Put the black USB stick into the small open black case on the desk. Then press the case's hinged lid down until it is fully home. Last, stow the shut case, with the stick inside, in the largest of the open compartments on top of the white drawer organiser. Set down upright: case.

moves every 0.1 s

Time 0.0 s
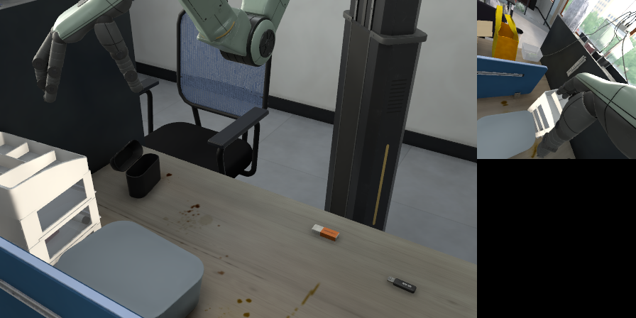C532 R439580437500600500403500477115t519487648i527625649m505626650r484626645e502581501

hold
Rm500498500
Ri497500500m500477498r500488501
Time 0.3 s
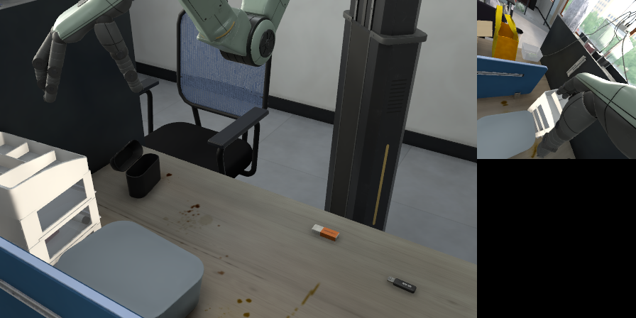C532 R439580437500600500403500477115t519487648i527625649m505625650r484626645e502581501

Ri495500500m501448482r500451492
Ri493500499m502435455r502429465
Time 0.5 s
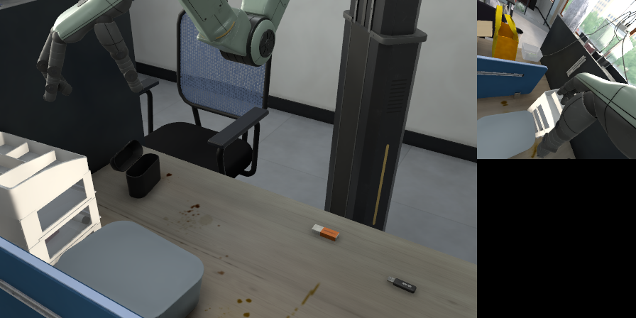C532 R439580437500600500403500478100t519487648i524625649m506587641r483594644e502581501

Rm502452449r503438437
Rm502478463r503470443
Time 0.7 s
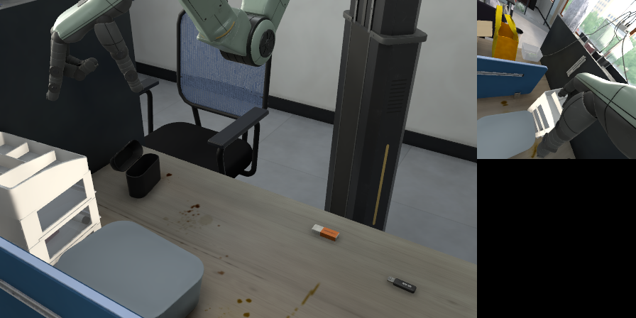C532 R439580437500600500403500478082t519487647i520621650m507555603r486549599e502581501

R500500500
Rm501498492r500500491
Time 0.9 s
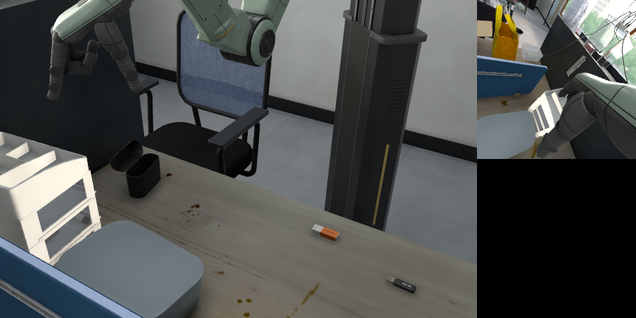C532 R439580437500600500403500478081t520487647i520621650m508553596r486548582e502581501

Ri499500500m500500494r500500498
R508505501499499500500t500503501i500497500
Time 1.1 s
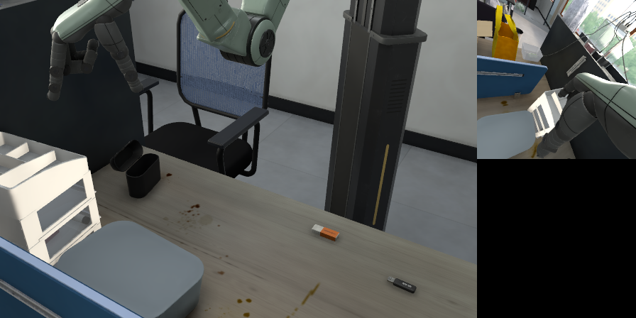C532 R439580437500600500403500477080t520487647i520620650m508553591r486548580e502581501

R519512501498497499500t500507501i500494500
R533521502497495499500t500510501i500491500
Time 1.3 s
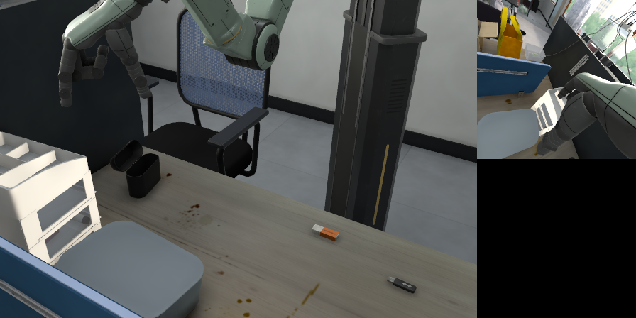C532 R444584437501600498403500475073t520492649i520615650m508553590r486548580e505584503

R543527502495493499500t500511501i500490500
R549532502494492498500t500511500i500490500
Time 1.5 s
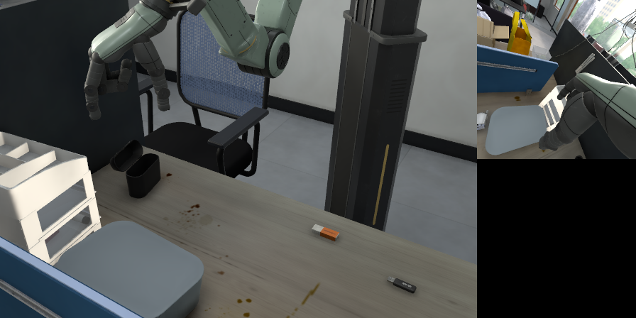C532 R455590437501600494405499469063t520499649i520609650m508553590r486548580e511590508

R552534502494492497500t500511500i500489498
R552534503495492497500t500510500i500489492
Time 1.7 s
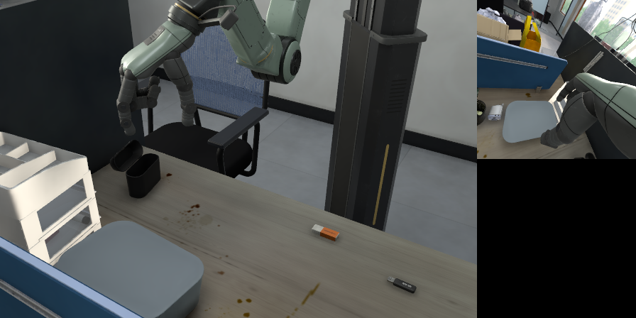C532 R467598437504599489407500463053t520506649i520602649m508553590r486548580e518597515

R552534503495492497500t500508497i501490486
R552534502495492497500t500509491i502491483
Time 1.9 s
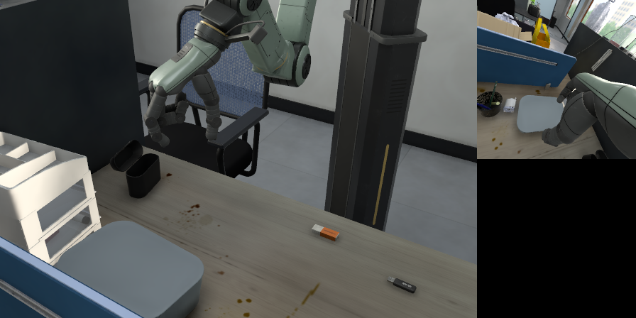C532 R475604438506599487409500459045t520510649i520595642m508553590r486548580e525602522

R552534502495492497500t501510485i502491488
R551534502494492496500t502510482i502491494
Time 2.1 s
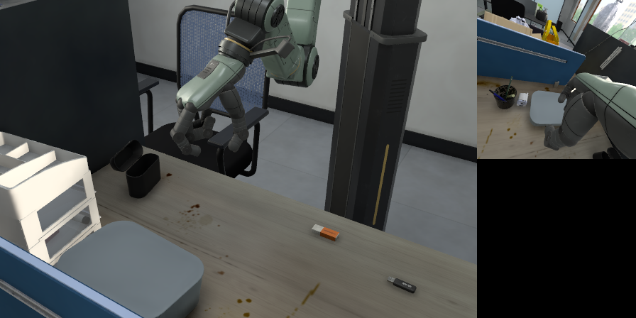C532 R487611438508598484411499453036t520517641i522590632m508553590r486548580e531606531

R551534502494492496500t502509488i501496499
R551535502495492496500t501505494i501497500
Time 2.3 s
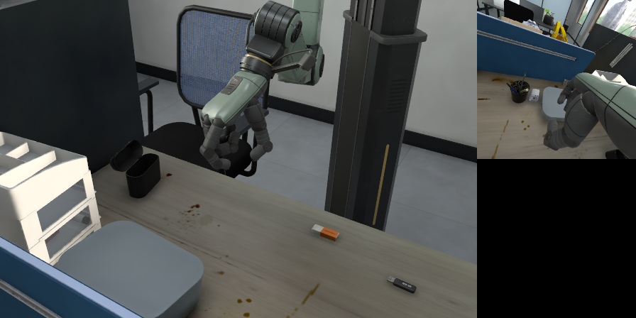C532 R499619438512597480414500448027t522523630i523585631m508553590r486548580e536609540

R551534502495492496500t500503499i500498500
R551534502495492496500
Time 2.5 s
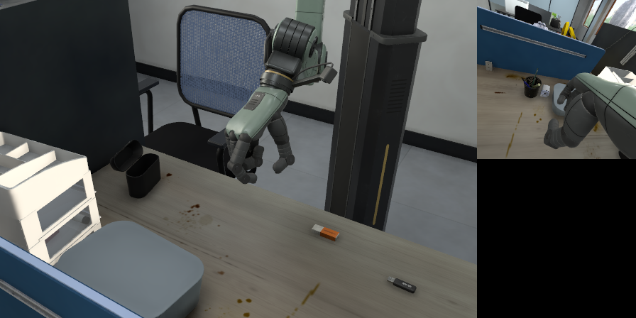C532 R513628438516596477419500442024t522525629i523584631m508553590r486548580e540611548

R551535502495492495500t500502500
R551534501495491495500t500504500
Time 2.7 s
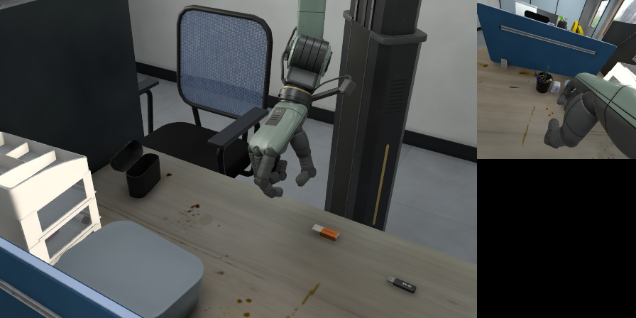C532 R525636439521594474422500437023t522526629i523583631m508553590r486548580e542611555

R551534501495491495500t500502499i500498499
R551535501495492495500t501506498i501494498m500500497r500501497
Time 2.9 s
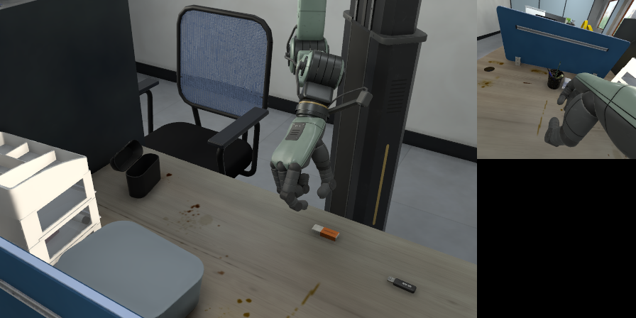C532 R534641439524593473426500433021t522528629i523583630m508553590r486548580e543612561

R551535501495492495500t500500499i500499500m500499500r501500500
R551534501495492495500t500501500i500502500r500500501
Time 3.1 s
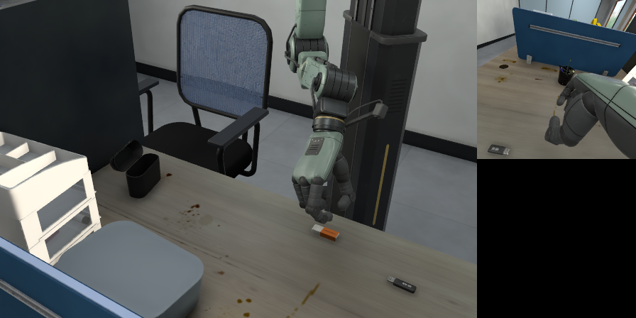C532 R545649439529591471430500429017t522530628i523579629m508553588r486549578e543612565

R551534501495492495500m500500502
R550535501496492495500
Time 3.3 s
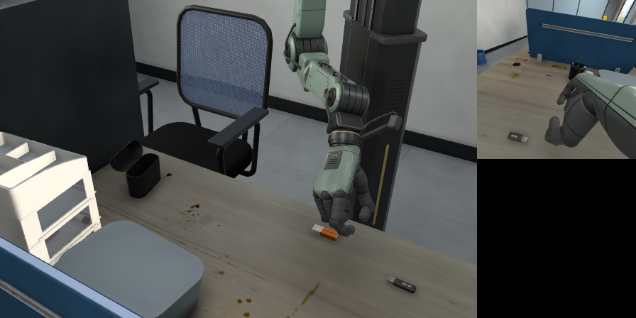C532 R560658439535589470436499424019t522530628i523583630m508552590r486548580e542611567

R549536501496492495500
R542540500497493495500
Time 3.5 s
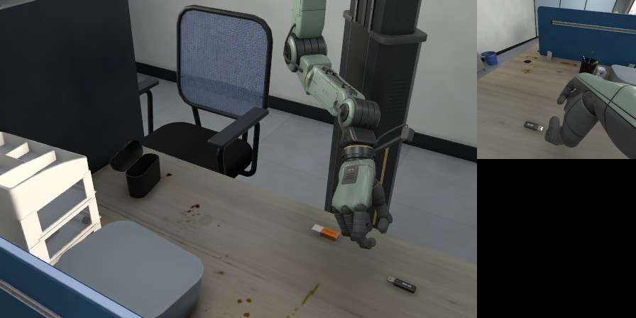C532 R570667440540587470440500420019t522530628i523583630m508552590r486548580e541611567

R531544500498495496500
R519539499498497497500
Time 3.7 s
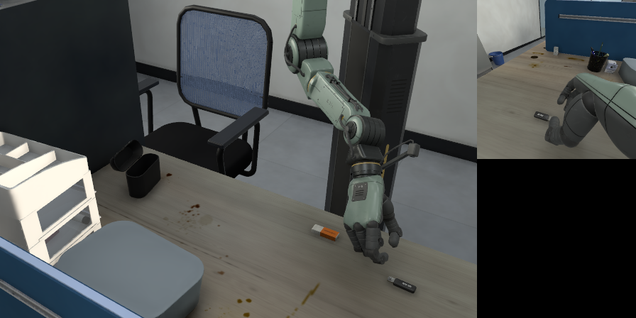C532 R576674440542586470442500418019t522530628i523583630m508552590r486548580e542612565

R508529499499498498500
R502518499
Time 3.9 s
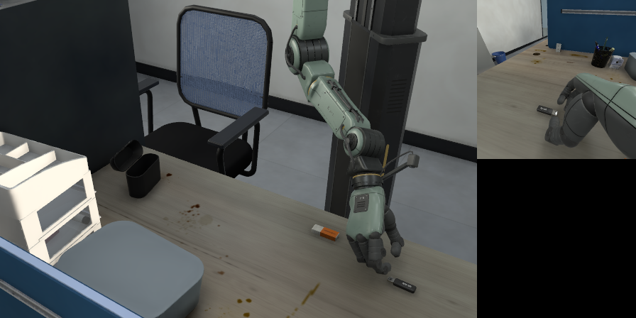C532 R578681440544585470444500417019t522530628i523583630m508552590r486548580e542612563

hold
hold
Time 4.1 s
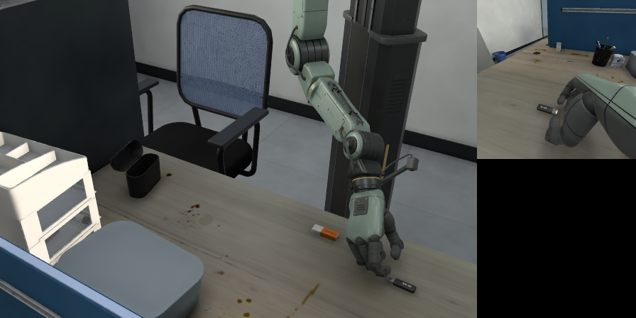C532 R578683440544585470444500417019t522530628i523583630m508552590r486548580e542612563

hold
R499500500
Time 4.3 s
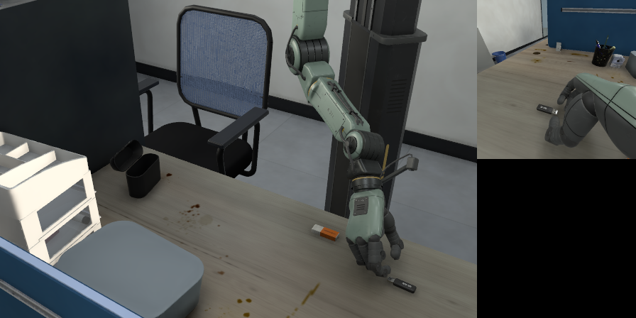C532 R578682440544585470444500417019t522530628i523583630m508552590r486548580e542612563

hold
R499500500
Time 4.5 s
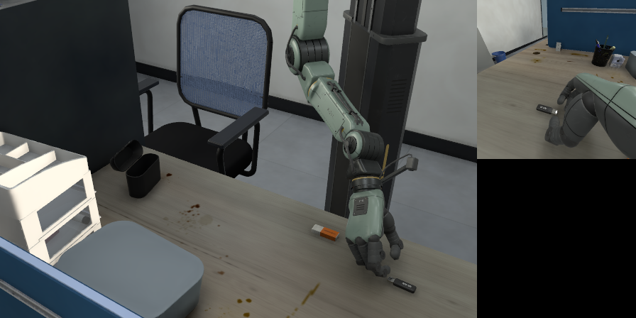C532 R578683440544585470444500417019t522530628i523583630m508552590r486548580e542612563

hold
hold
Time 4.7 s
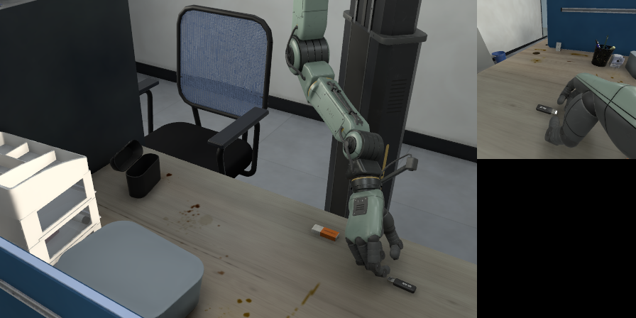C532 R578683440544585470444500417019t522530628i523583630m508552590r486548580e542612563

R500501498
R503508490
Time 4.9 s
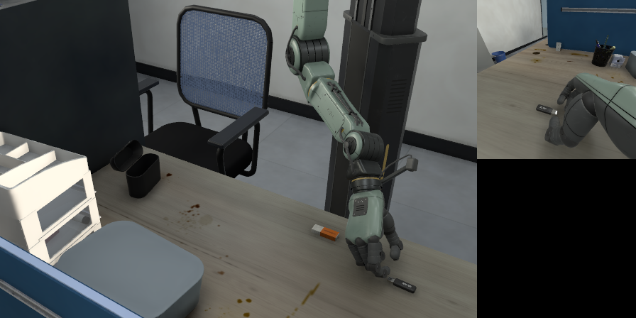C532 R578683439544585470444500417019t522530628i523583630m508552590r486548580e543612562

R506514482500501500500
R506517483
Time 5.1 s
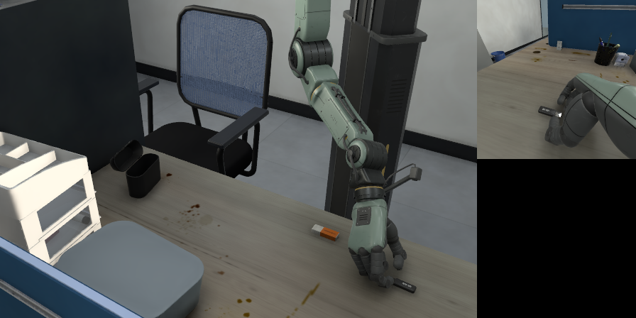C532 R579687434544585470443500418019t522530628i523583630m508552590r486548580e544612557

R504517488
R501513495
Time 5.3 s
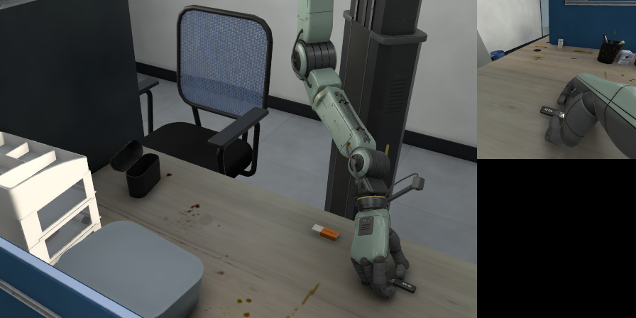C532 R580690432544585470443500418019t523530628i523583630m508552590r486548580e545611553

R500508499i500500501
hold
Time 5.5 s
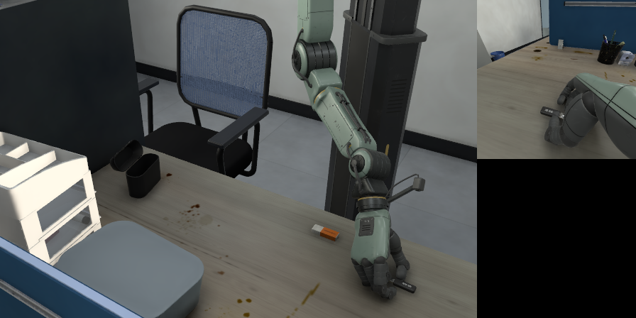C532 R580690432544585469443499418019t523530628i523583630m508552590r486548580e546611552

R499508501r501500500
Rt499499501
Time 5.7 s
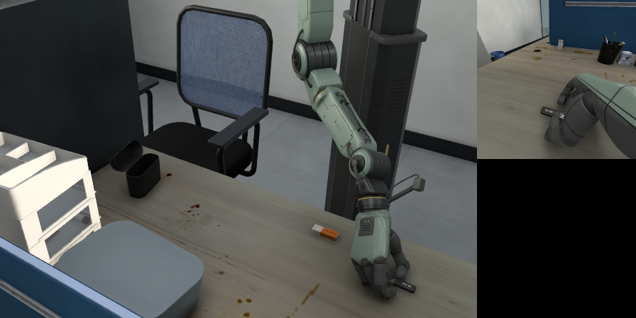C532 R580690432543585469443499418018t523530628i523582630m508552590r487548580e546611552

Ri499500501
Ri499501501r500501500
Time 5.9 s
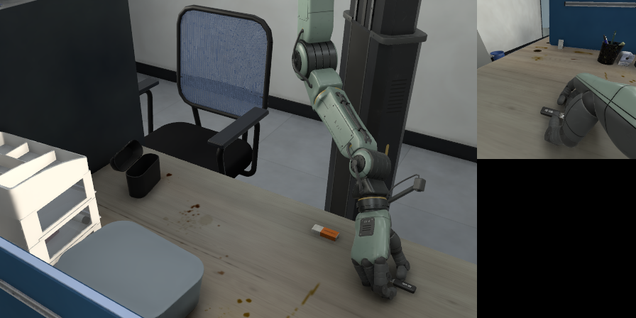C532 R580690432543585469443499418019t523530628i523582630m508552590r487548580e546611552

Rt499501501i500499501
R499506503t499504501i500496501
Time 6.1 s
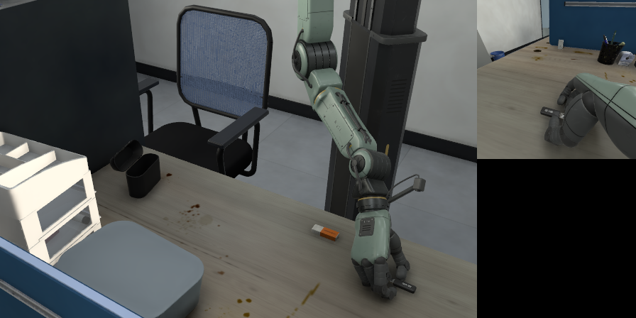C532 R580690432543585469443499418018t523530628i523582630m508552590r487548579e546611552

R499504503r500500501
R499503502t499504500i500495500
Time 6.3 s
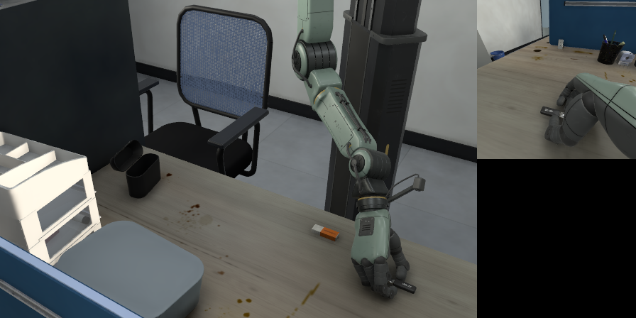C532 R580690432544585470443500418015t523532629i523579631m508552590r487549580e546611552

Rt499503500i501495500
Rt499503500i501495500
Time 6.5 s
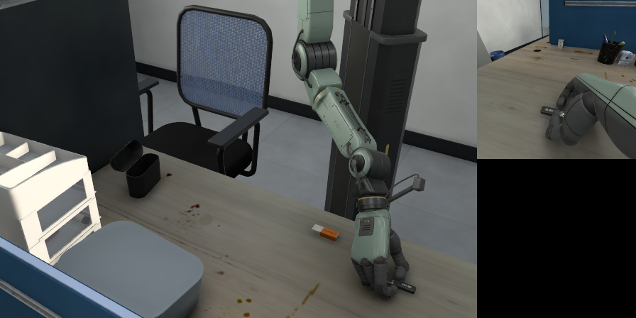C532 R580690432544585470443500418011t523534628i524576630m508552590r487548580e546611552

Ri500495500
Rt499503500i500495500
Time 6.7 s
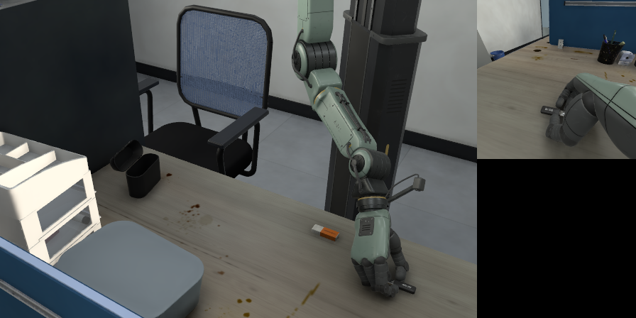C532 R580690432544585470443500418009t523535629i524573631m508552590r487548580e546611552

Rt499503500i500495500
Rt499504500i501495500
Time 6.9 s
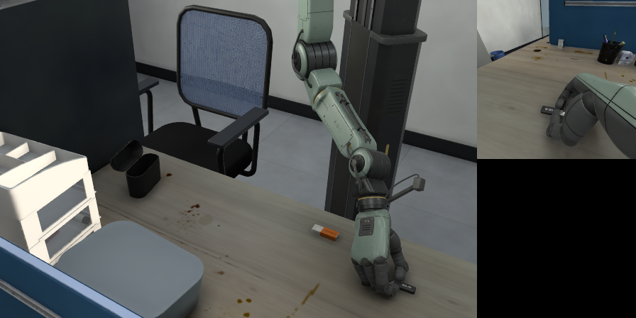C532 R580690432544585470443500418006t523536629i524571631m508552590r487548580e546611552

Rt499499500i500499500
Rt499501499i500498498m500500498r500500499
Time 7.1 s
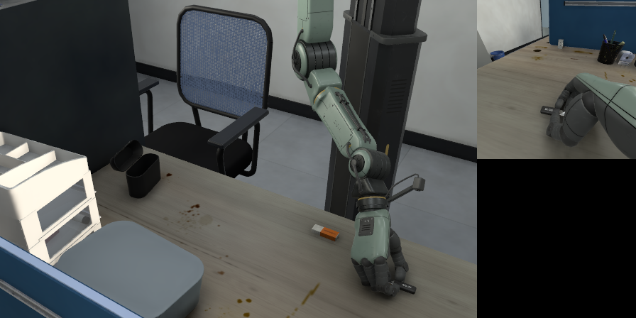C532 R580690432544585470443500418006t523537629i524570631m508552590r487548580e546611552

Rt500504498i501496497m500499496r500500496
Rt500506498i501495497
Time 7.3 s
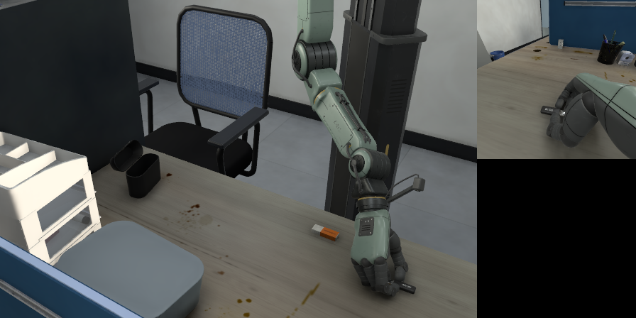C532 R580690432543585470443500418005t523537628i524570630m508552587r487548578e546611552

Rm500500496r500500496
R500501502t500506498i501494498m500500496r500500496
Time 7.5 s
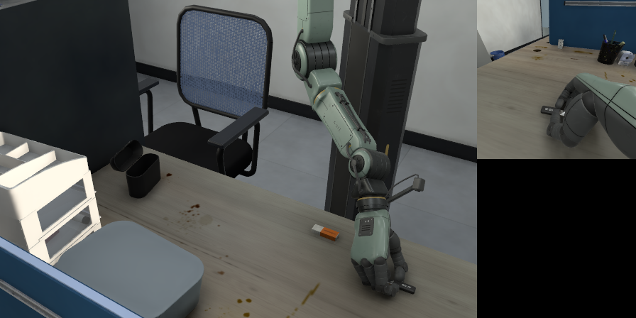C532 R580690432543585470443500418004t523538628i524570630m508552585r487548576e546611552

R498489503501500500500m500500496
R494475504501500501500m500500496r500500497
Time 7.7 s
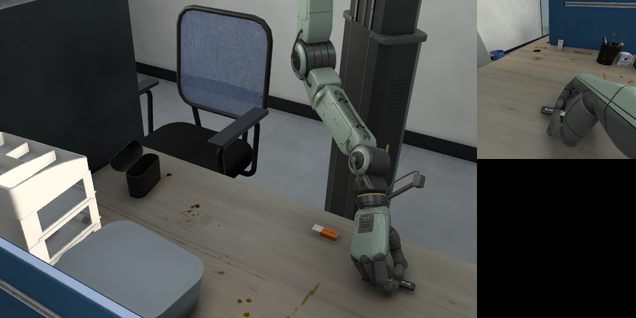C532 R579687433543585471443500418004t523538628i525570631m508552583r487548573e545611553

R486463508501500502500m500500496r500501497
R480457512502499504500i501494497m500500496r500501497
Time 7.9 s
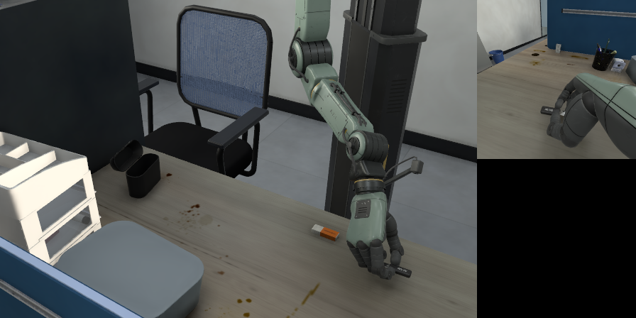C532 R575678435541586471443500418004t523538628i525570631m508552580r487549572e544612558

R476452515503499505500m500500496r500501497
R474450515504499505500m500501497r500501497
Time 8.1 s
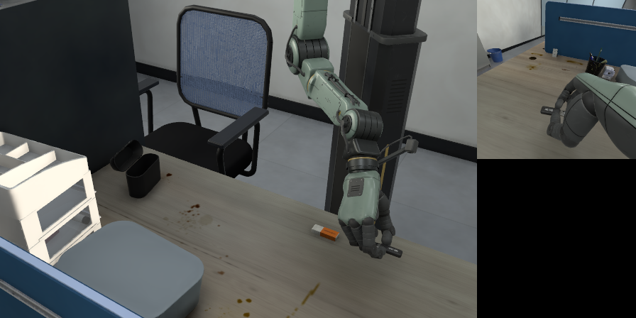C532 R570667438538589474444500417004t523538628i524570631m508552578r487550570e542612563

R473449516504498505500
R473449516504498505500
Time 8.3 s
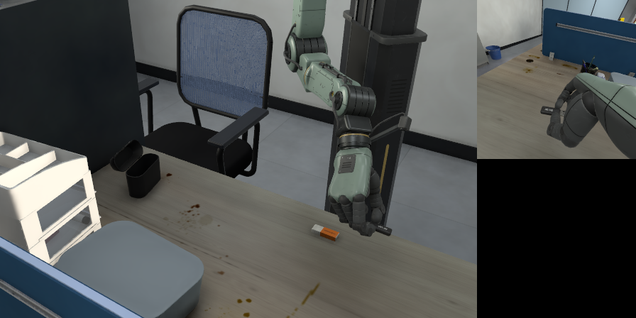C532 R564656442535591477445500417005t523538628i524570631m508553577r486550568e542611567

R471451517504498506500m500501499r500502499
R467454519504498507500
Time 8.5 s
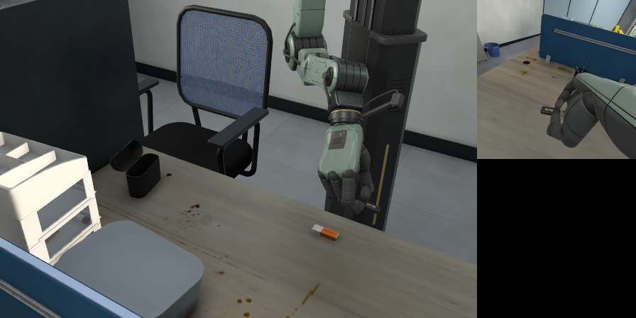C532 R557645446531593480446500416005t523538628i524570631m508553576r486551568e542611569

R463458522505498507500
R460462523505498508500
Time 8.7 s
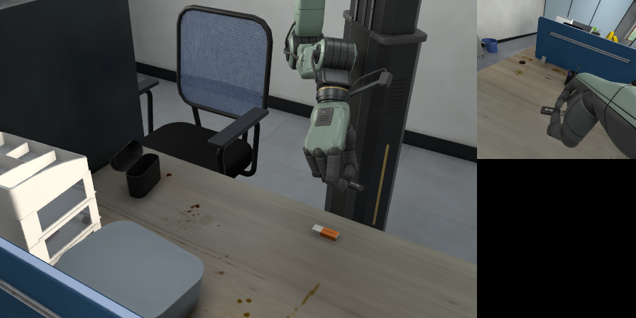C532 R548636451527595483447500415005t523538628i524570631m508554576r486552567e542611570

R457468525506498509500
R454474527506498509500
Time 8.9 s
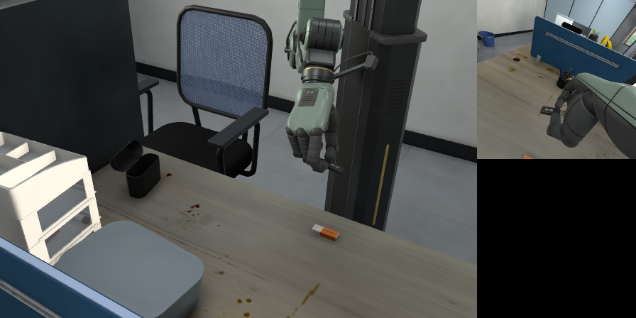C532 R541631456522597486448500414005t523538628i524570631m508554576r486552567e543611571

R452481528506497510500
R451487529507497511500
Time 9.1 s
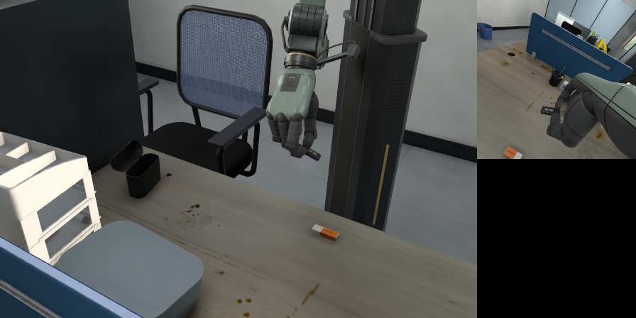C532 R527626464514599492451499413005t523538628i524570631m508554576r486552567e544611571

R450492530507498511500
R449497530506498511500
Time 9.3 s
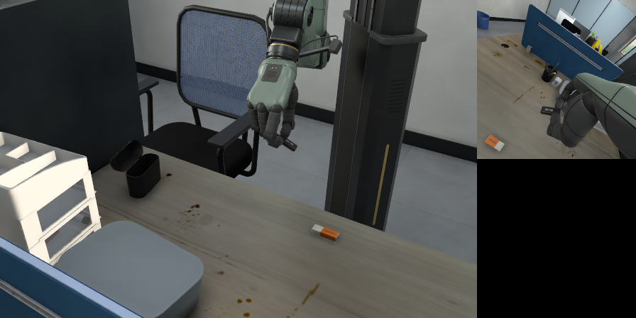C532 R519624469508600495452500412005t523538628i524570631m508554576r486552567e546611572

R448499530506498511500
R448500531507498511500
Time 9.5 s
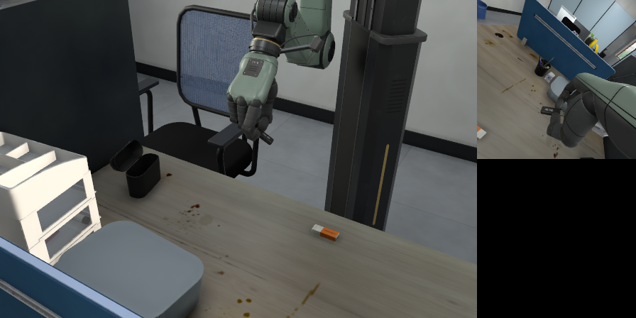C532 R505624478499600500454500411005t523538628i524570631m508554576r486552567e548611572

R449501531506497511500
R449501530506497512500
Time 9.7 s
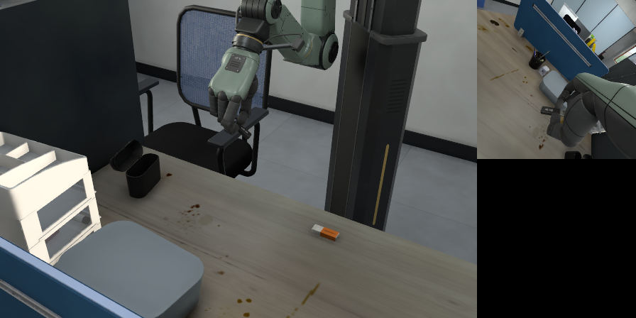C532 R493624485491600504456500410005t523538628i524570631m508554576r486552567e550611572

R448501530506498512500
R448501531506498512500
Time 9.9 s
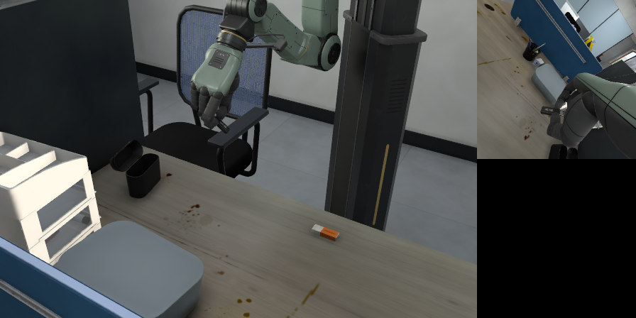C532 R485624490485599507457500410005t523538628i524570631m508554576r486552567e551611570

R449501531506498512500
R448501531505498512500
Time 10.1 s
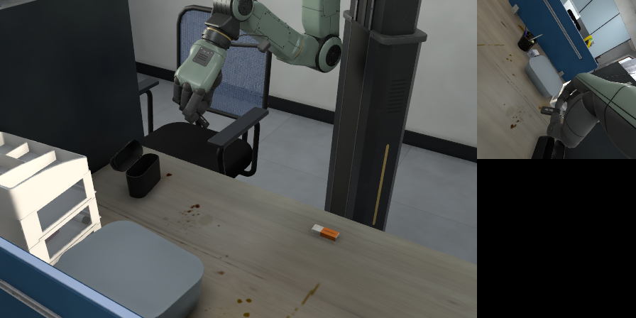C532 R470624498474596511460500409005t523538628i524570631m508554576r486552567e551611569

R448504530505498512500
R449508530505498512500
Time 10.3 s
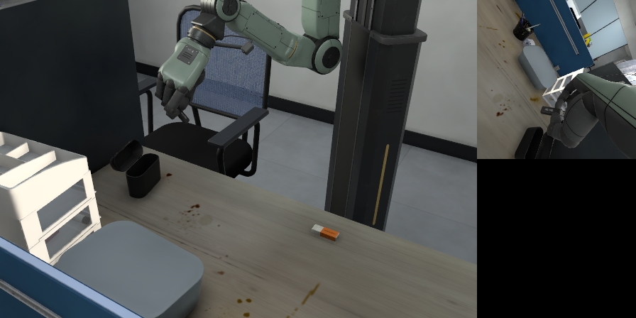C532 R459625505466593514461500408005t523538628i524570631m508554576r486552567e550611566

R451516530505498511500
R453524529505498511500
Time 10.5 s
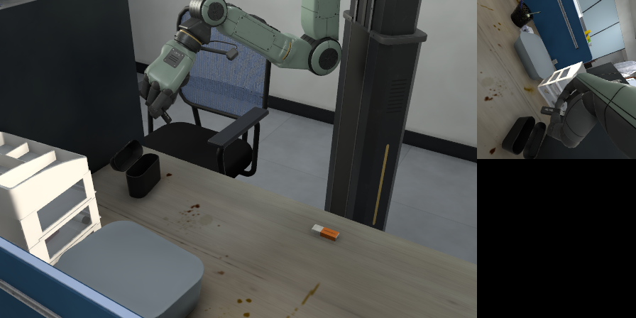C532 R448629512459590516463500407005t523538628i524570631m508554576r486552567e550611565

R458534525504498510500
R463542522503499509500
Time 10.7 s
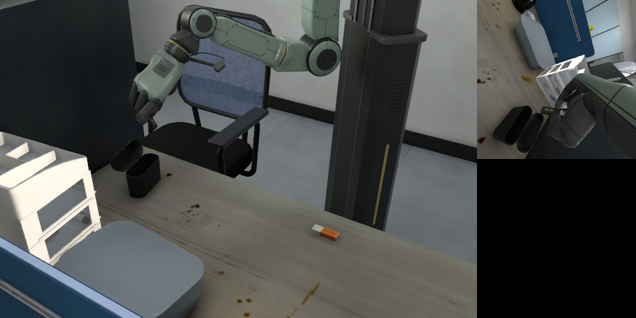C532 R441635516454587517464500407005t523538628i524570631m508554576r486552567e550611564

R471545518503499508500
R478546514502499506500
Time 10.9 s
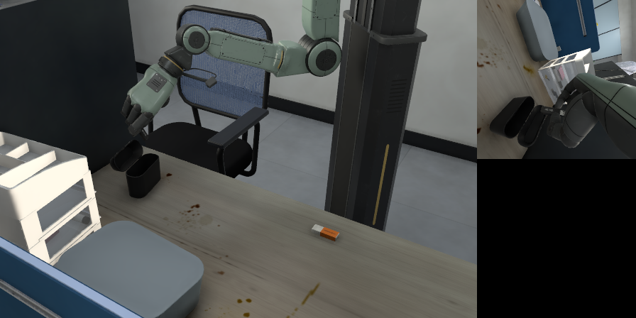C532 R433647521449584519465500406005t523538628i524570631m508554576r486552567e550611564

R486538510502500504500
R492527506501500503500
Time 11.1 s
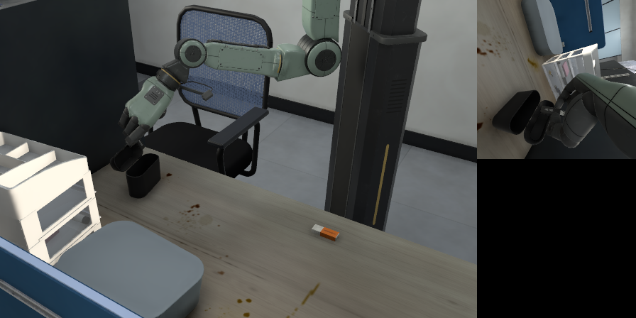C532 R430654523447582520465500406005t523538628i524570631m508554576r486552567e550611563

R496515502
R499506501t501505499
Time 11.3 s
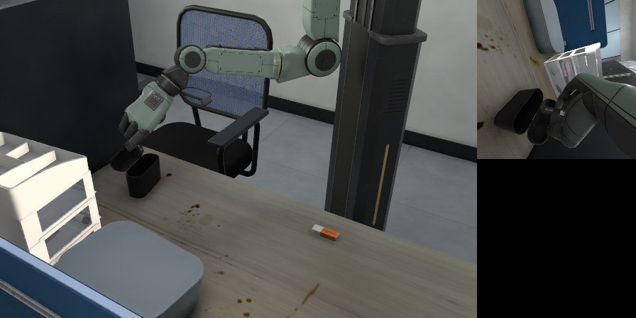C532 R429657523446582520466500406005t523538628i524570631m508554576r486552567e550611563

R500501500t501504499i501495498
Rt501502500i500497499
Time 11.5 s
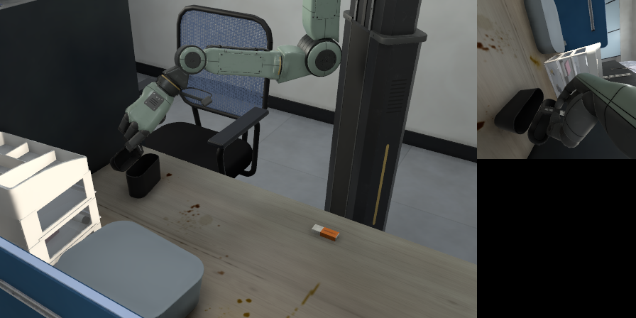C532 R430657523446582520466500406005t523537629i525570631m508554576r486552567e550611563

Rm500500502r500499502
Ri500497498m500499503
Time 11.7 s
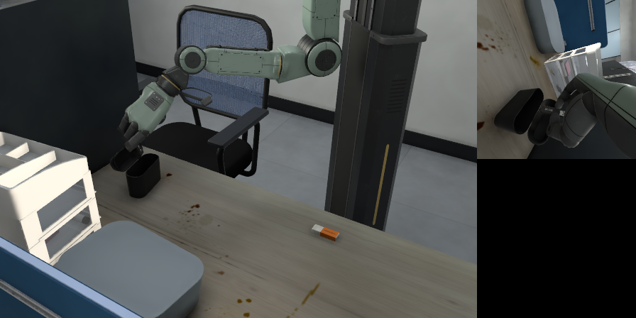C532 R429657523446582520466500406006t523537629i524570631m508554577r487552568e550611563

R501504500t500503499m500499503r500498503
R505513500500499500500
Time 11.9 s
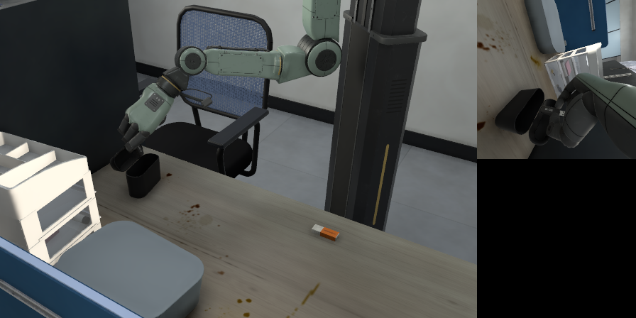C532 R430658523446582520466500406005t524537629i524570631m508553578r487551570e550611563

R506521500
R504524500500499500500
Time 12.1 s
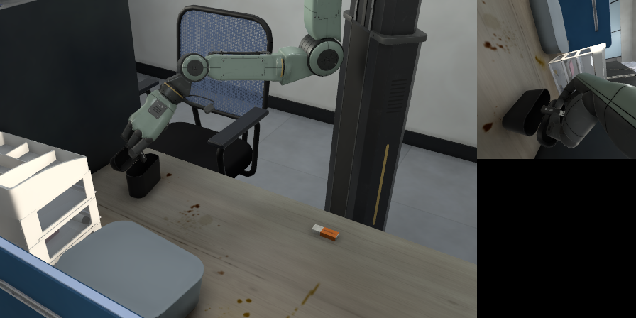C532 R431662523446582519466500406005t523537629i524570631m508553579r487550571e551611564

R502524499
R500520500
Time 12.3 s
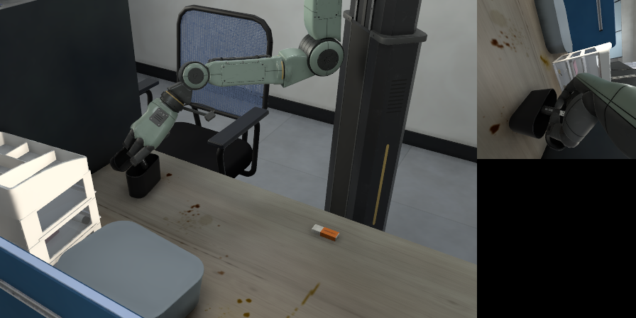C532 R431669523446582519467500406005t523537629i524570631m508553579r487550571e551611564

R500515500
R500512500
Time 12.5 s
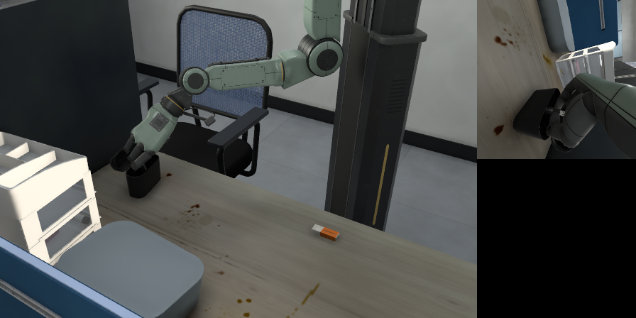C532 R431671523446582519467500406005t523537629i524570631m508553579r487550571e551611564

R500509500m500500501r500500501
hold
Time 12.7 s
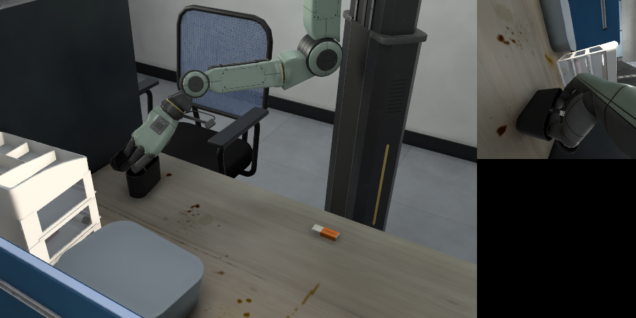C532 R431674523446582519467500406005t523537629i524570631m508553579r487550571e551611564

hold
hold
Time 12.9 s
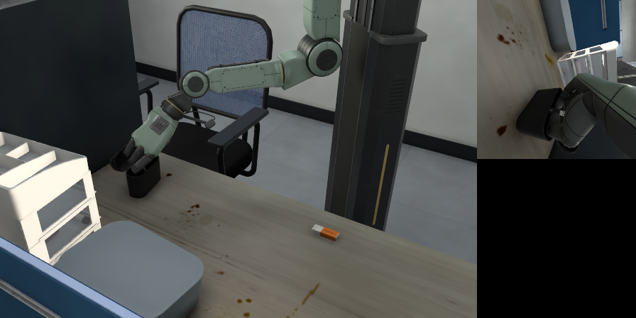C532 R431674523446582519467500406005t523537629i524570631m508553580r487550572e551611564

hold
hold
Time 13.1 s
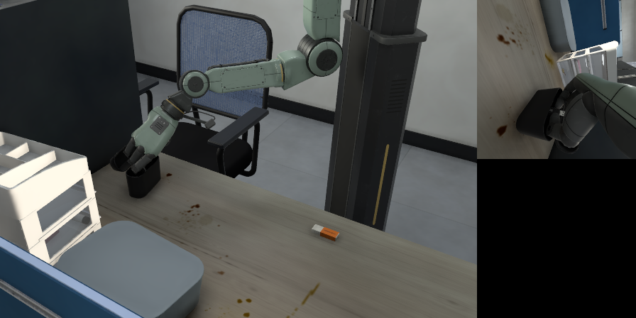C532 R431673523446582519467500406005t523537629i524570631m508553580r487550572e551611564

R501500500
hold
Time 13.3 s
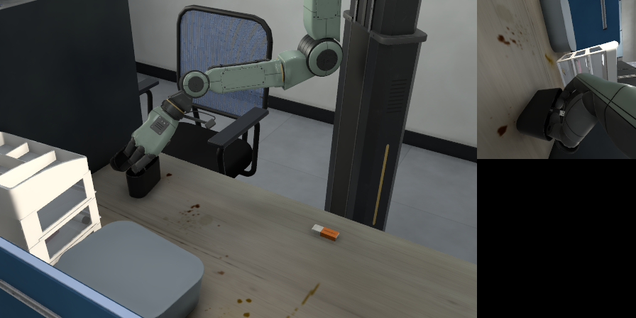C532 R431674523446582519467500406005t523537629i524570631m508553580r487550572e551611564

R501500500
hold
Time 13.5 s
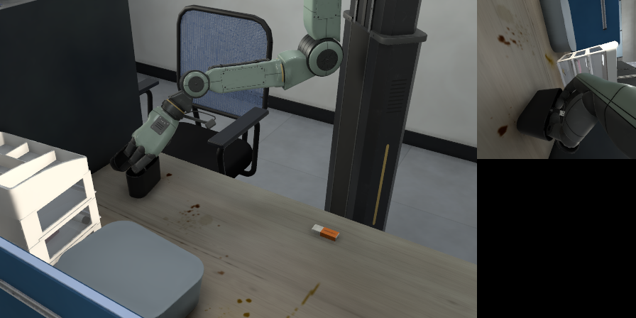C532 R432674523446582519467500406005t523537629i524570631m508553580r487550572e551611564

hold
Ri500498499
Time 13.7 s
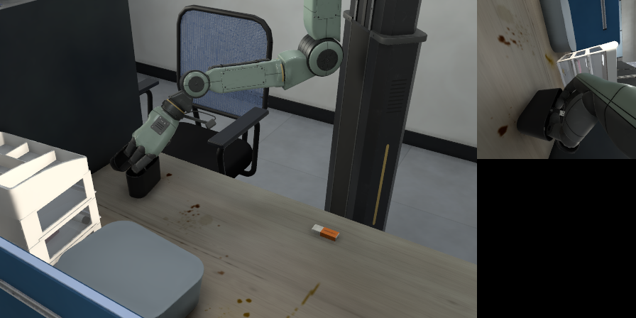C532 R432673523446582519467500406005t523537629i524570631m508553580r487550572e551611564

R500501500t500501500i500499500
Rt500499500i500501500
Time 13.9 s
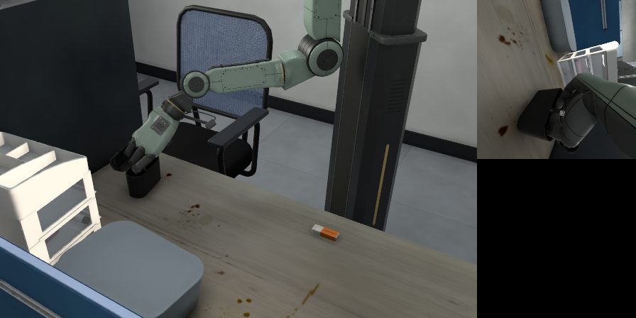C532 R432674523446582519467500406006t523537629i524570631m508553580r487550572e551611564

hold
Rt500499500
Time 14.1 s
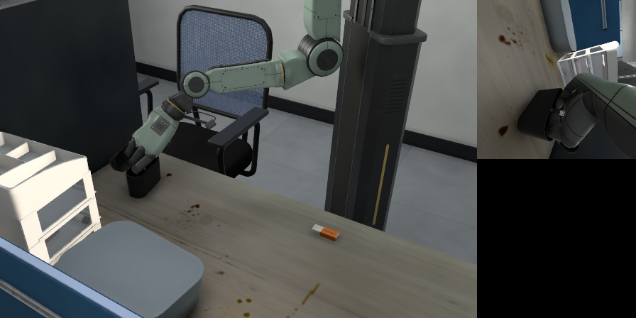C532 R432674523446582519467500406007t523536629i524571631m508553580r487550572e551611564

R500498500t500499500i500501500
R500486500t500497500i499503500
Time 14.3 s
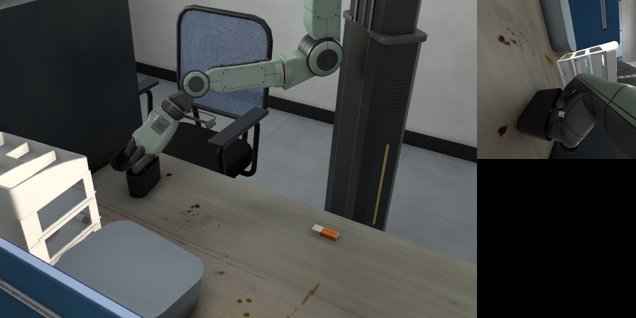C532 R432673523446582519467500406008t523535629i524571631m508553580r487550572e551611564

R500473500500501500500t500496500i499505500m500500501r500500501
R499465500499504499500t499498500i499506500m500500505r500499504
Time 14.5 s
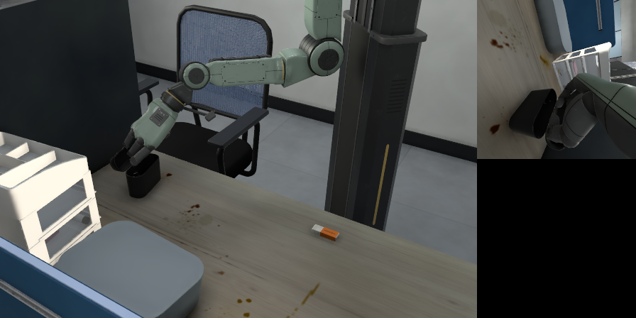C532 R432666523446582519466500406012t523532629i524575631m508553580r487550572e552611564

R499465500497509497500t499501500m500500507r500499506
R498476499493515494500t499503500m500500507r500499506
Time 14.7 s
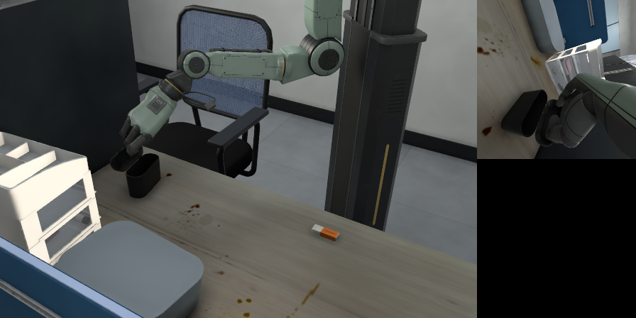C532 R432660523449583521461498408013t523533629i523577631m508553584r487549575e552611564

R497488499491521493500m500500505
R497493499489524493500r500500502
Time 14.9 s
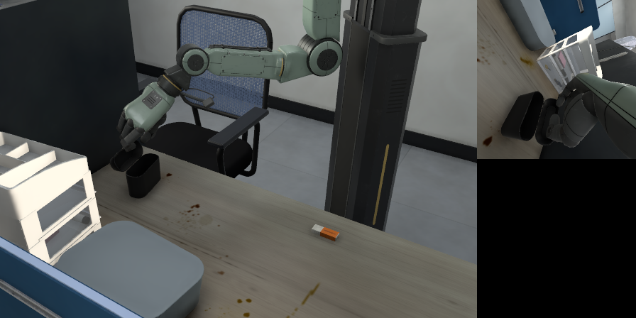C532 R431657523457588522447495416012t522534629i523578631m508552588r487549578e550611564

R497493499488525495500
R497493500487525496500m500500501r500500501
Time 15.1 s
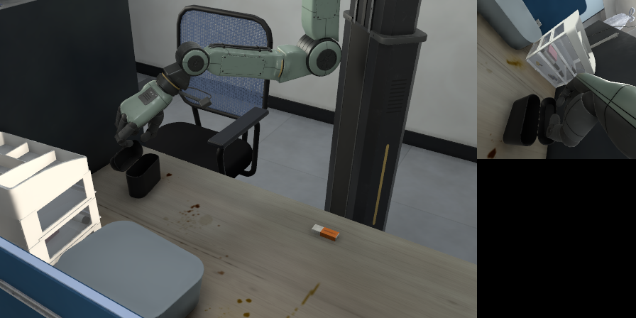C532 R431656523465591521431490428011t522535629i523578631m508552589r487549579e550611564

R498494501486525497500
R498495500486524498500
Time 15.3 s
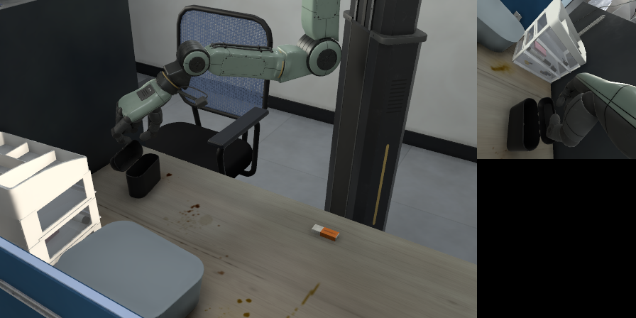C532 R431654523471594517418485444011t522535629i523578631m508552589r487549579e550611564

R499495500486524499500
R499494501486524501500
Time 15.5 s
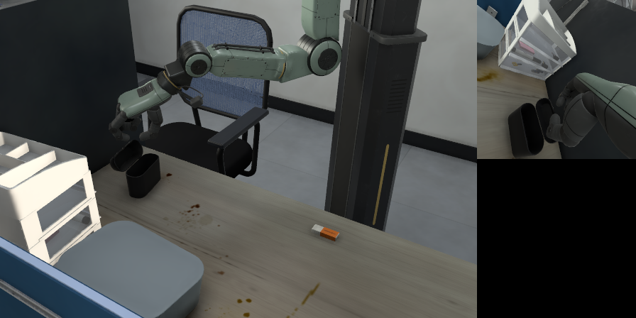C532 R431653522475596512410481462011t522535629i523578631m508552589r487549580e550611564

R500495501487524503500
R500497500488523504500
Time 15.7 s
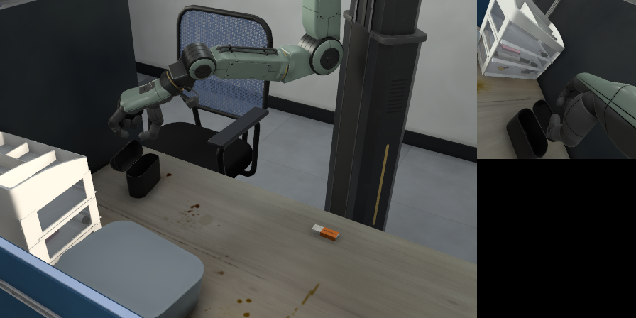C532 R431652523474596506404475486011t522535629i523578631m508552589r487549580e551611565

R500498500488522504500
R500499500489521505500
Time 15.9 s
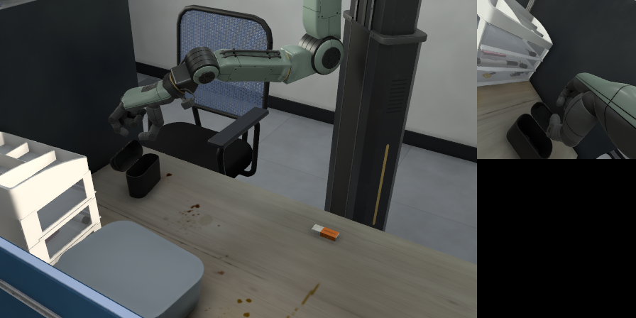C532 R430652522471596501404471504011t522535629i523578631m508552589r487549580e551611566

R500500500490520507500
R501501500492517507500
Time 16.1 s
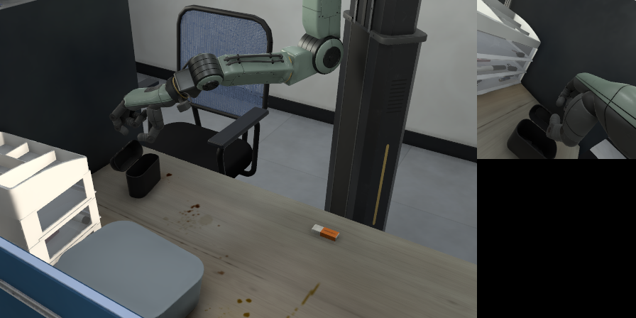C532 R430652522467595500407468517011t522535629i523578631m508552589r487549580e551611567

R501501500494513505500
R500501499496508503500
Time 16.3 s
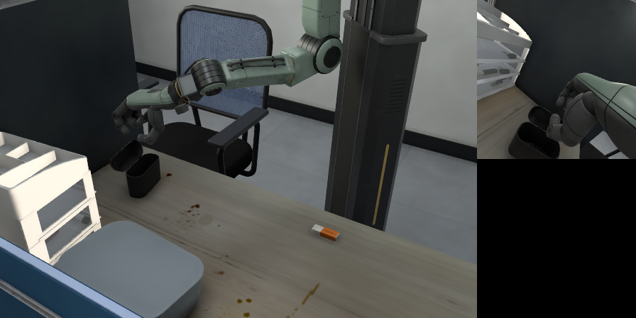C532 R430652522463593499411465528011t522535629i523578631m508552589r487549580e551611567

hold
R500500500
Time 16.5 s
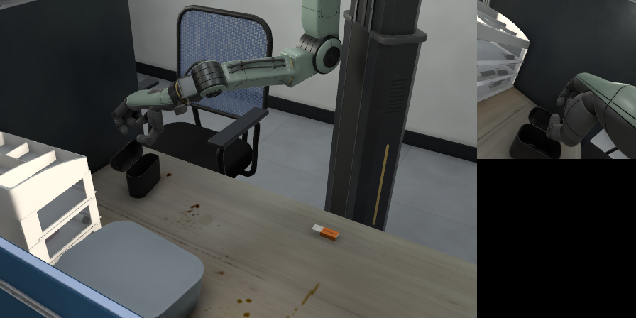C532 R430652522462593498412464531011t522535629i523578631m508552589r487549580e551611567

hold
hold
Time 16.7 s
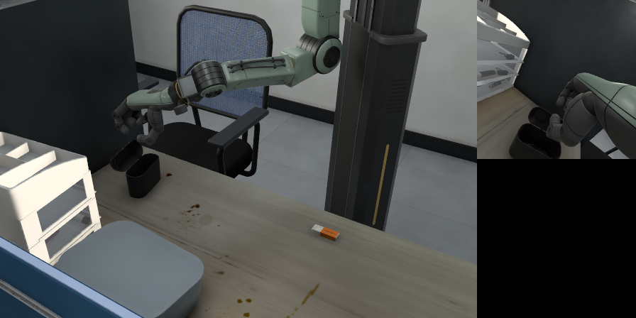C532 R430652522462593498412465531011t522535629i523578631m508552589r487549580e551611567

Rt500499501i500501502m500500501
Rt500492510i499510512m499501514r500498506
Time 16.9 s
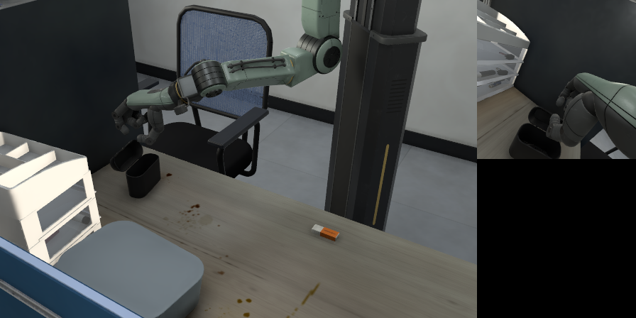C532 R430652522462593498412465531012t522535630i523579632m508552590r487549580e551611567

Rt500475519i500528519m498511537r499501529
Rt501461518i502538516m497545555r497532559
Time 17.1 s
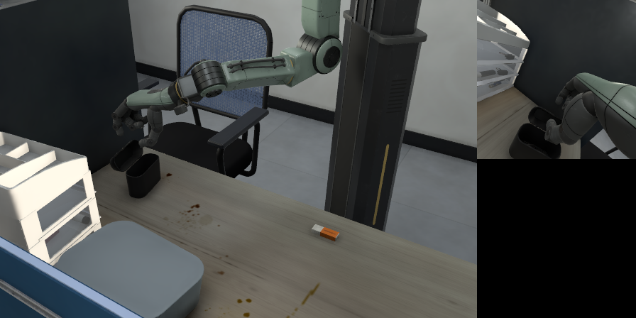C532 R430652522462593498412465531038t522520644i522598648m507556615r486546598e551611567

Rt500462509i505534506m498569545r497566559
Rt497476500i505517499m499562523r499567536
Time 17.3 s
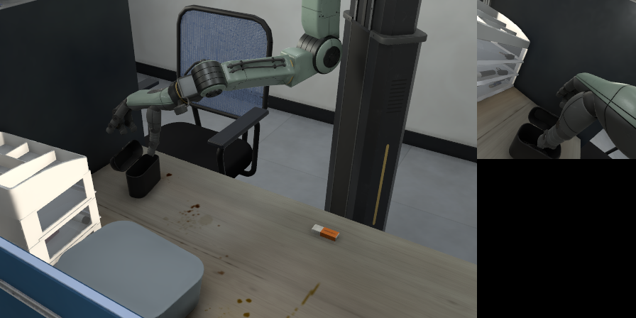C532 R430652522462593498412465531099t523494649i526621650m505604650r484590645e551611567

Rt497489498i503507498m500533504r500545508
Ri501504499m500512500r500520498
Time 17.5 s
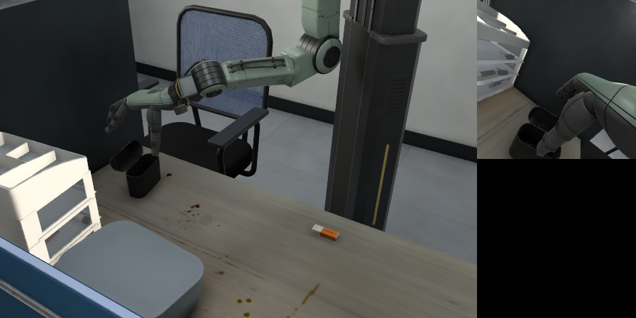C532 R430652522462593498412465531115t520488648i527620651m505623650r484616647e551611567

Rm500504499r500512498
hold
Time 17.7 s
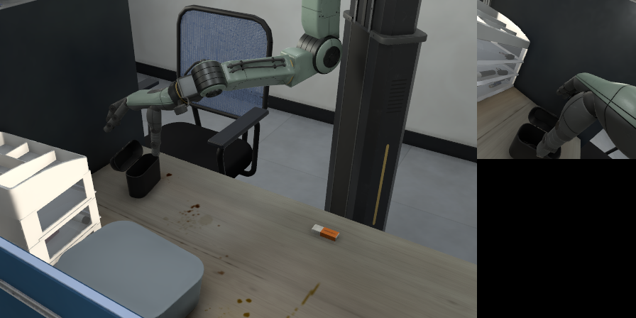C532 R430652522462593498412465531115t520488648i527625649m505626650r484624645e551611567

R499505499t500503501i500496501m500496500r500495500
R498514498t500507501i500493501m500495500r500495500
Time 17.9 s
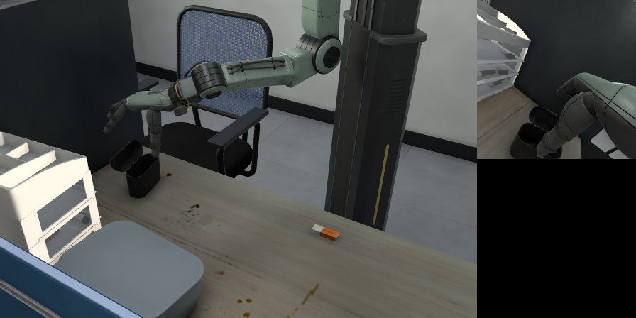C532 R430653522462593498412465531115t520488648i527624649m505625650r484624645e550611567

R498520498t500509501m500494500r500495500
R499522499i500496500m500495500r500497500
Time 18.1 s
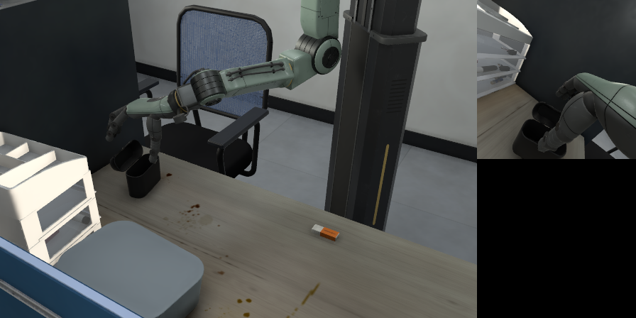C532 R429658522462593498412465531105t520495649i527618650m505620650r484619645e550611566

R499521500i500497500m500495500r500497500
R500517500t499503500i500498500m500498500
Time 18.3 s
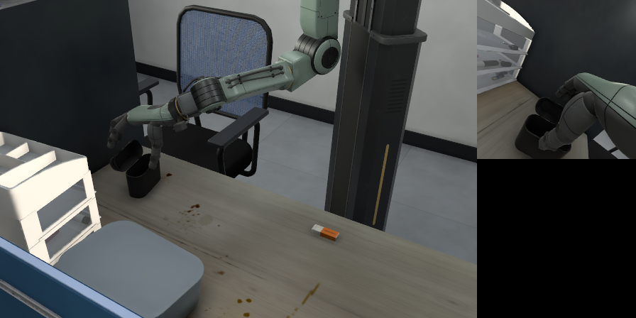C532 R429663522462593498412465531101t520497649i527616650m505617650r484617645e549611566

R500511500t499500500i500500499m500499500
Ri500500499m500499500
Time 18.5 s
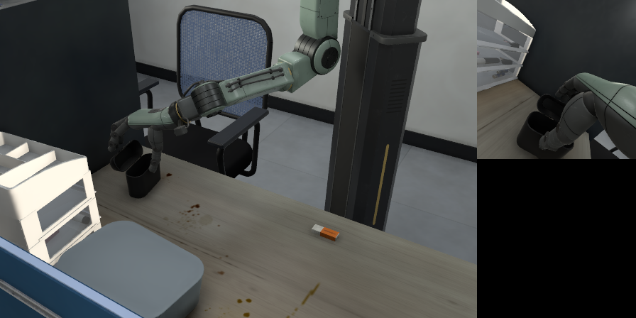C532 R429665521462593498412465531100t519497649i527616650m505617650r484617645e549611566

Rt500499500
hold
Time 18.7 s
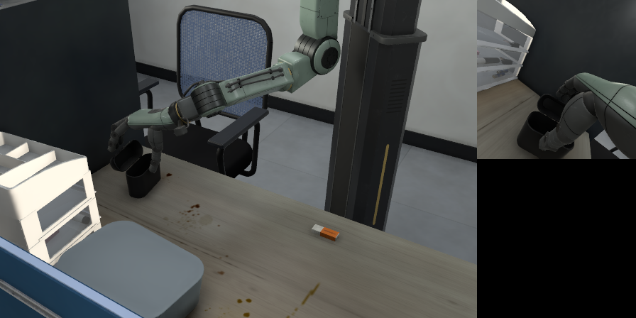C532 R429665521462593498412465531100t519497649i527615649m505616650r484617645e549611566

hold
R501506500503501507500t500498500i500502501m500501500r500501500
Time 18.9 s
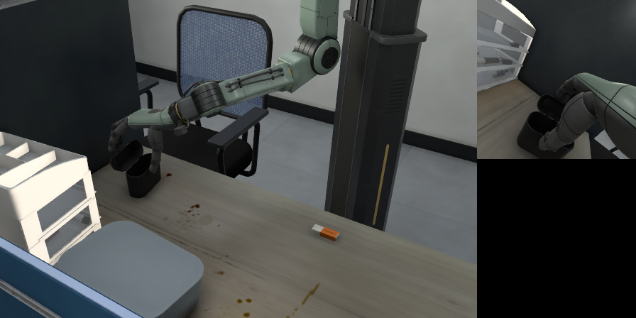C532 R429665522462593498412465531100t519497649i527615649m505616650r484617645e549611566

R502511500505502514500
R503513499506501516500
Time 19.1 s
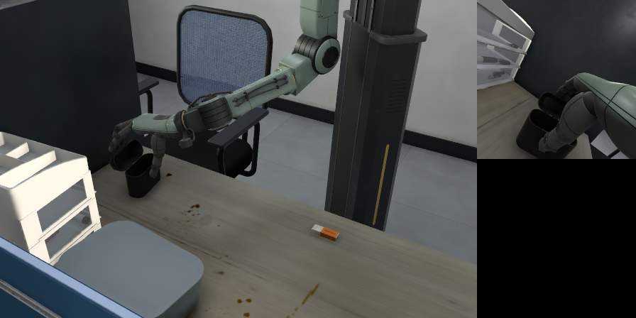C532 R429668522450587504418452530104t519494649i527618650m505617650r484617645e549611567

R503512499505500515500r500501500
R503510499505500514500
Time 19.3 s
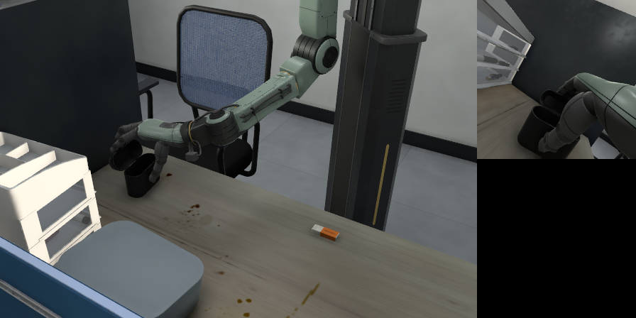C532 R430669522443582506423444529104t519494649i527618650m505617650r484618645e548611566

R504506498505500513500
R506503498504500513500
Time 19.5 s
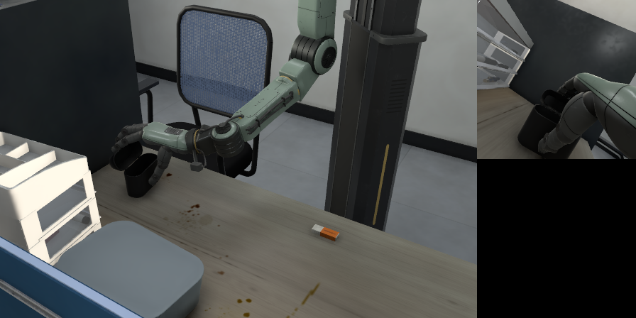C532 R430670521433573510430433526107t519493648i527619650m505619650r484619645e547611566

R507502498504500513500t501503501i500498500
R507502498505500512500t500505501
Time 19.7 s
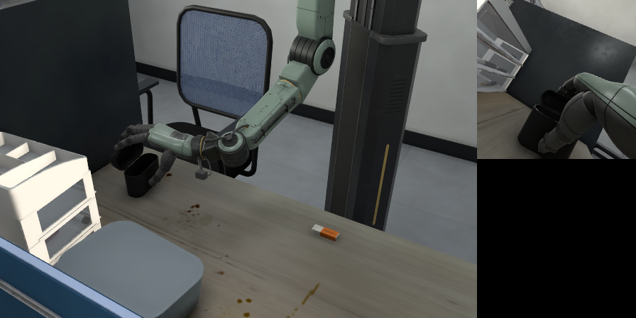C532 R432670521426566512438425523107t519493649i527619650m505620649r484619645e546611565

R507503498505500512500
R507504497504500511500i500498501r500498500
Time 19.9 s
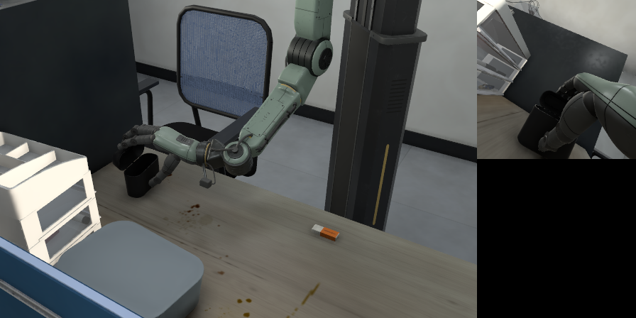C532 R433670520420558514445419520105t519495649i527619650m505620649r484619645e544612563

R508502497502500506500
R509501497m500497501
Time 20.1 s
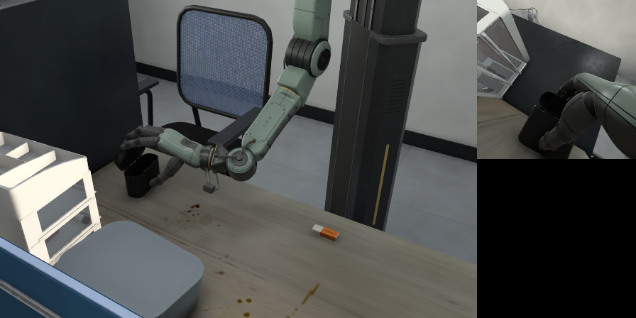C532 R435670519418555515448417519103t519497649i527619650m505620649r484619645e543612561

R511500498499501497500t500502500
R512498498498501493500
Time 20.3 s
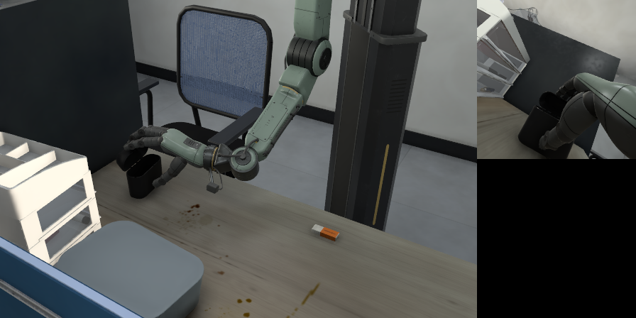C532 R437669519419556515447418520102t519498649i527618650m505620650r484619645e544612562

R513496497497500489500
R513495496495500486500t500496500i500501500m500497500r500499500
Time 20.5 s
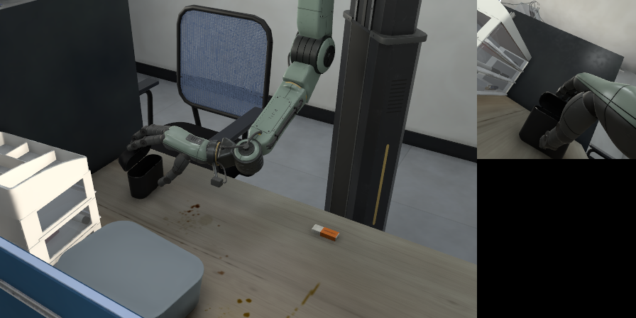C532 R440668518423562513441422522101t519499649i527618650m505620650r484619645e546611566

R513495496494500484500i500501499
R513495497495500484500m500495500r500499501
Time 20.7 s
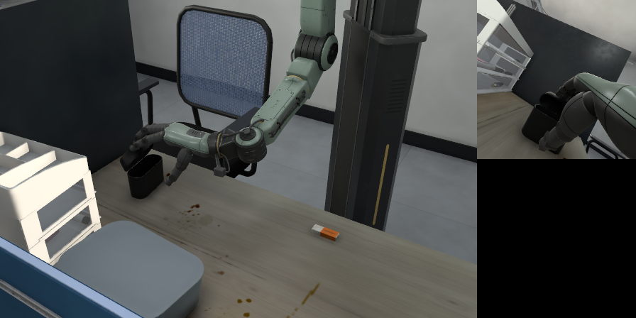C532 R443667516430571511433430525106t519495649i527619650m505622650r484619645e549611570

R510492498495500484500i500498499
R507489498495500486500i500499500m500492500
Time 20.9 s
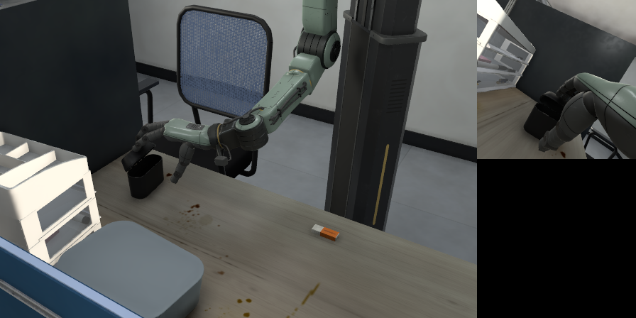C532 R446665515440580507424441527106t519494649i527618649m505620649r484618646e551611573

R504492499496500491500r499499500
Rm500494500
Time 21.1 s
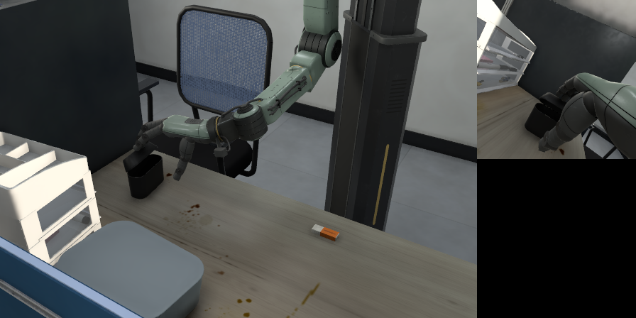C532 R447663515444583505422445529104t519494649i527618650m505616649r484618646e552610575

hold
hold
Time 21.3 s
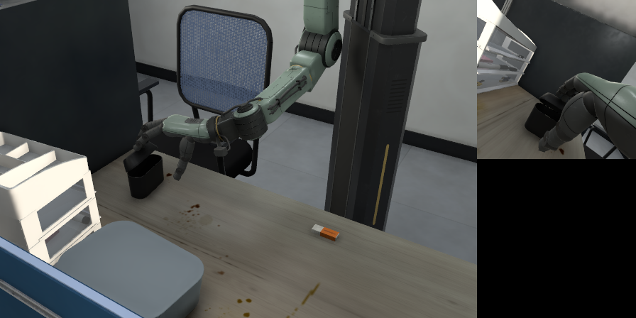C532 R447663515444583505421445529103t519494649i527618650m506615649r483617646e552610575

Rm499498500
Rm499499501
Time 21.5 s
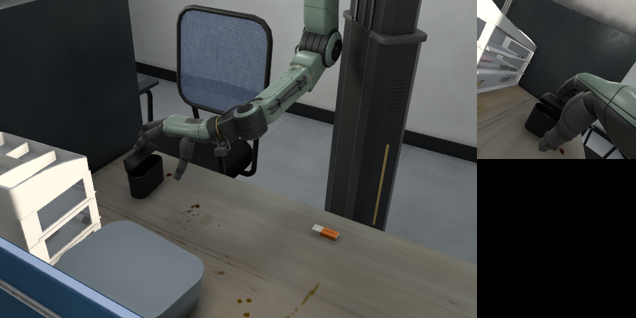C532 R447663515444583505421445529103t519494649i527618650m506615649r483618646e552610575

R499497501499501496500t500501499i500496500r501497500
R497491500497502490500t500505499i500492500r501493500
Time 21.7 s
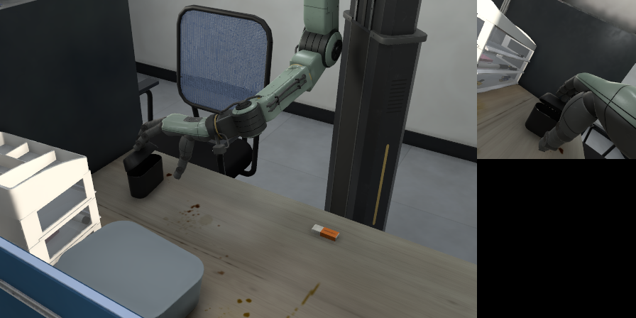C532 R447663515448585505419449530101t519495649i527616650m505615650r484616646e552610575

R495488499495503487500t500508499i500490500m500499500r500490500
R494488499494503486500t500510500i500489500m500501500r500489500
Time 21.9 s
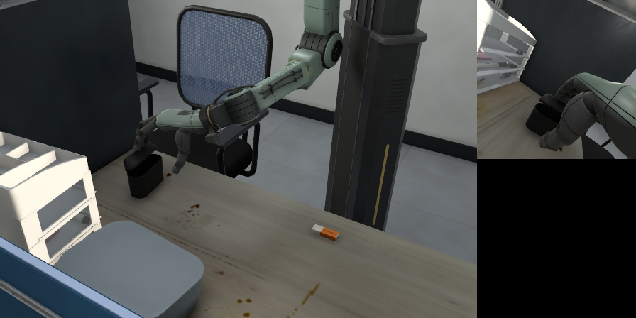C532 R446660515457590502415459534092t519501648i527609650m505614650r484609645e552610574

R493489500494502486500t500511500i500494500r500495500
R492489500494502486500t500506500i500494500r500495500
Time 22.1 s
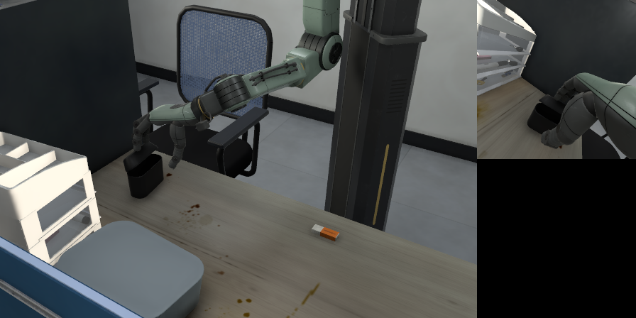C532 R445658515468595498412471537083t519507649i527604650m505615650r484605646e552611571

R492490500494503486500t500505500i500497500
R492491501495503486500t500504500i500496500m500498499r500498500
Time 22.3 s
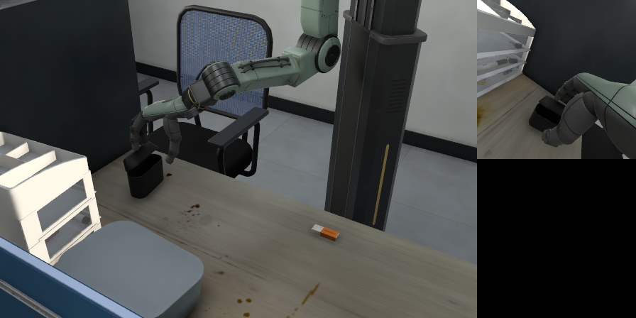C532 R444656515478597494410482540080t519509648i527602650m505615650r484603645e550611568

R491491501494502486500t501520499i500488500m500492500r500499500
R491493502494502486500t500501500i500501500m500498500
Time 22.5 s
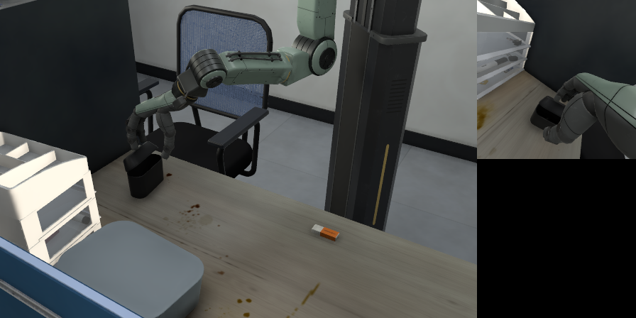C532 R442654515489599489409494542065t520519648i527596650m505611650r484603646e547611565

R492496503495502488500i500503500m500497500
R493500502496502491500m500496500
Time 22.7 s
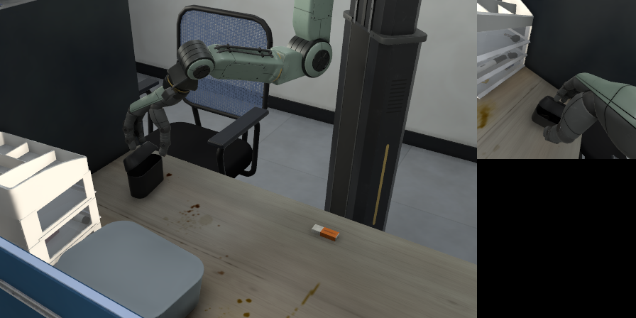C532 R441654515497599486410504543073t519513649i527601650m505611650r484603646e543612562

R498504500498501495500
R505508498m500495500
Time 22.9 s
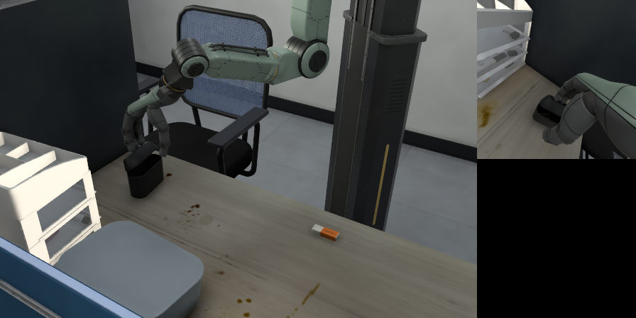C532 R441655515500599484410507544074t519511648i527601650m505607650r484603645e541612561

R508508496500500500500m500495500
R508506497m500495500
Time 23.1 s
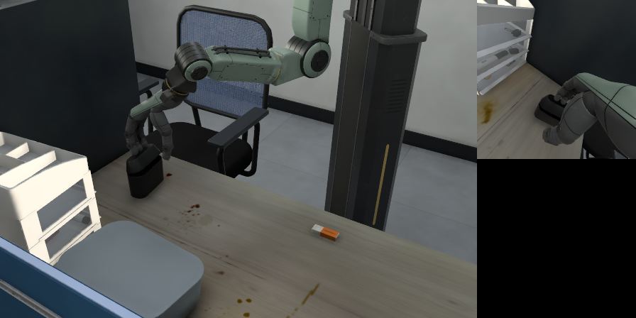C532 R443657514500599484410507544073t519511648i527602650m505604650r484603646e542612561

R506505498m500496500
R505506498m500498500
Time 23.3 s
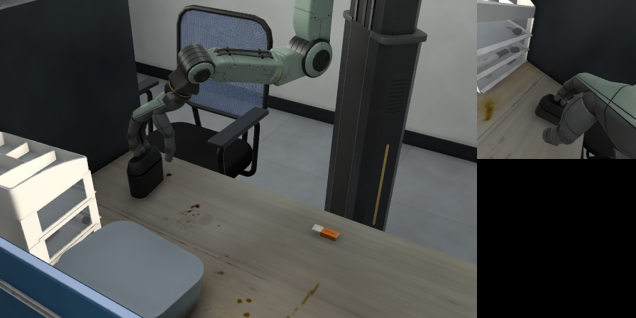C532 R444658514500599485410507544071t519511648i527602650m505602650r484603646e543612562

R503506498
R502508499
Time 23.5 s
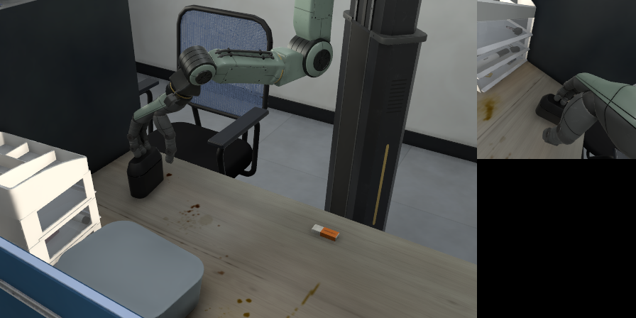C532 R444658513499599485410506544072t519511648i527602650m505602649r484603646e543612562

R501511499
R501514499
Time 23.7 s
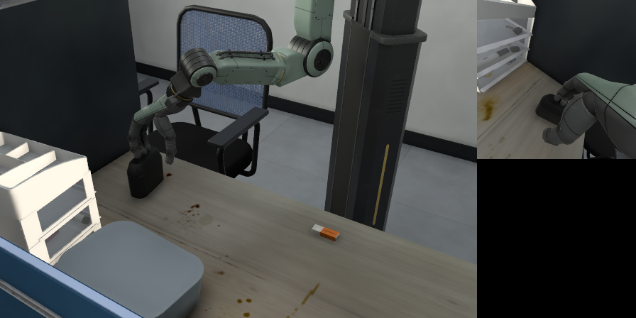C532 R444659513498599485410505544071t519511648i527602650m505601648r484602645e544612562

R501515499m500501502
R502514499
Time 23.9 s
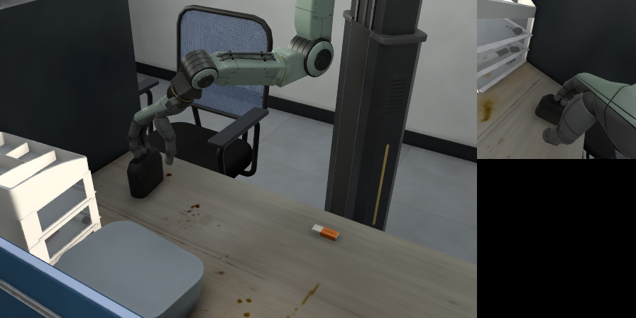C532 R444659514497599487410503544070t519511648i527602650m505600648r484601645e543611562

Rm500503503
hold
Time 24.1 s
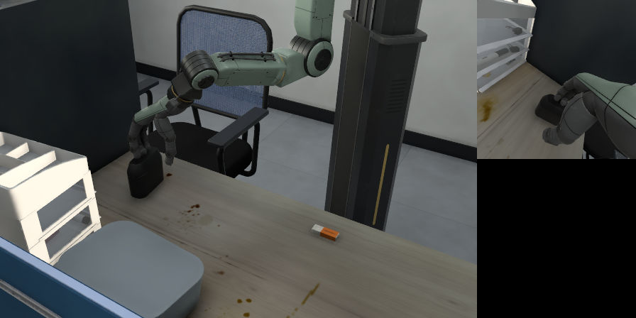C532 R444659514497599487410503544070t519511648i527602650m505600648r484601645e544612562

Rm501504504r500502501
R502508499
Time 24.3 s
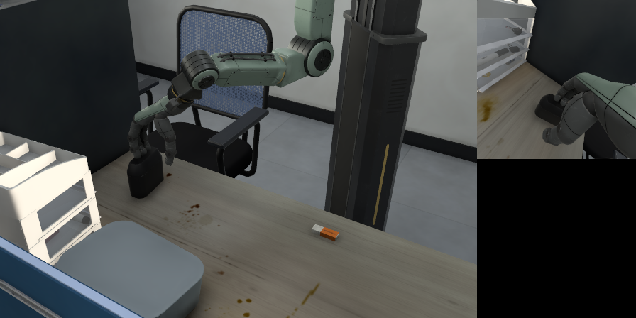C532 R444659514497599487410503544070t519511648i527602650m505600648r484601645e544612562

R502497499m501505504
R498489502497499497500
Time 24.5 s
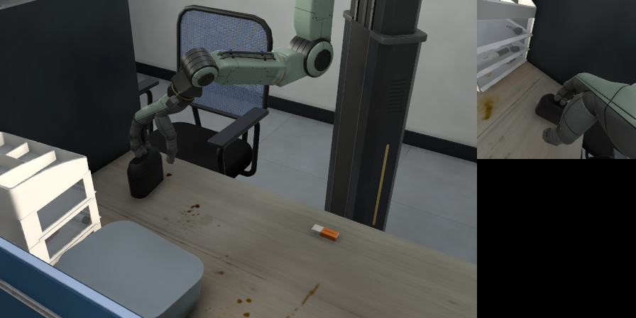C532 R445658513499599486410505544072t519511648i527602650m506603652r484603646e544612562

R491483506498498499500
R484486511500496502500m499499499r500499500
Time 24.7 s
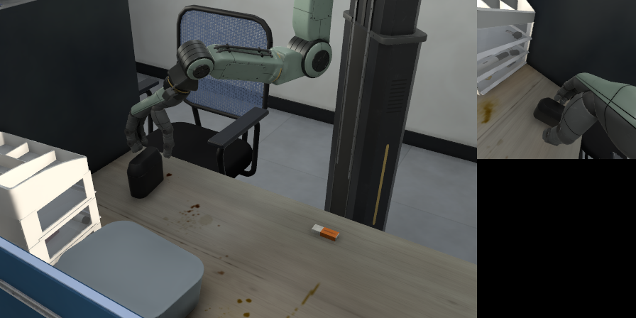C532 R443655514499599485410505543073t519511648i527602650m506604652r484603646e543612562

R477498517501495504500m499498498
R478511516501495504500m499498498
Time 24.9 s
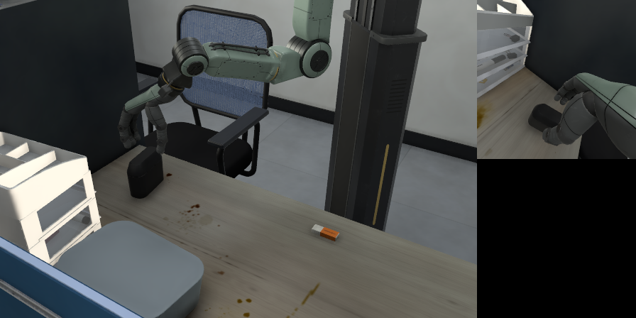C532 R438654518497599486408503539072t519511648i527602650m505603651r484603646e542612561

R487522509
R495528503501499501500
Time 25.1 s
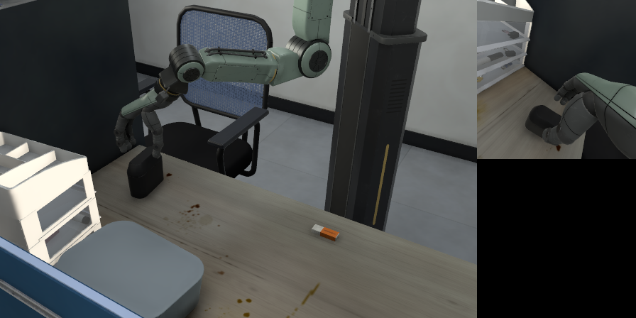C532 R434660521496599487407501536072t519511648i527602650m505602650r484602646e542612561

R499530501
R501527500
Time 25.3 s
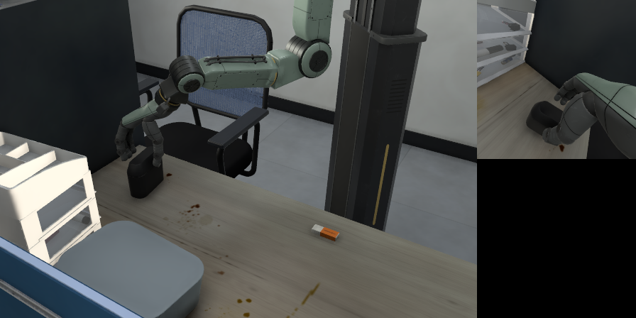C532 R434667521496599487407501536072t519511648i527602650m505602650r484602646e543612561

R501522501
R500515501
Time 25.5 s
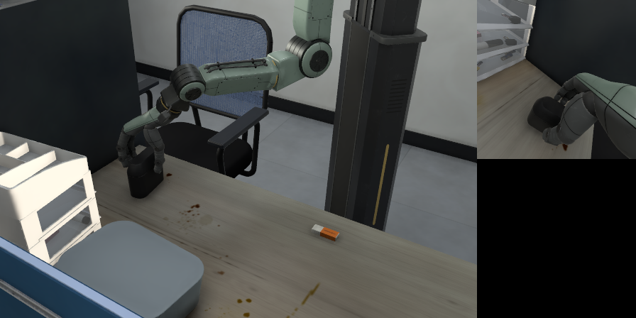C532 R434670521495599487407500536072t519511648i527602650m505602650r484602646e543612562

R500507500
hold
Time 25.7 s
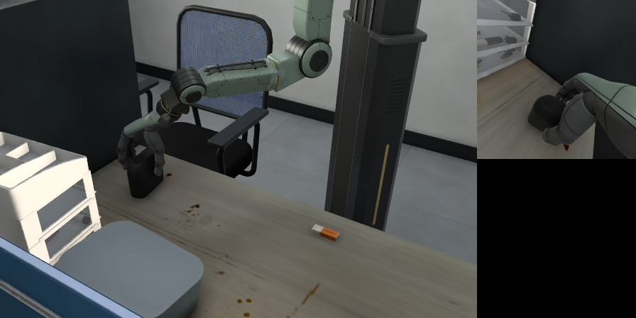C532 R434672521495599487407500536072t519511648i527602650m505602650r484602646e543612562

hold
hold
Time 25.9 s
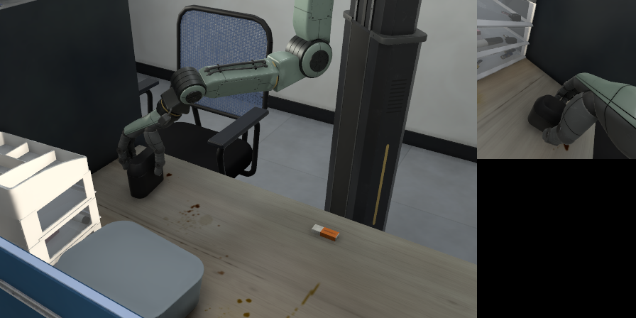C532 R434672521495599487407500536072t519511648i527602650m505602650r484602646e543612562

Rt500504500i500496500m500497500r500497500
Rt500505500i500495500m500495500r500495500
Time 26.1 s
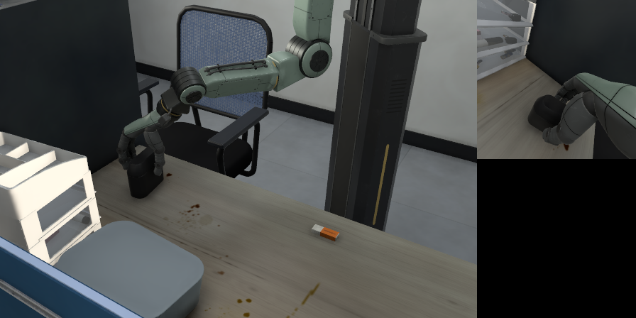C532 R434672521495599487407500536071t519511648i527601650m505602650r484602646e543612562

Rt500505500i500495500
Rt500504500i500495500m500495500r500495500
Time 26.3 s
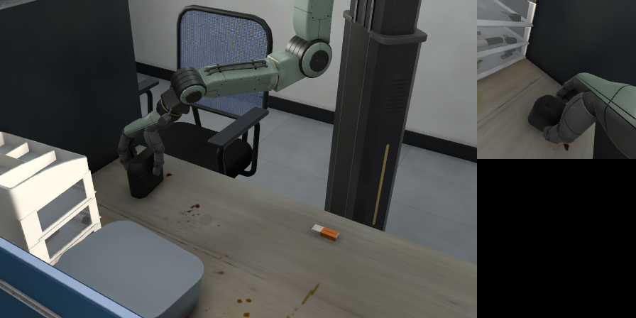C532 R434672521495599487407500536063t519516649i527597650m505598650r484598646e543612562

Rt500504500i500495500m500495500r500495500
Rt500504500i500495500m500495500r500495500
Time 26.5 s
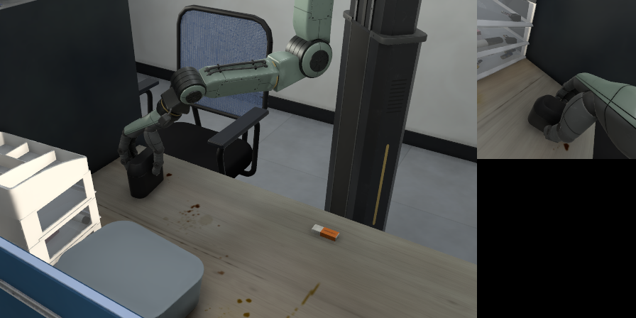C532 R434672521495599487407500536057t519518649i527593650m505594650r484595646e543612562

Rt500504500i500495500m500495500r500495500
Rt500499500i500495500m500495500r500494500
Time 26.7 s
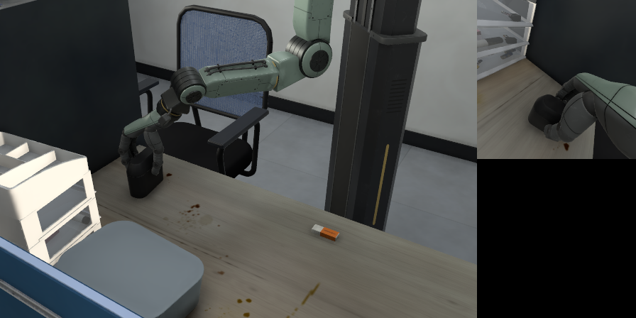C532 R434672521495599487407500536052t519519649i527591650m505591650r484592646e543612562

Ri500495500m500495500r500494499
Ri500495500m500495500r500494499
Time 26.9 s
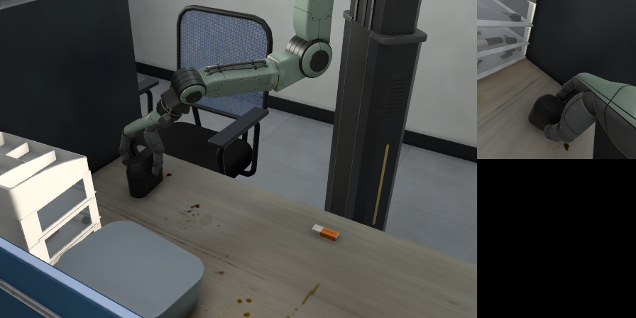C532 R434672521495599487407500536051t519518649i527588650m505588650r484588645e543612562

Ri500495500m500495500r500494500
Ri500501500m500495500
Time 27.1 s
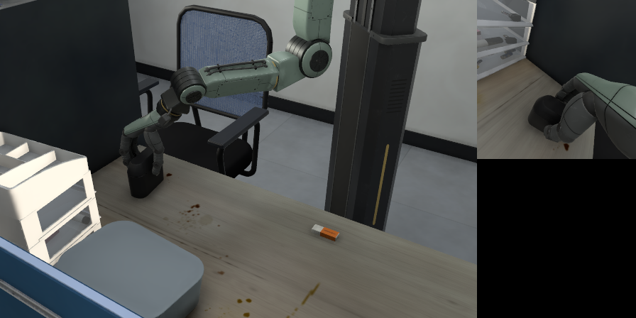C532 R434672521495599487407500536049t519517649i527585650m505585650r484584645e543612562

Rm500495500r500496500
Rm500495500r500495500
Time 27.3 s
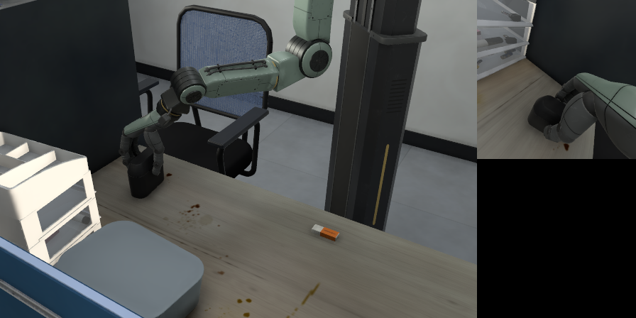C532 R434672521495599487407500536050t519516649i527587650m505583650r484582646e543612562

Rt500506500i500496500m500499500r500497500
Rt501514499i500491499m500499499
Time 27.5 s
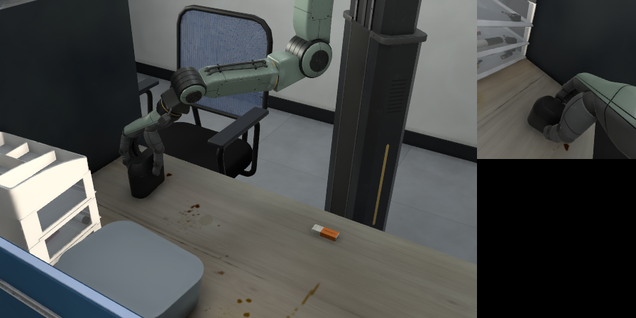C532 R434672521495599487407500536048t520517649i527586650m505582650r484580646e543612562

Rt501522497i500488498m500498498r500497499
Rt501521497m500495498
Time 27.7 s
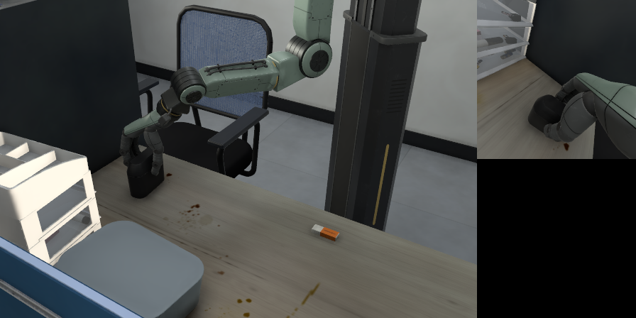C532 R434672521495599487407500536045t520520649i527584650m505583650r484581646e543612562

Rt500522496i500488497m500493498r500496499
hold
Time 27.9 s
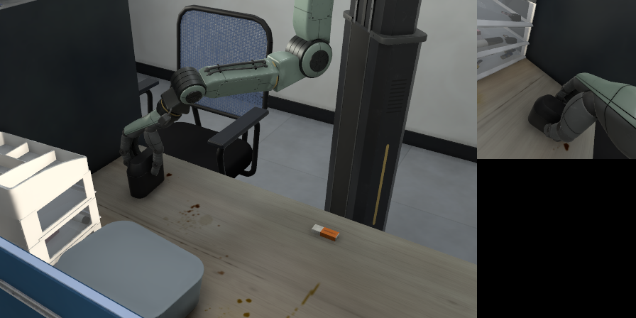C532 R434672521495599487407500536044t520520649i527584650m505583650r484581646e543612562

hold
R499486499
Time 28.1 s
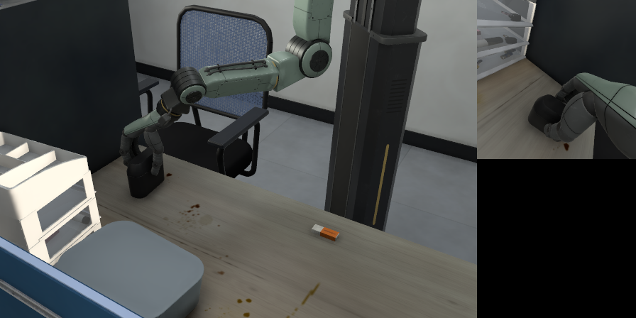C532 R435671521495599487407500536044t520520649i527584650m505582650r484581646e543612562

R498470496
R496457491
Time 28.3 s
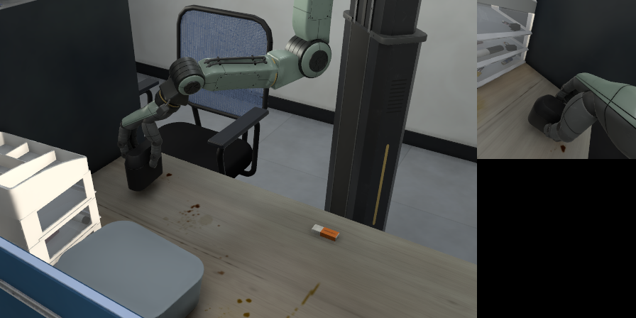C532 R434666520495599487407500536044t520520649i527584650m505582650r484581646e542612561

R494448487
R491443483500500500500
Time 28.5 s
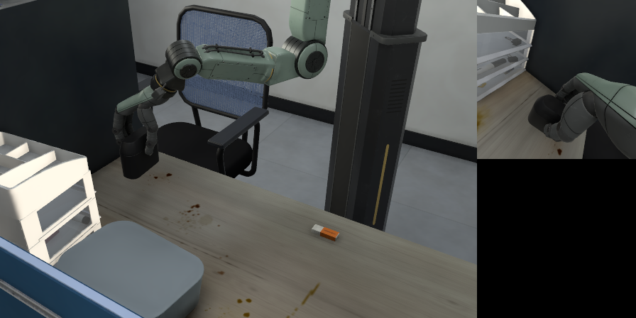C532 R432651516495599487407500536044t520520649i527584650m505582650r484581646e540612560

R490442481
R490441481
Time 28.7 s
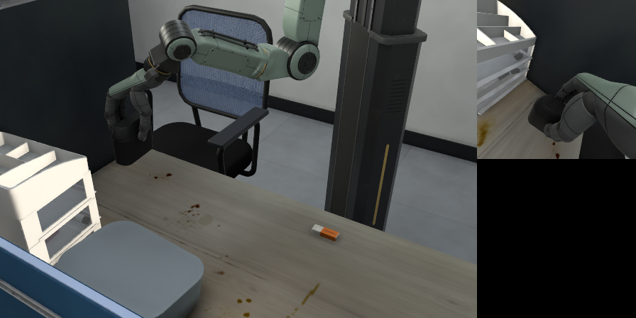C532 R431642513494599487407500537044t520520649i527584650m505582650r484581646e534611556

R491441481t499521496
R491441480
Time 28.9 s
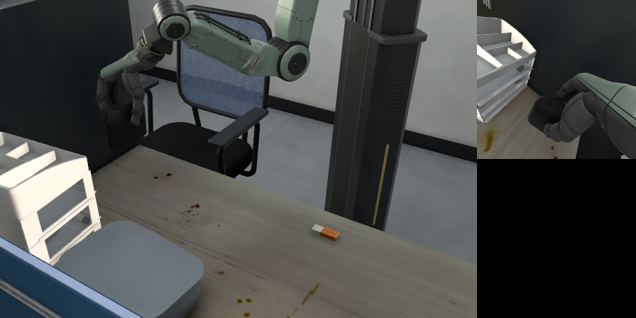C532 R429629509494599487407499537044t520520649i527584650m505582650r484581646e527610552

R490442478
R486446474500501499500
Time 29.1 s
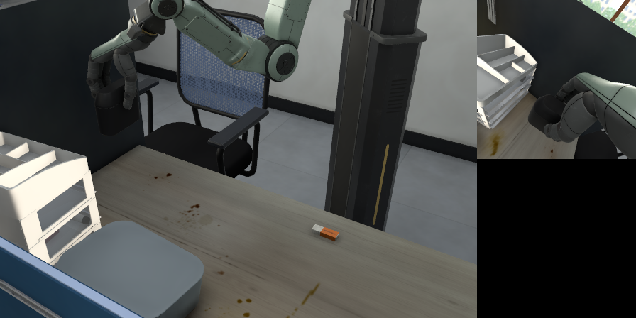C532 R426614503495599487407500537044t520520649i527584650m505582650r484581646e519608545

R483451467
R480460459
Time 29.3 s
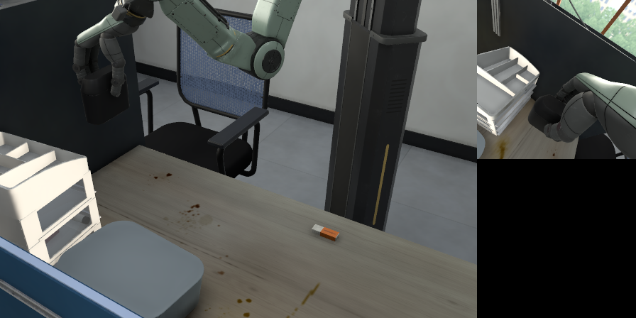C532 R423606498495599487407500538044t520520649i527584650m505582650r484581646e510603537

R477470453500500500500
R475481449
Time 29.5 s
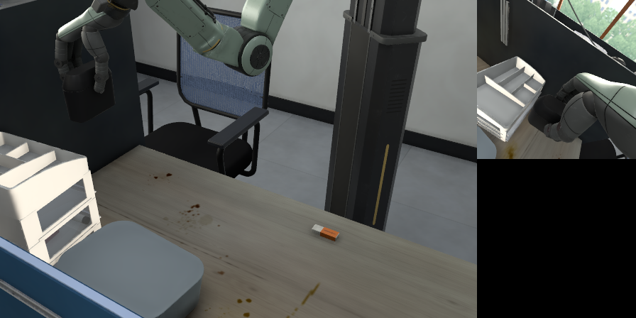C532 R416598484495599487407500538044t520520649i527584650m505582650r484581646e502597529

R475490446500501501500
R475496446
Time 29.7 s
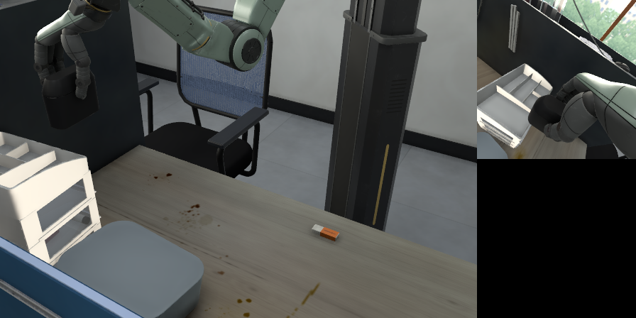C532 R411596472495599488408500539044t520520649i527584650m505582650r484581646e497591521

R475499447499501501500t498521497r501496499
R476502451
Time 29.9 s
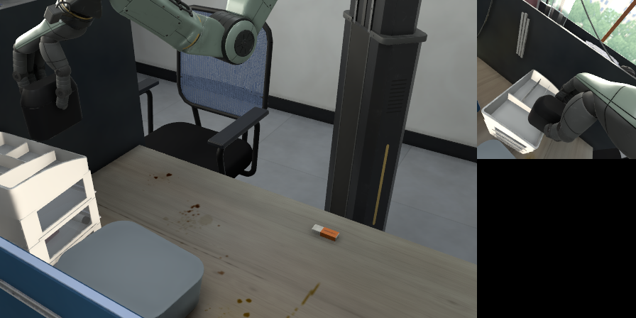C532 R405597461495599488408500539044t519519649i527583650m505582650r484581646e492584514

R478506456
R483508467
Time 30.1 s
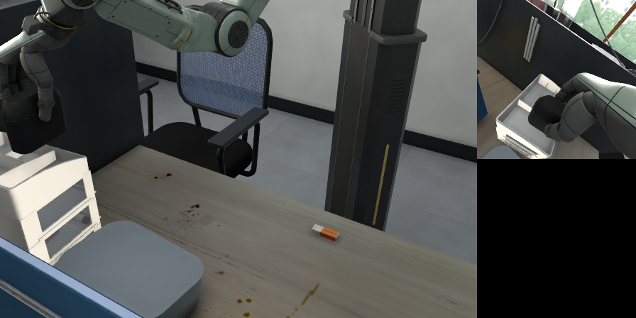C532 R401598452495599488408500539044t519519649i527583650m505582650r484581646e489578508

R489508478
R495506489
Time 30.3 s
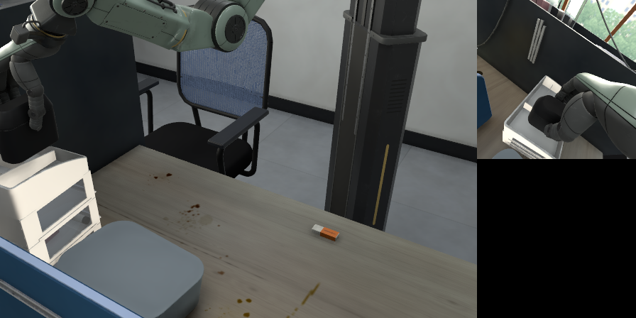C532 R399600447495599488408500539044t519519649i527583650m505582650r484581646e488574505

hold
R500500501
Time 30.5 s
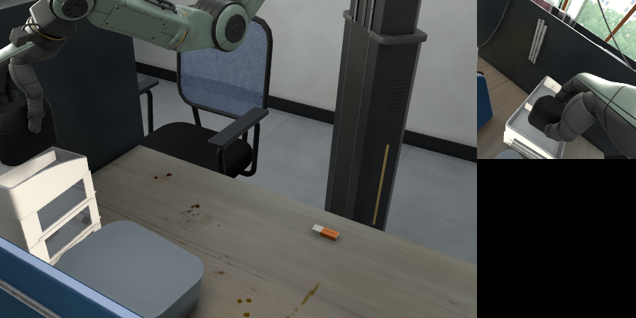C532 R399600447494599487408500539044t519519649i527583650m505582650r484581646e488574504

hold
hold
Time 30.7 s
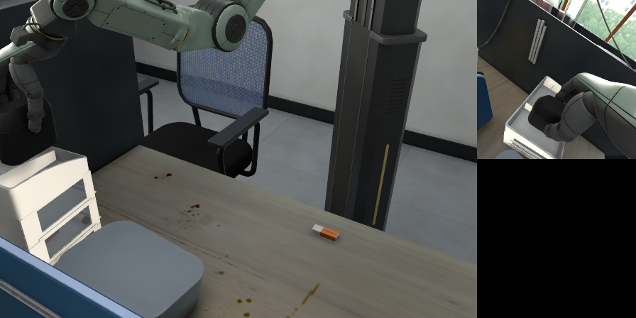C532 R399600447494599487408500539044t519519649i527583650m505582650r484581646e488574505

R500500500500501500500
R500506501
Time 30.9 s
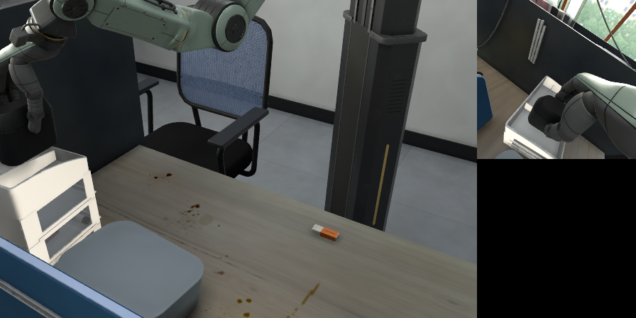C532 R398600447494599487408500540044t519519649i527583650m505582650r484581646e488574505

R500517502
R500528502
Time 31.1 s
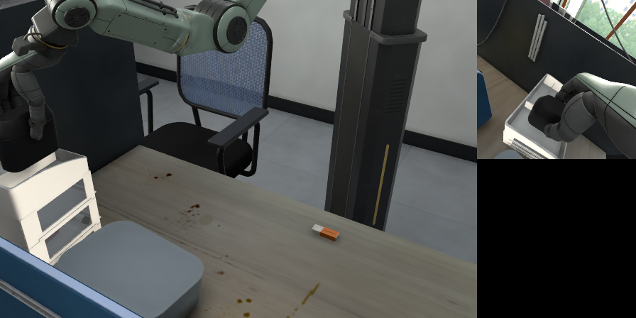C532 R398605448494599487408500540044t519519649i527583650m505582650r484581646e488575505

R500532501
R499529501
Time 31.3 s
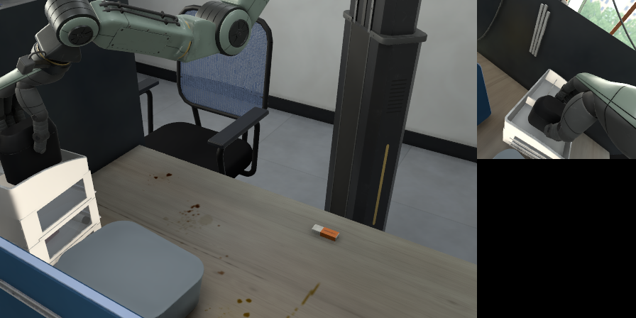C532 R398611448494599487408500540044t519519649i527583650m505582650r484581646e489577506

R500521501t499522496i499490498m501494499
R501514500
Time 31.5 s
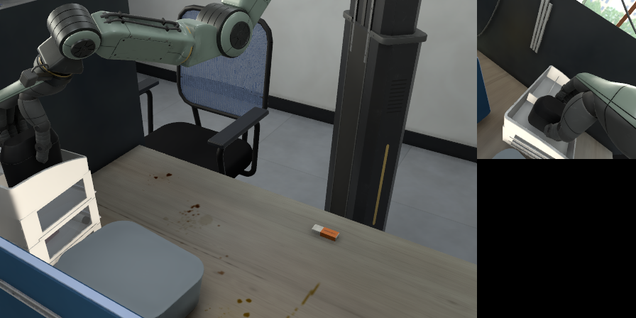C532 R398617448494599487408500540044t519519649i527583650m505582650r484581646e490578507

R501509500
R500507500
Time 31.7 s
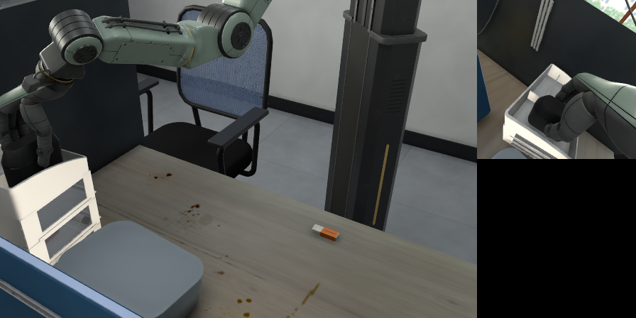C532 R398619448494599487408500540044t519519649i527583650m505582650r484581646e490579508

hold
hold
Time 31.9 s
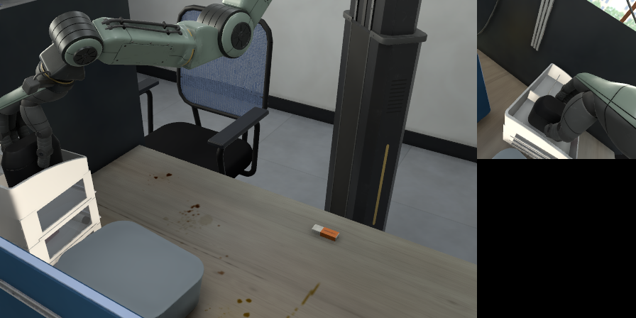C532 R398619448494599487408500540044t519519649i527583650m505582650r484581646e490579508

hold
Rt500512498i500494499m500497499r500497499
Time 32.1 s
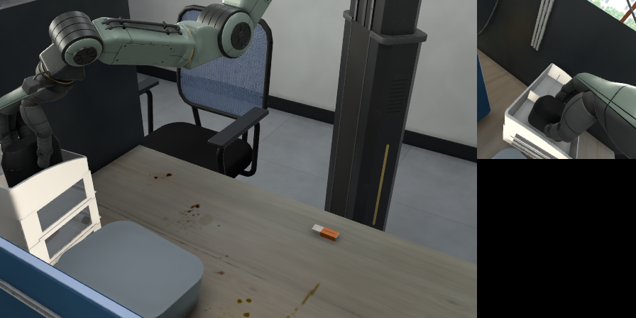C532 R398619448494599487408500540044t519519649i527584650m505582650r484581646e490579508

R500499501t500501500i500499500m500499500r500499500
Rt500499500i500501500m500501500r500501500
hold
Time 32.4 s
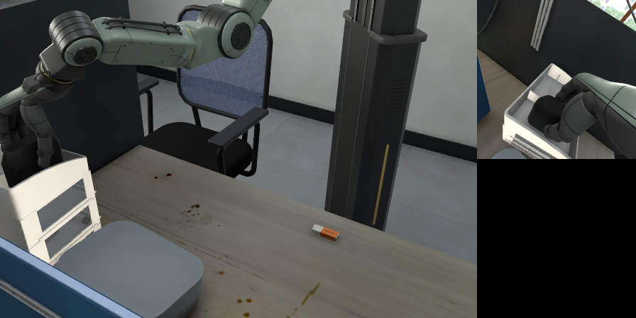C532 R398619448494599487408500540048t519517649i527585650m505583650r484581646e490579508

Rt499500500i500501500m500502500r500502500
R500498500i500501500r500502500
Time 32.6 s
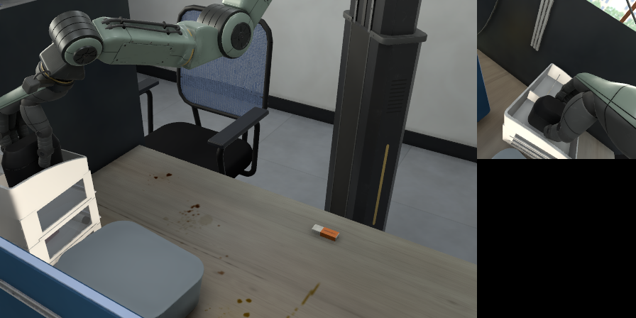C532 R398619448494599487408500540049t519517649i527585650m505584650r484583646e490579508

R500492500t500496500i500505500m500504500r500505500
R500485500t500494500i500510500m500510500r500511500
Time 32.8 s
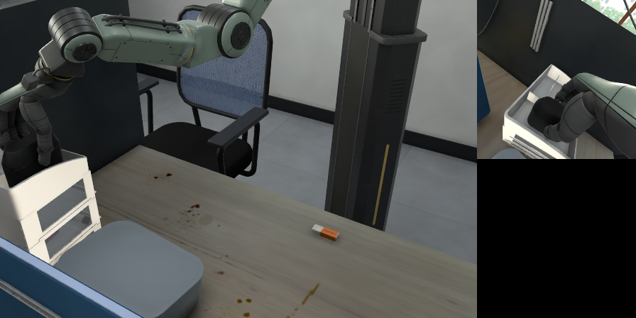C532 R398617448494599487408500540053t519515649i527588650m505586650r484585646e490579508

R500475500t501493500i500511500m500513500r500514500
R501467500t500497500
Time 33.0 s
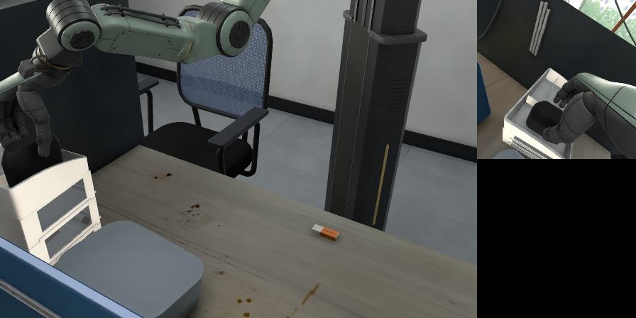C532 R398613448494599487408500540063t519512649i527594650m505593650r484592646e490578507

R503462502t500501500
R506463505t500503500
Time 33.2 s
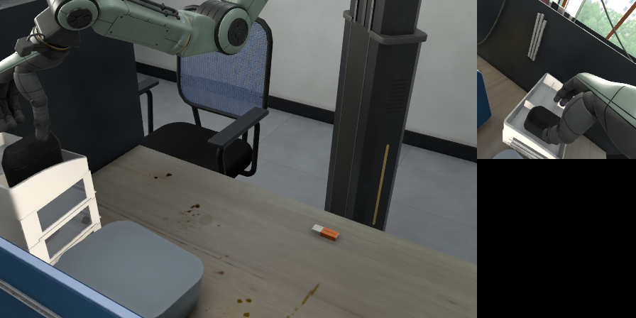C532 R399602449494599487408500540067t519512649i527597650m505598650r484598646e489576506

R514470511t500503500
R521479517
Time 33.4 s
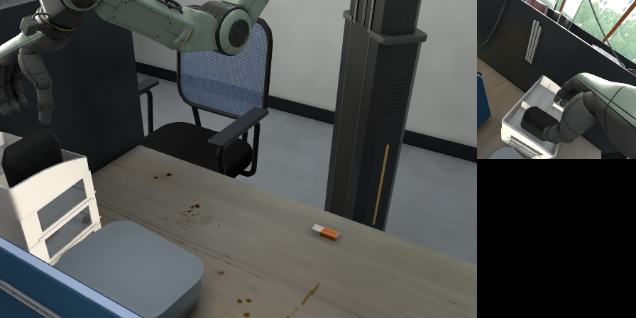C532 R403596451494599487408499540065t519514649i527597650m505598650r484598646e489577506

R520488516
R514493511
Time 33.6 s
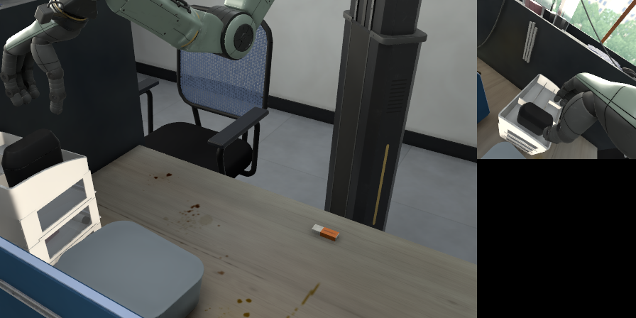C532 R407593455494599487408499540065t519514649i527597650m505598650r484598646e492580508

R507498506
hold
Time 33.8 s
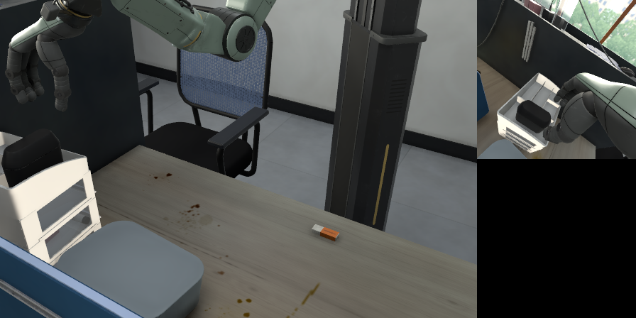C532 R408593456494599487408500540065t519514649i527597650m505598650r484598646e492581509

hold
R500500500
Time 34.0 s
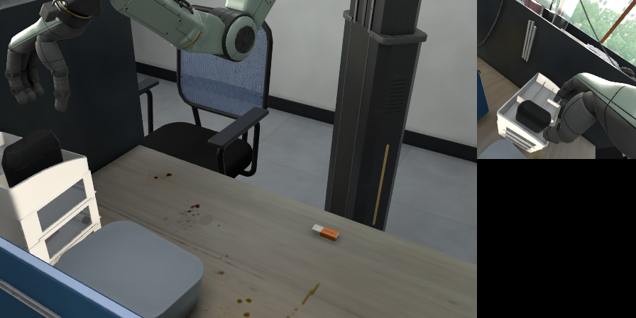C532 R408593456494599487408500540065t519514649i527597650m505598650r484598646e492581509

hold
hold
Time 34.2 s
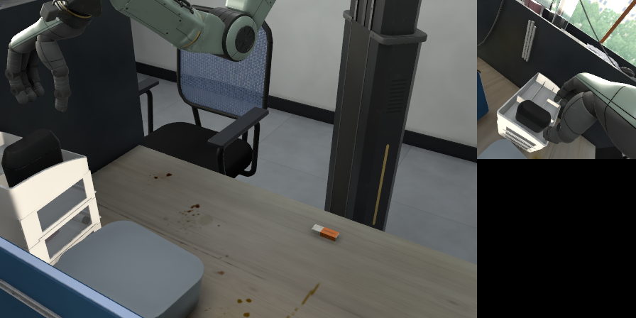C532 R408593456494599487408500540065t519514649i527597650m505598650r484598646e492581509

hold
hold
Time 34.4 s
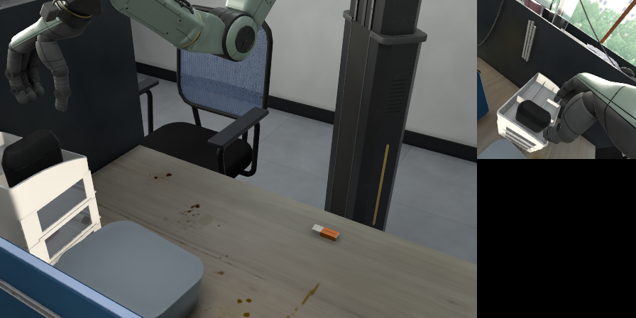C532 R408593456494599487408500540065t519514649i527597650m505598650r484598646e492581509

hold
hold
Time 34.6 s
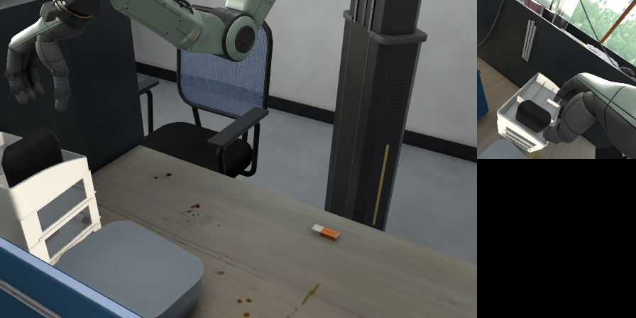C532 R408593456494599487408500540065t519514649i527597650m505598650r484598646e492581509

hold
hold
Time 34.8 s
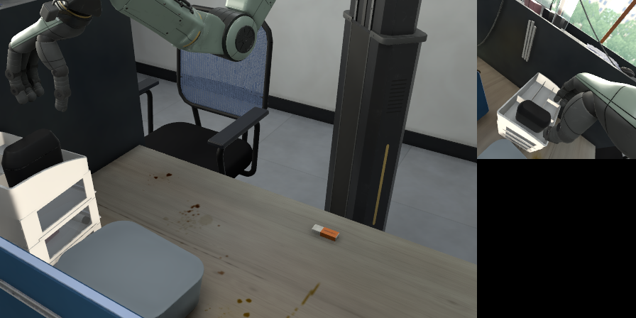C532 R408593456494599487408500540065t519514649i527597650m505598650r484598646e492581509

done
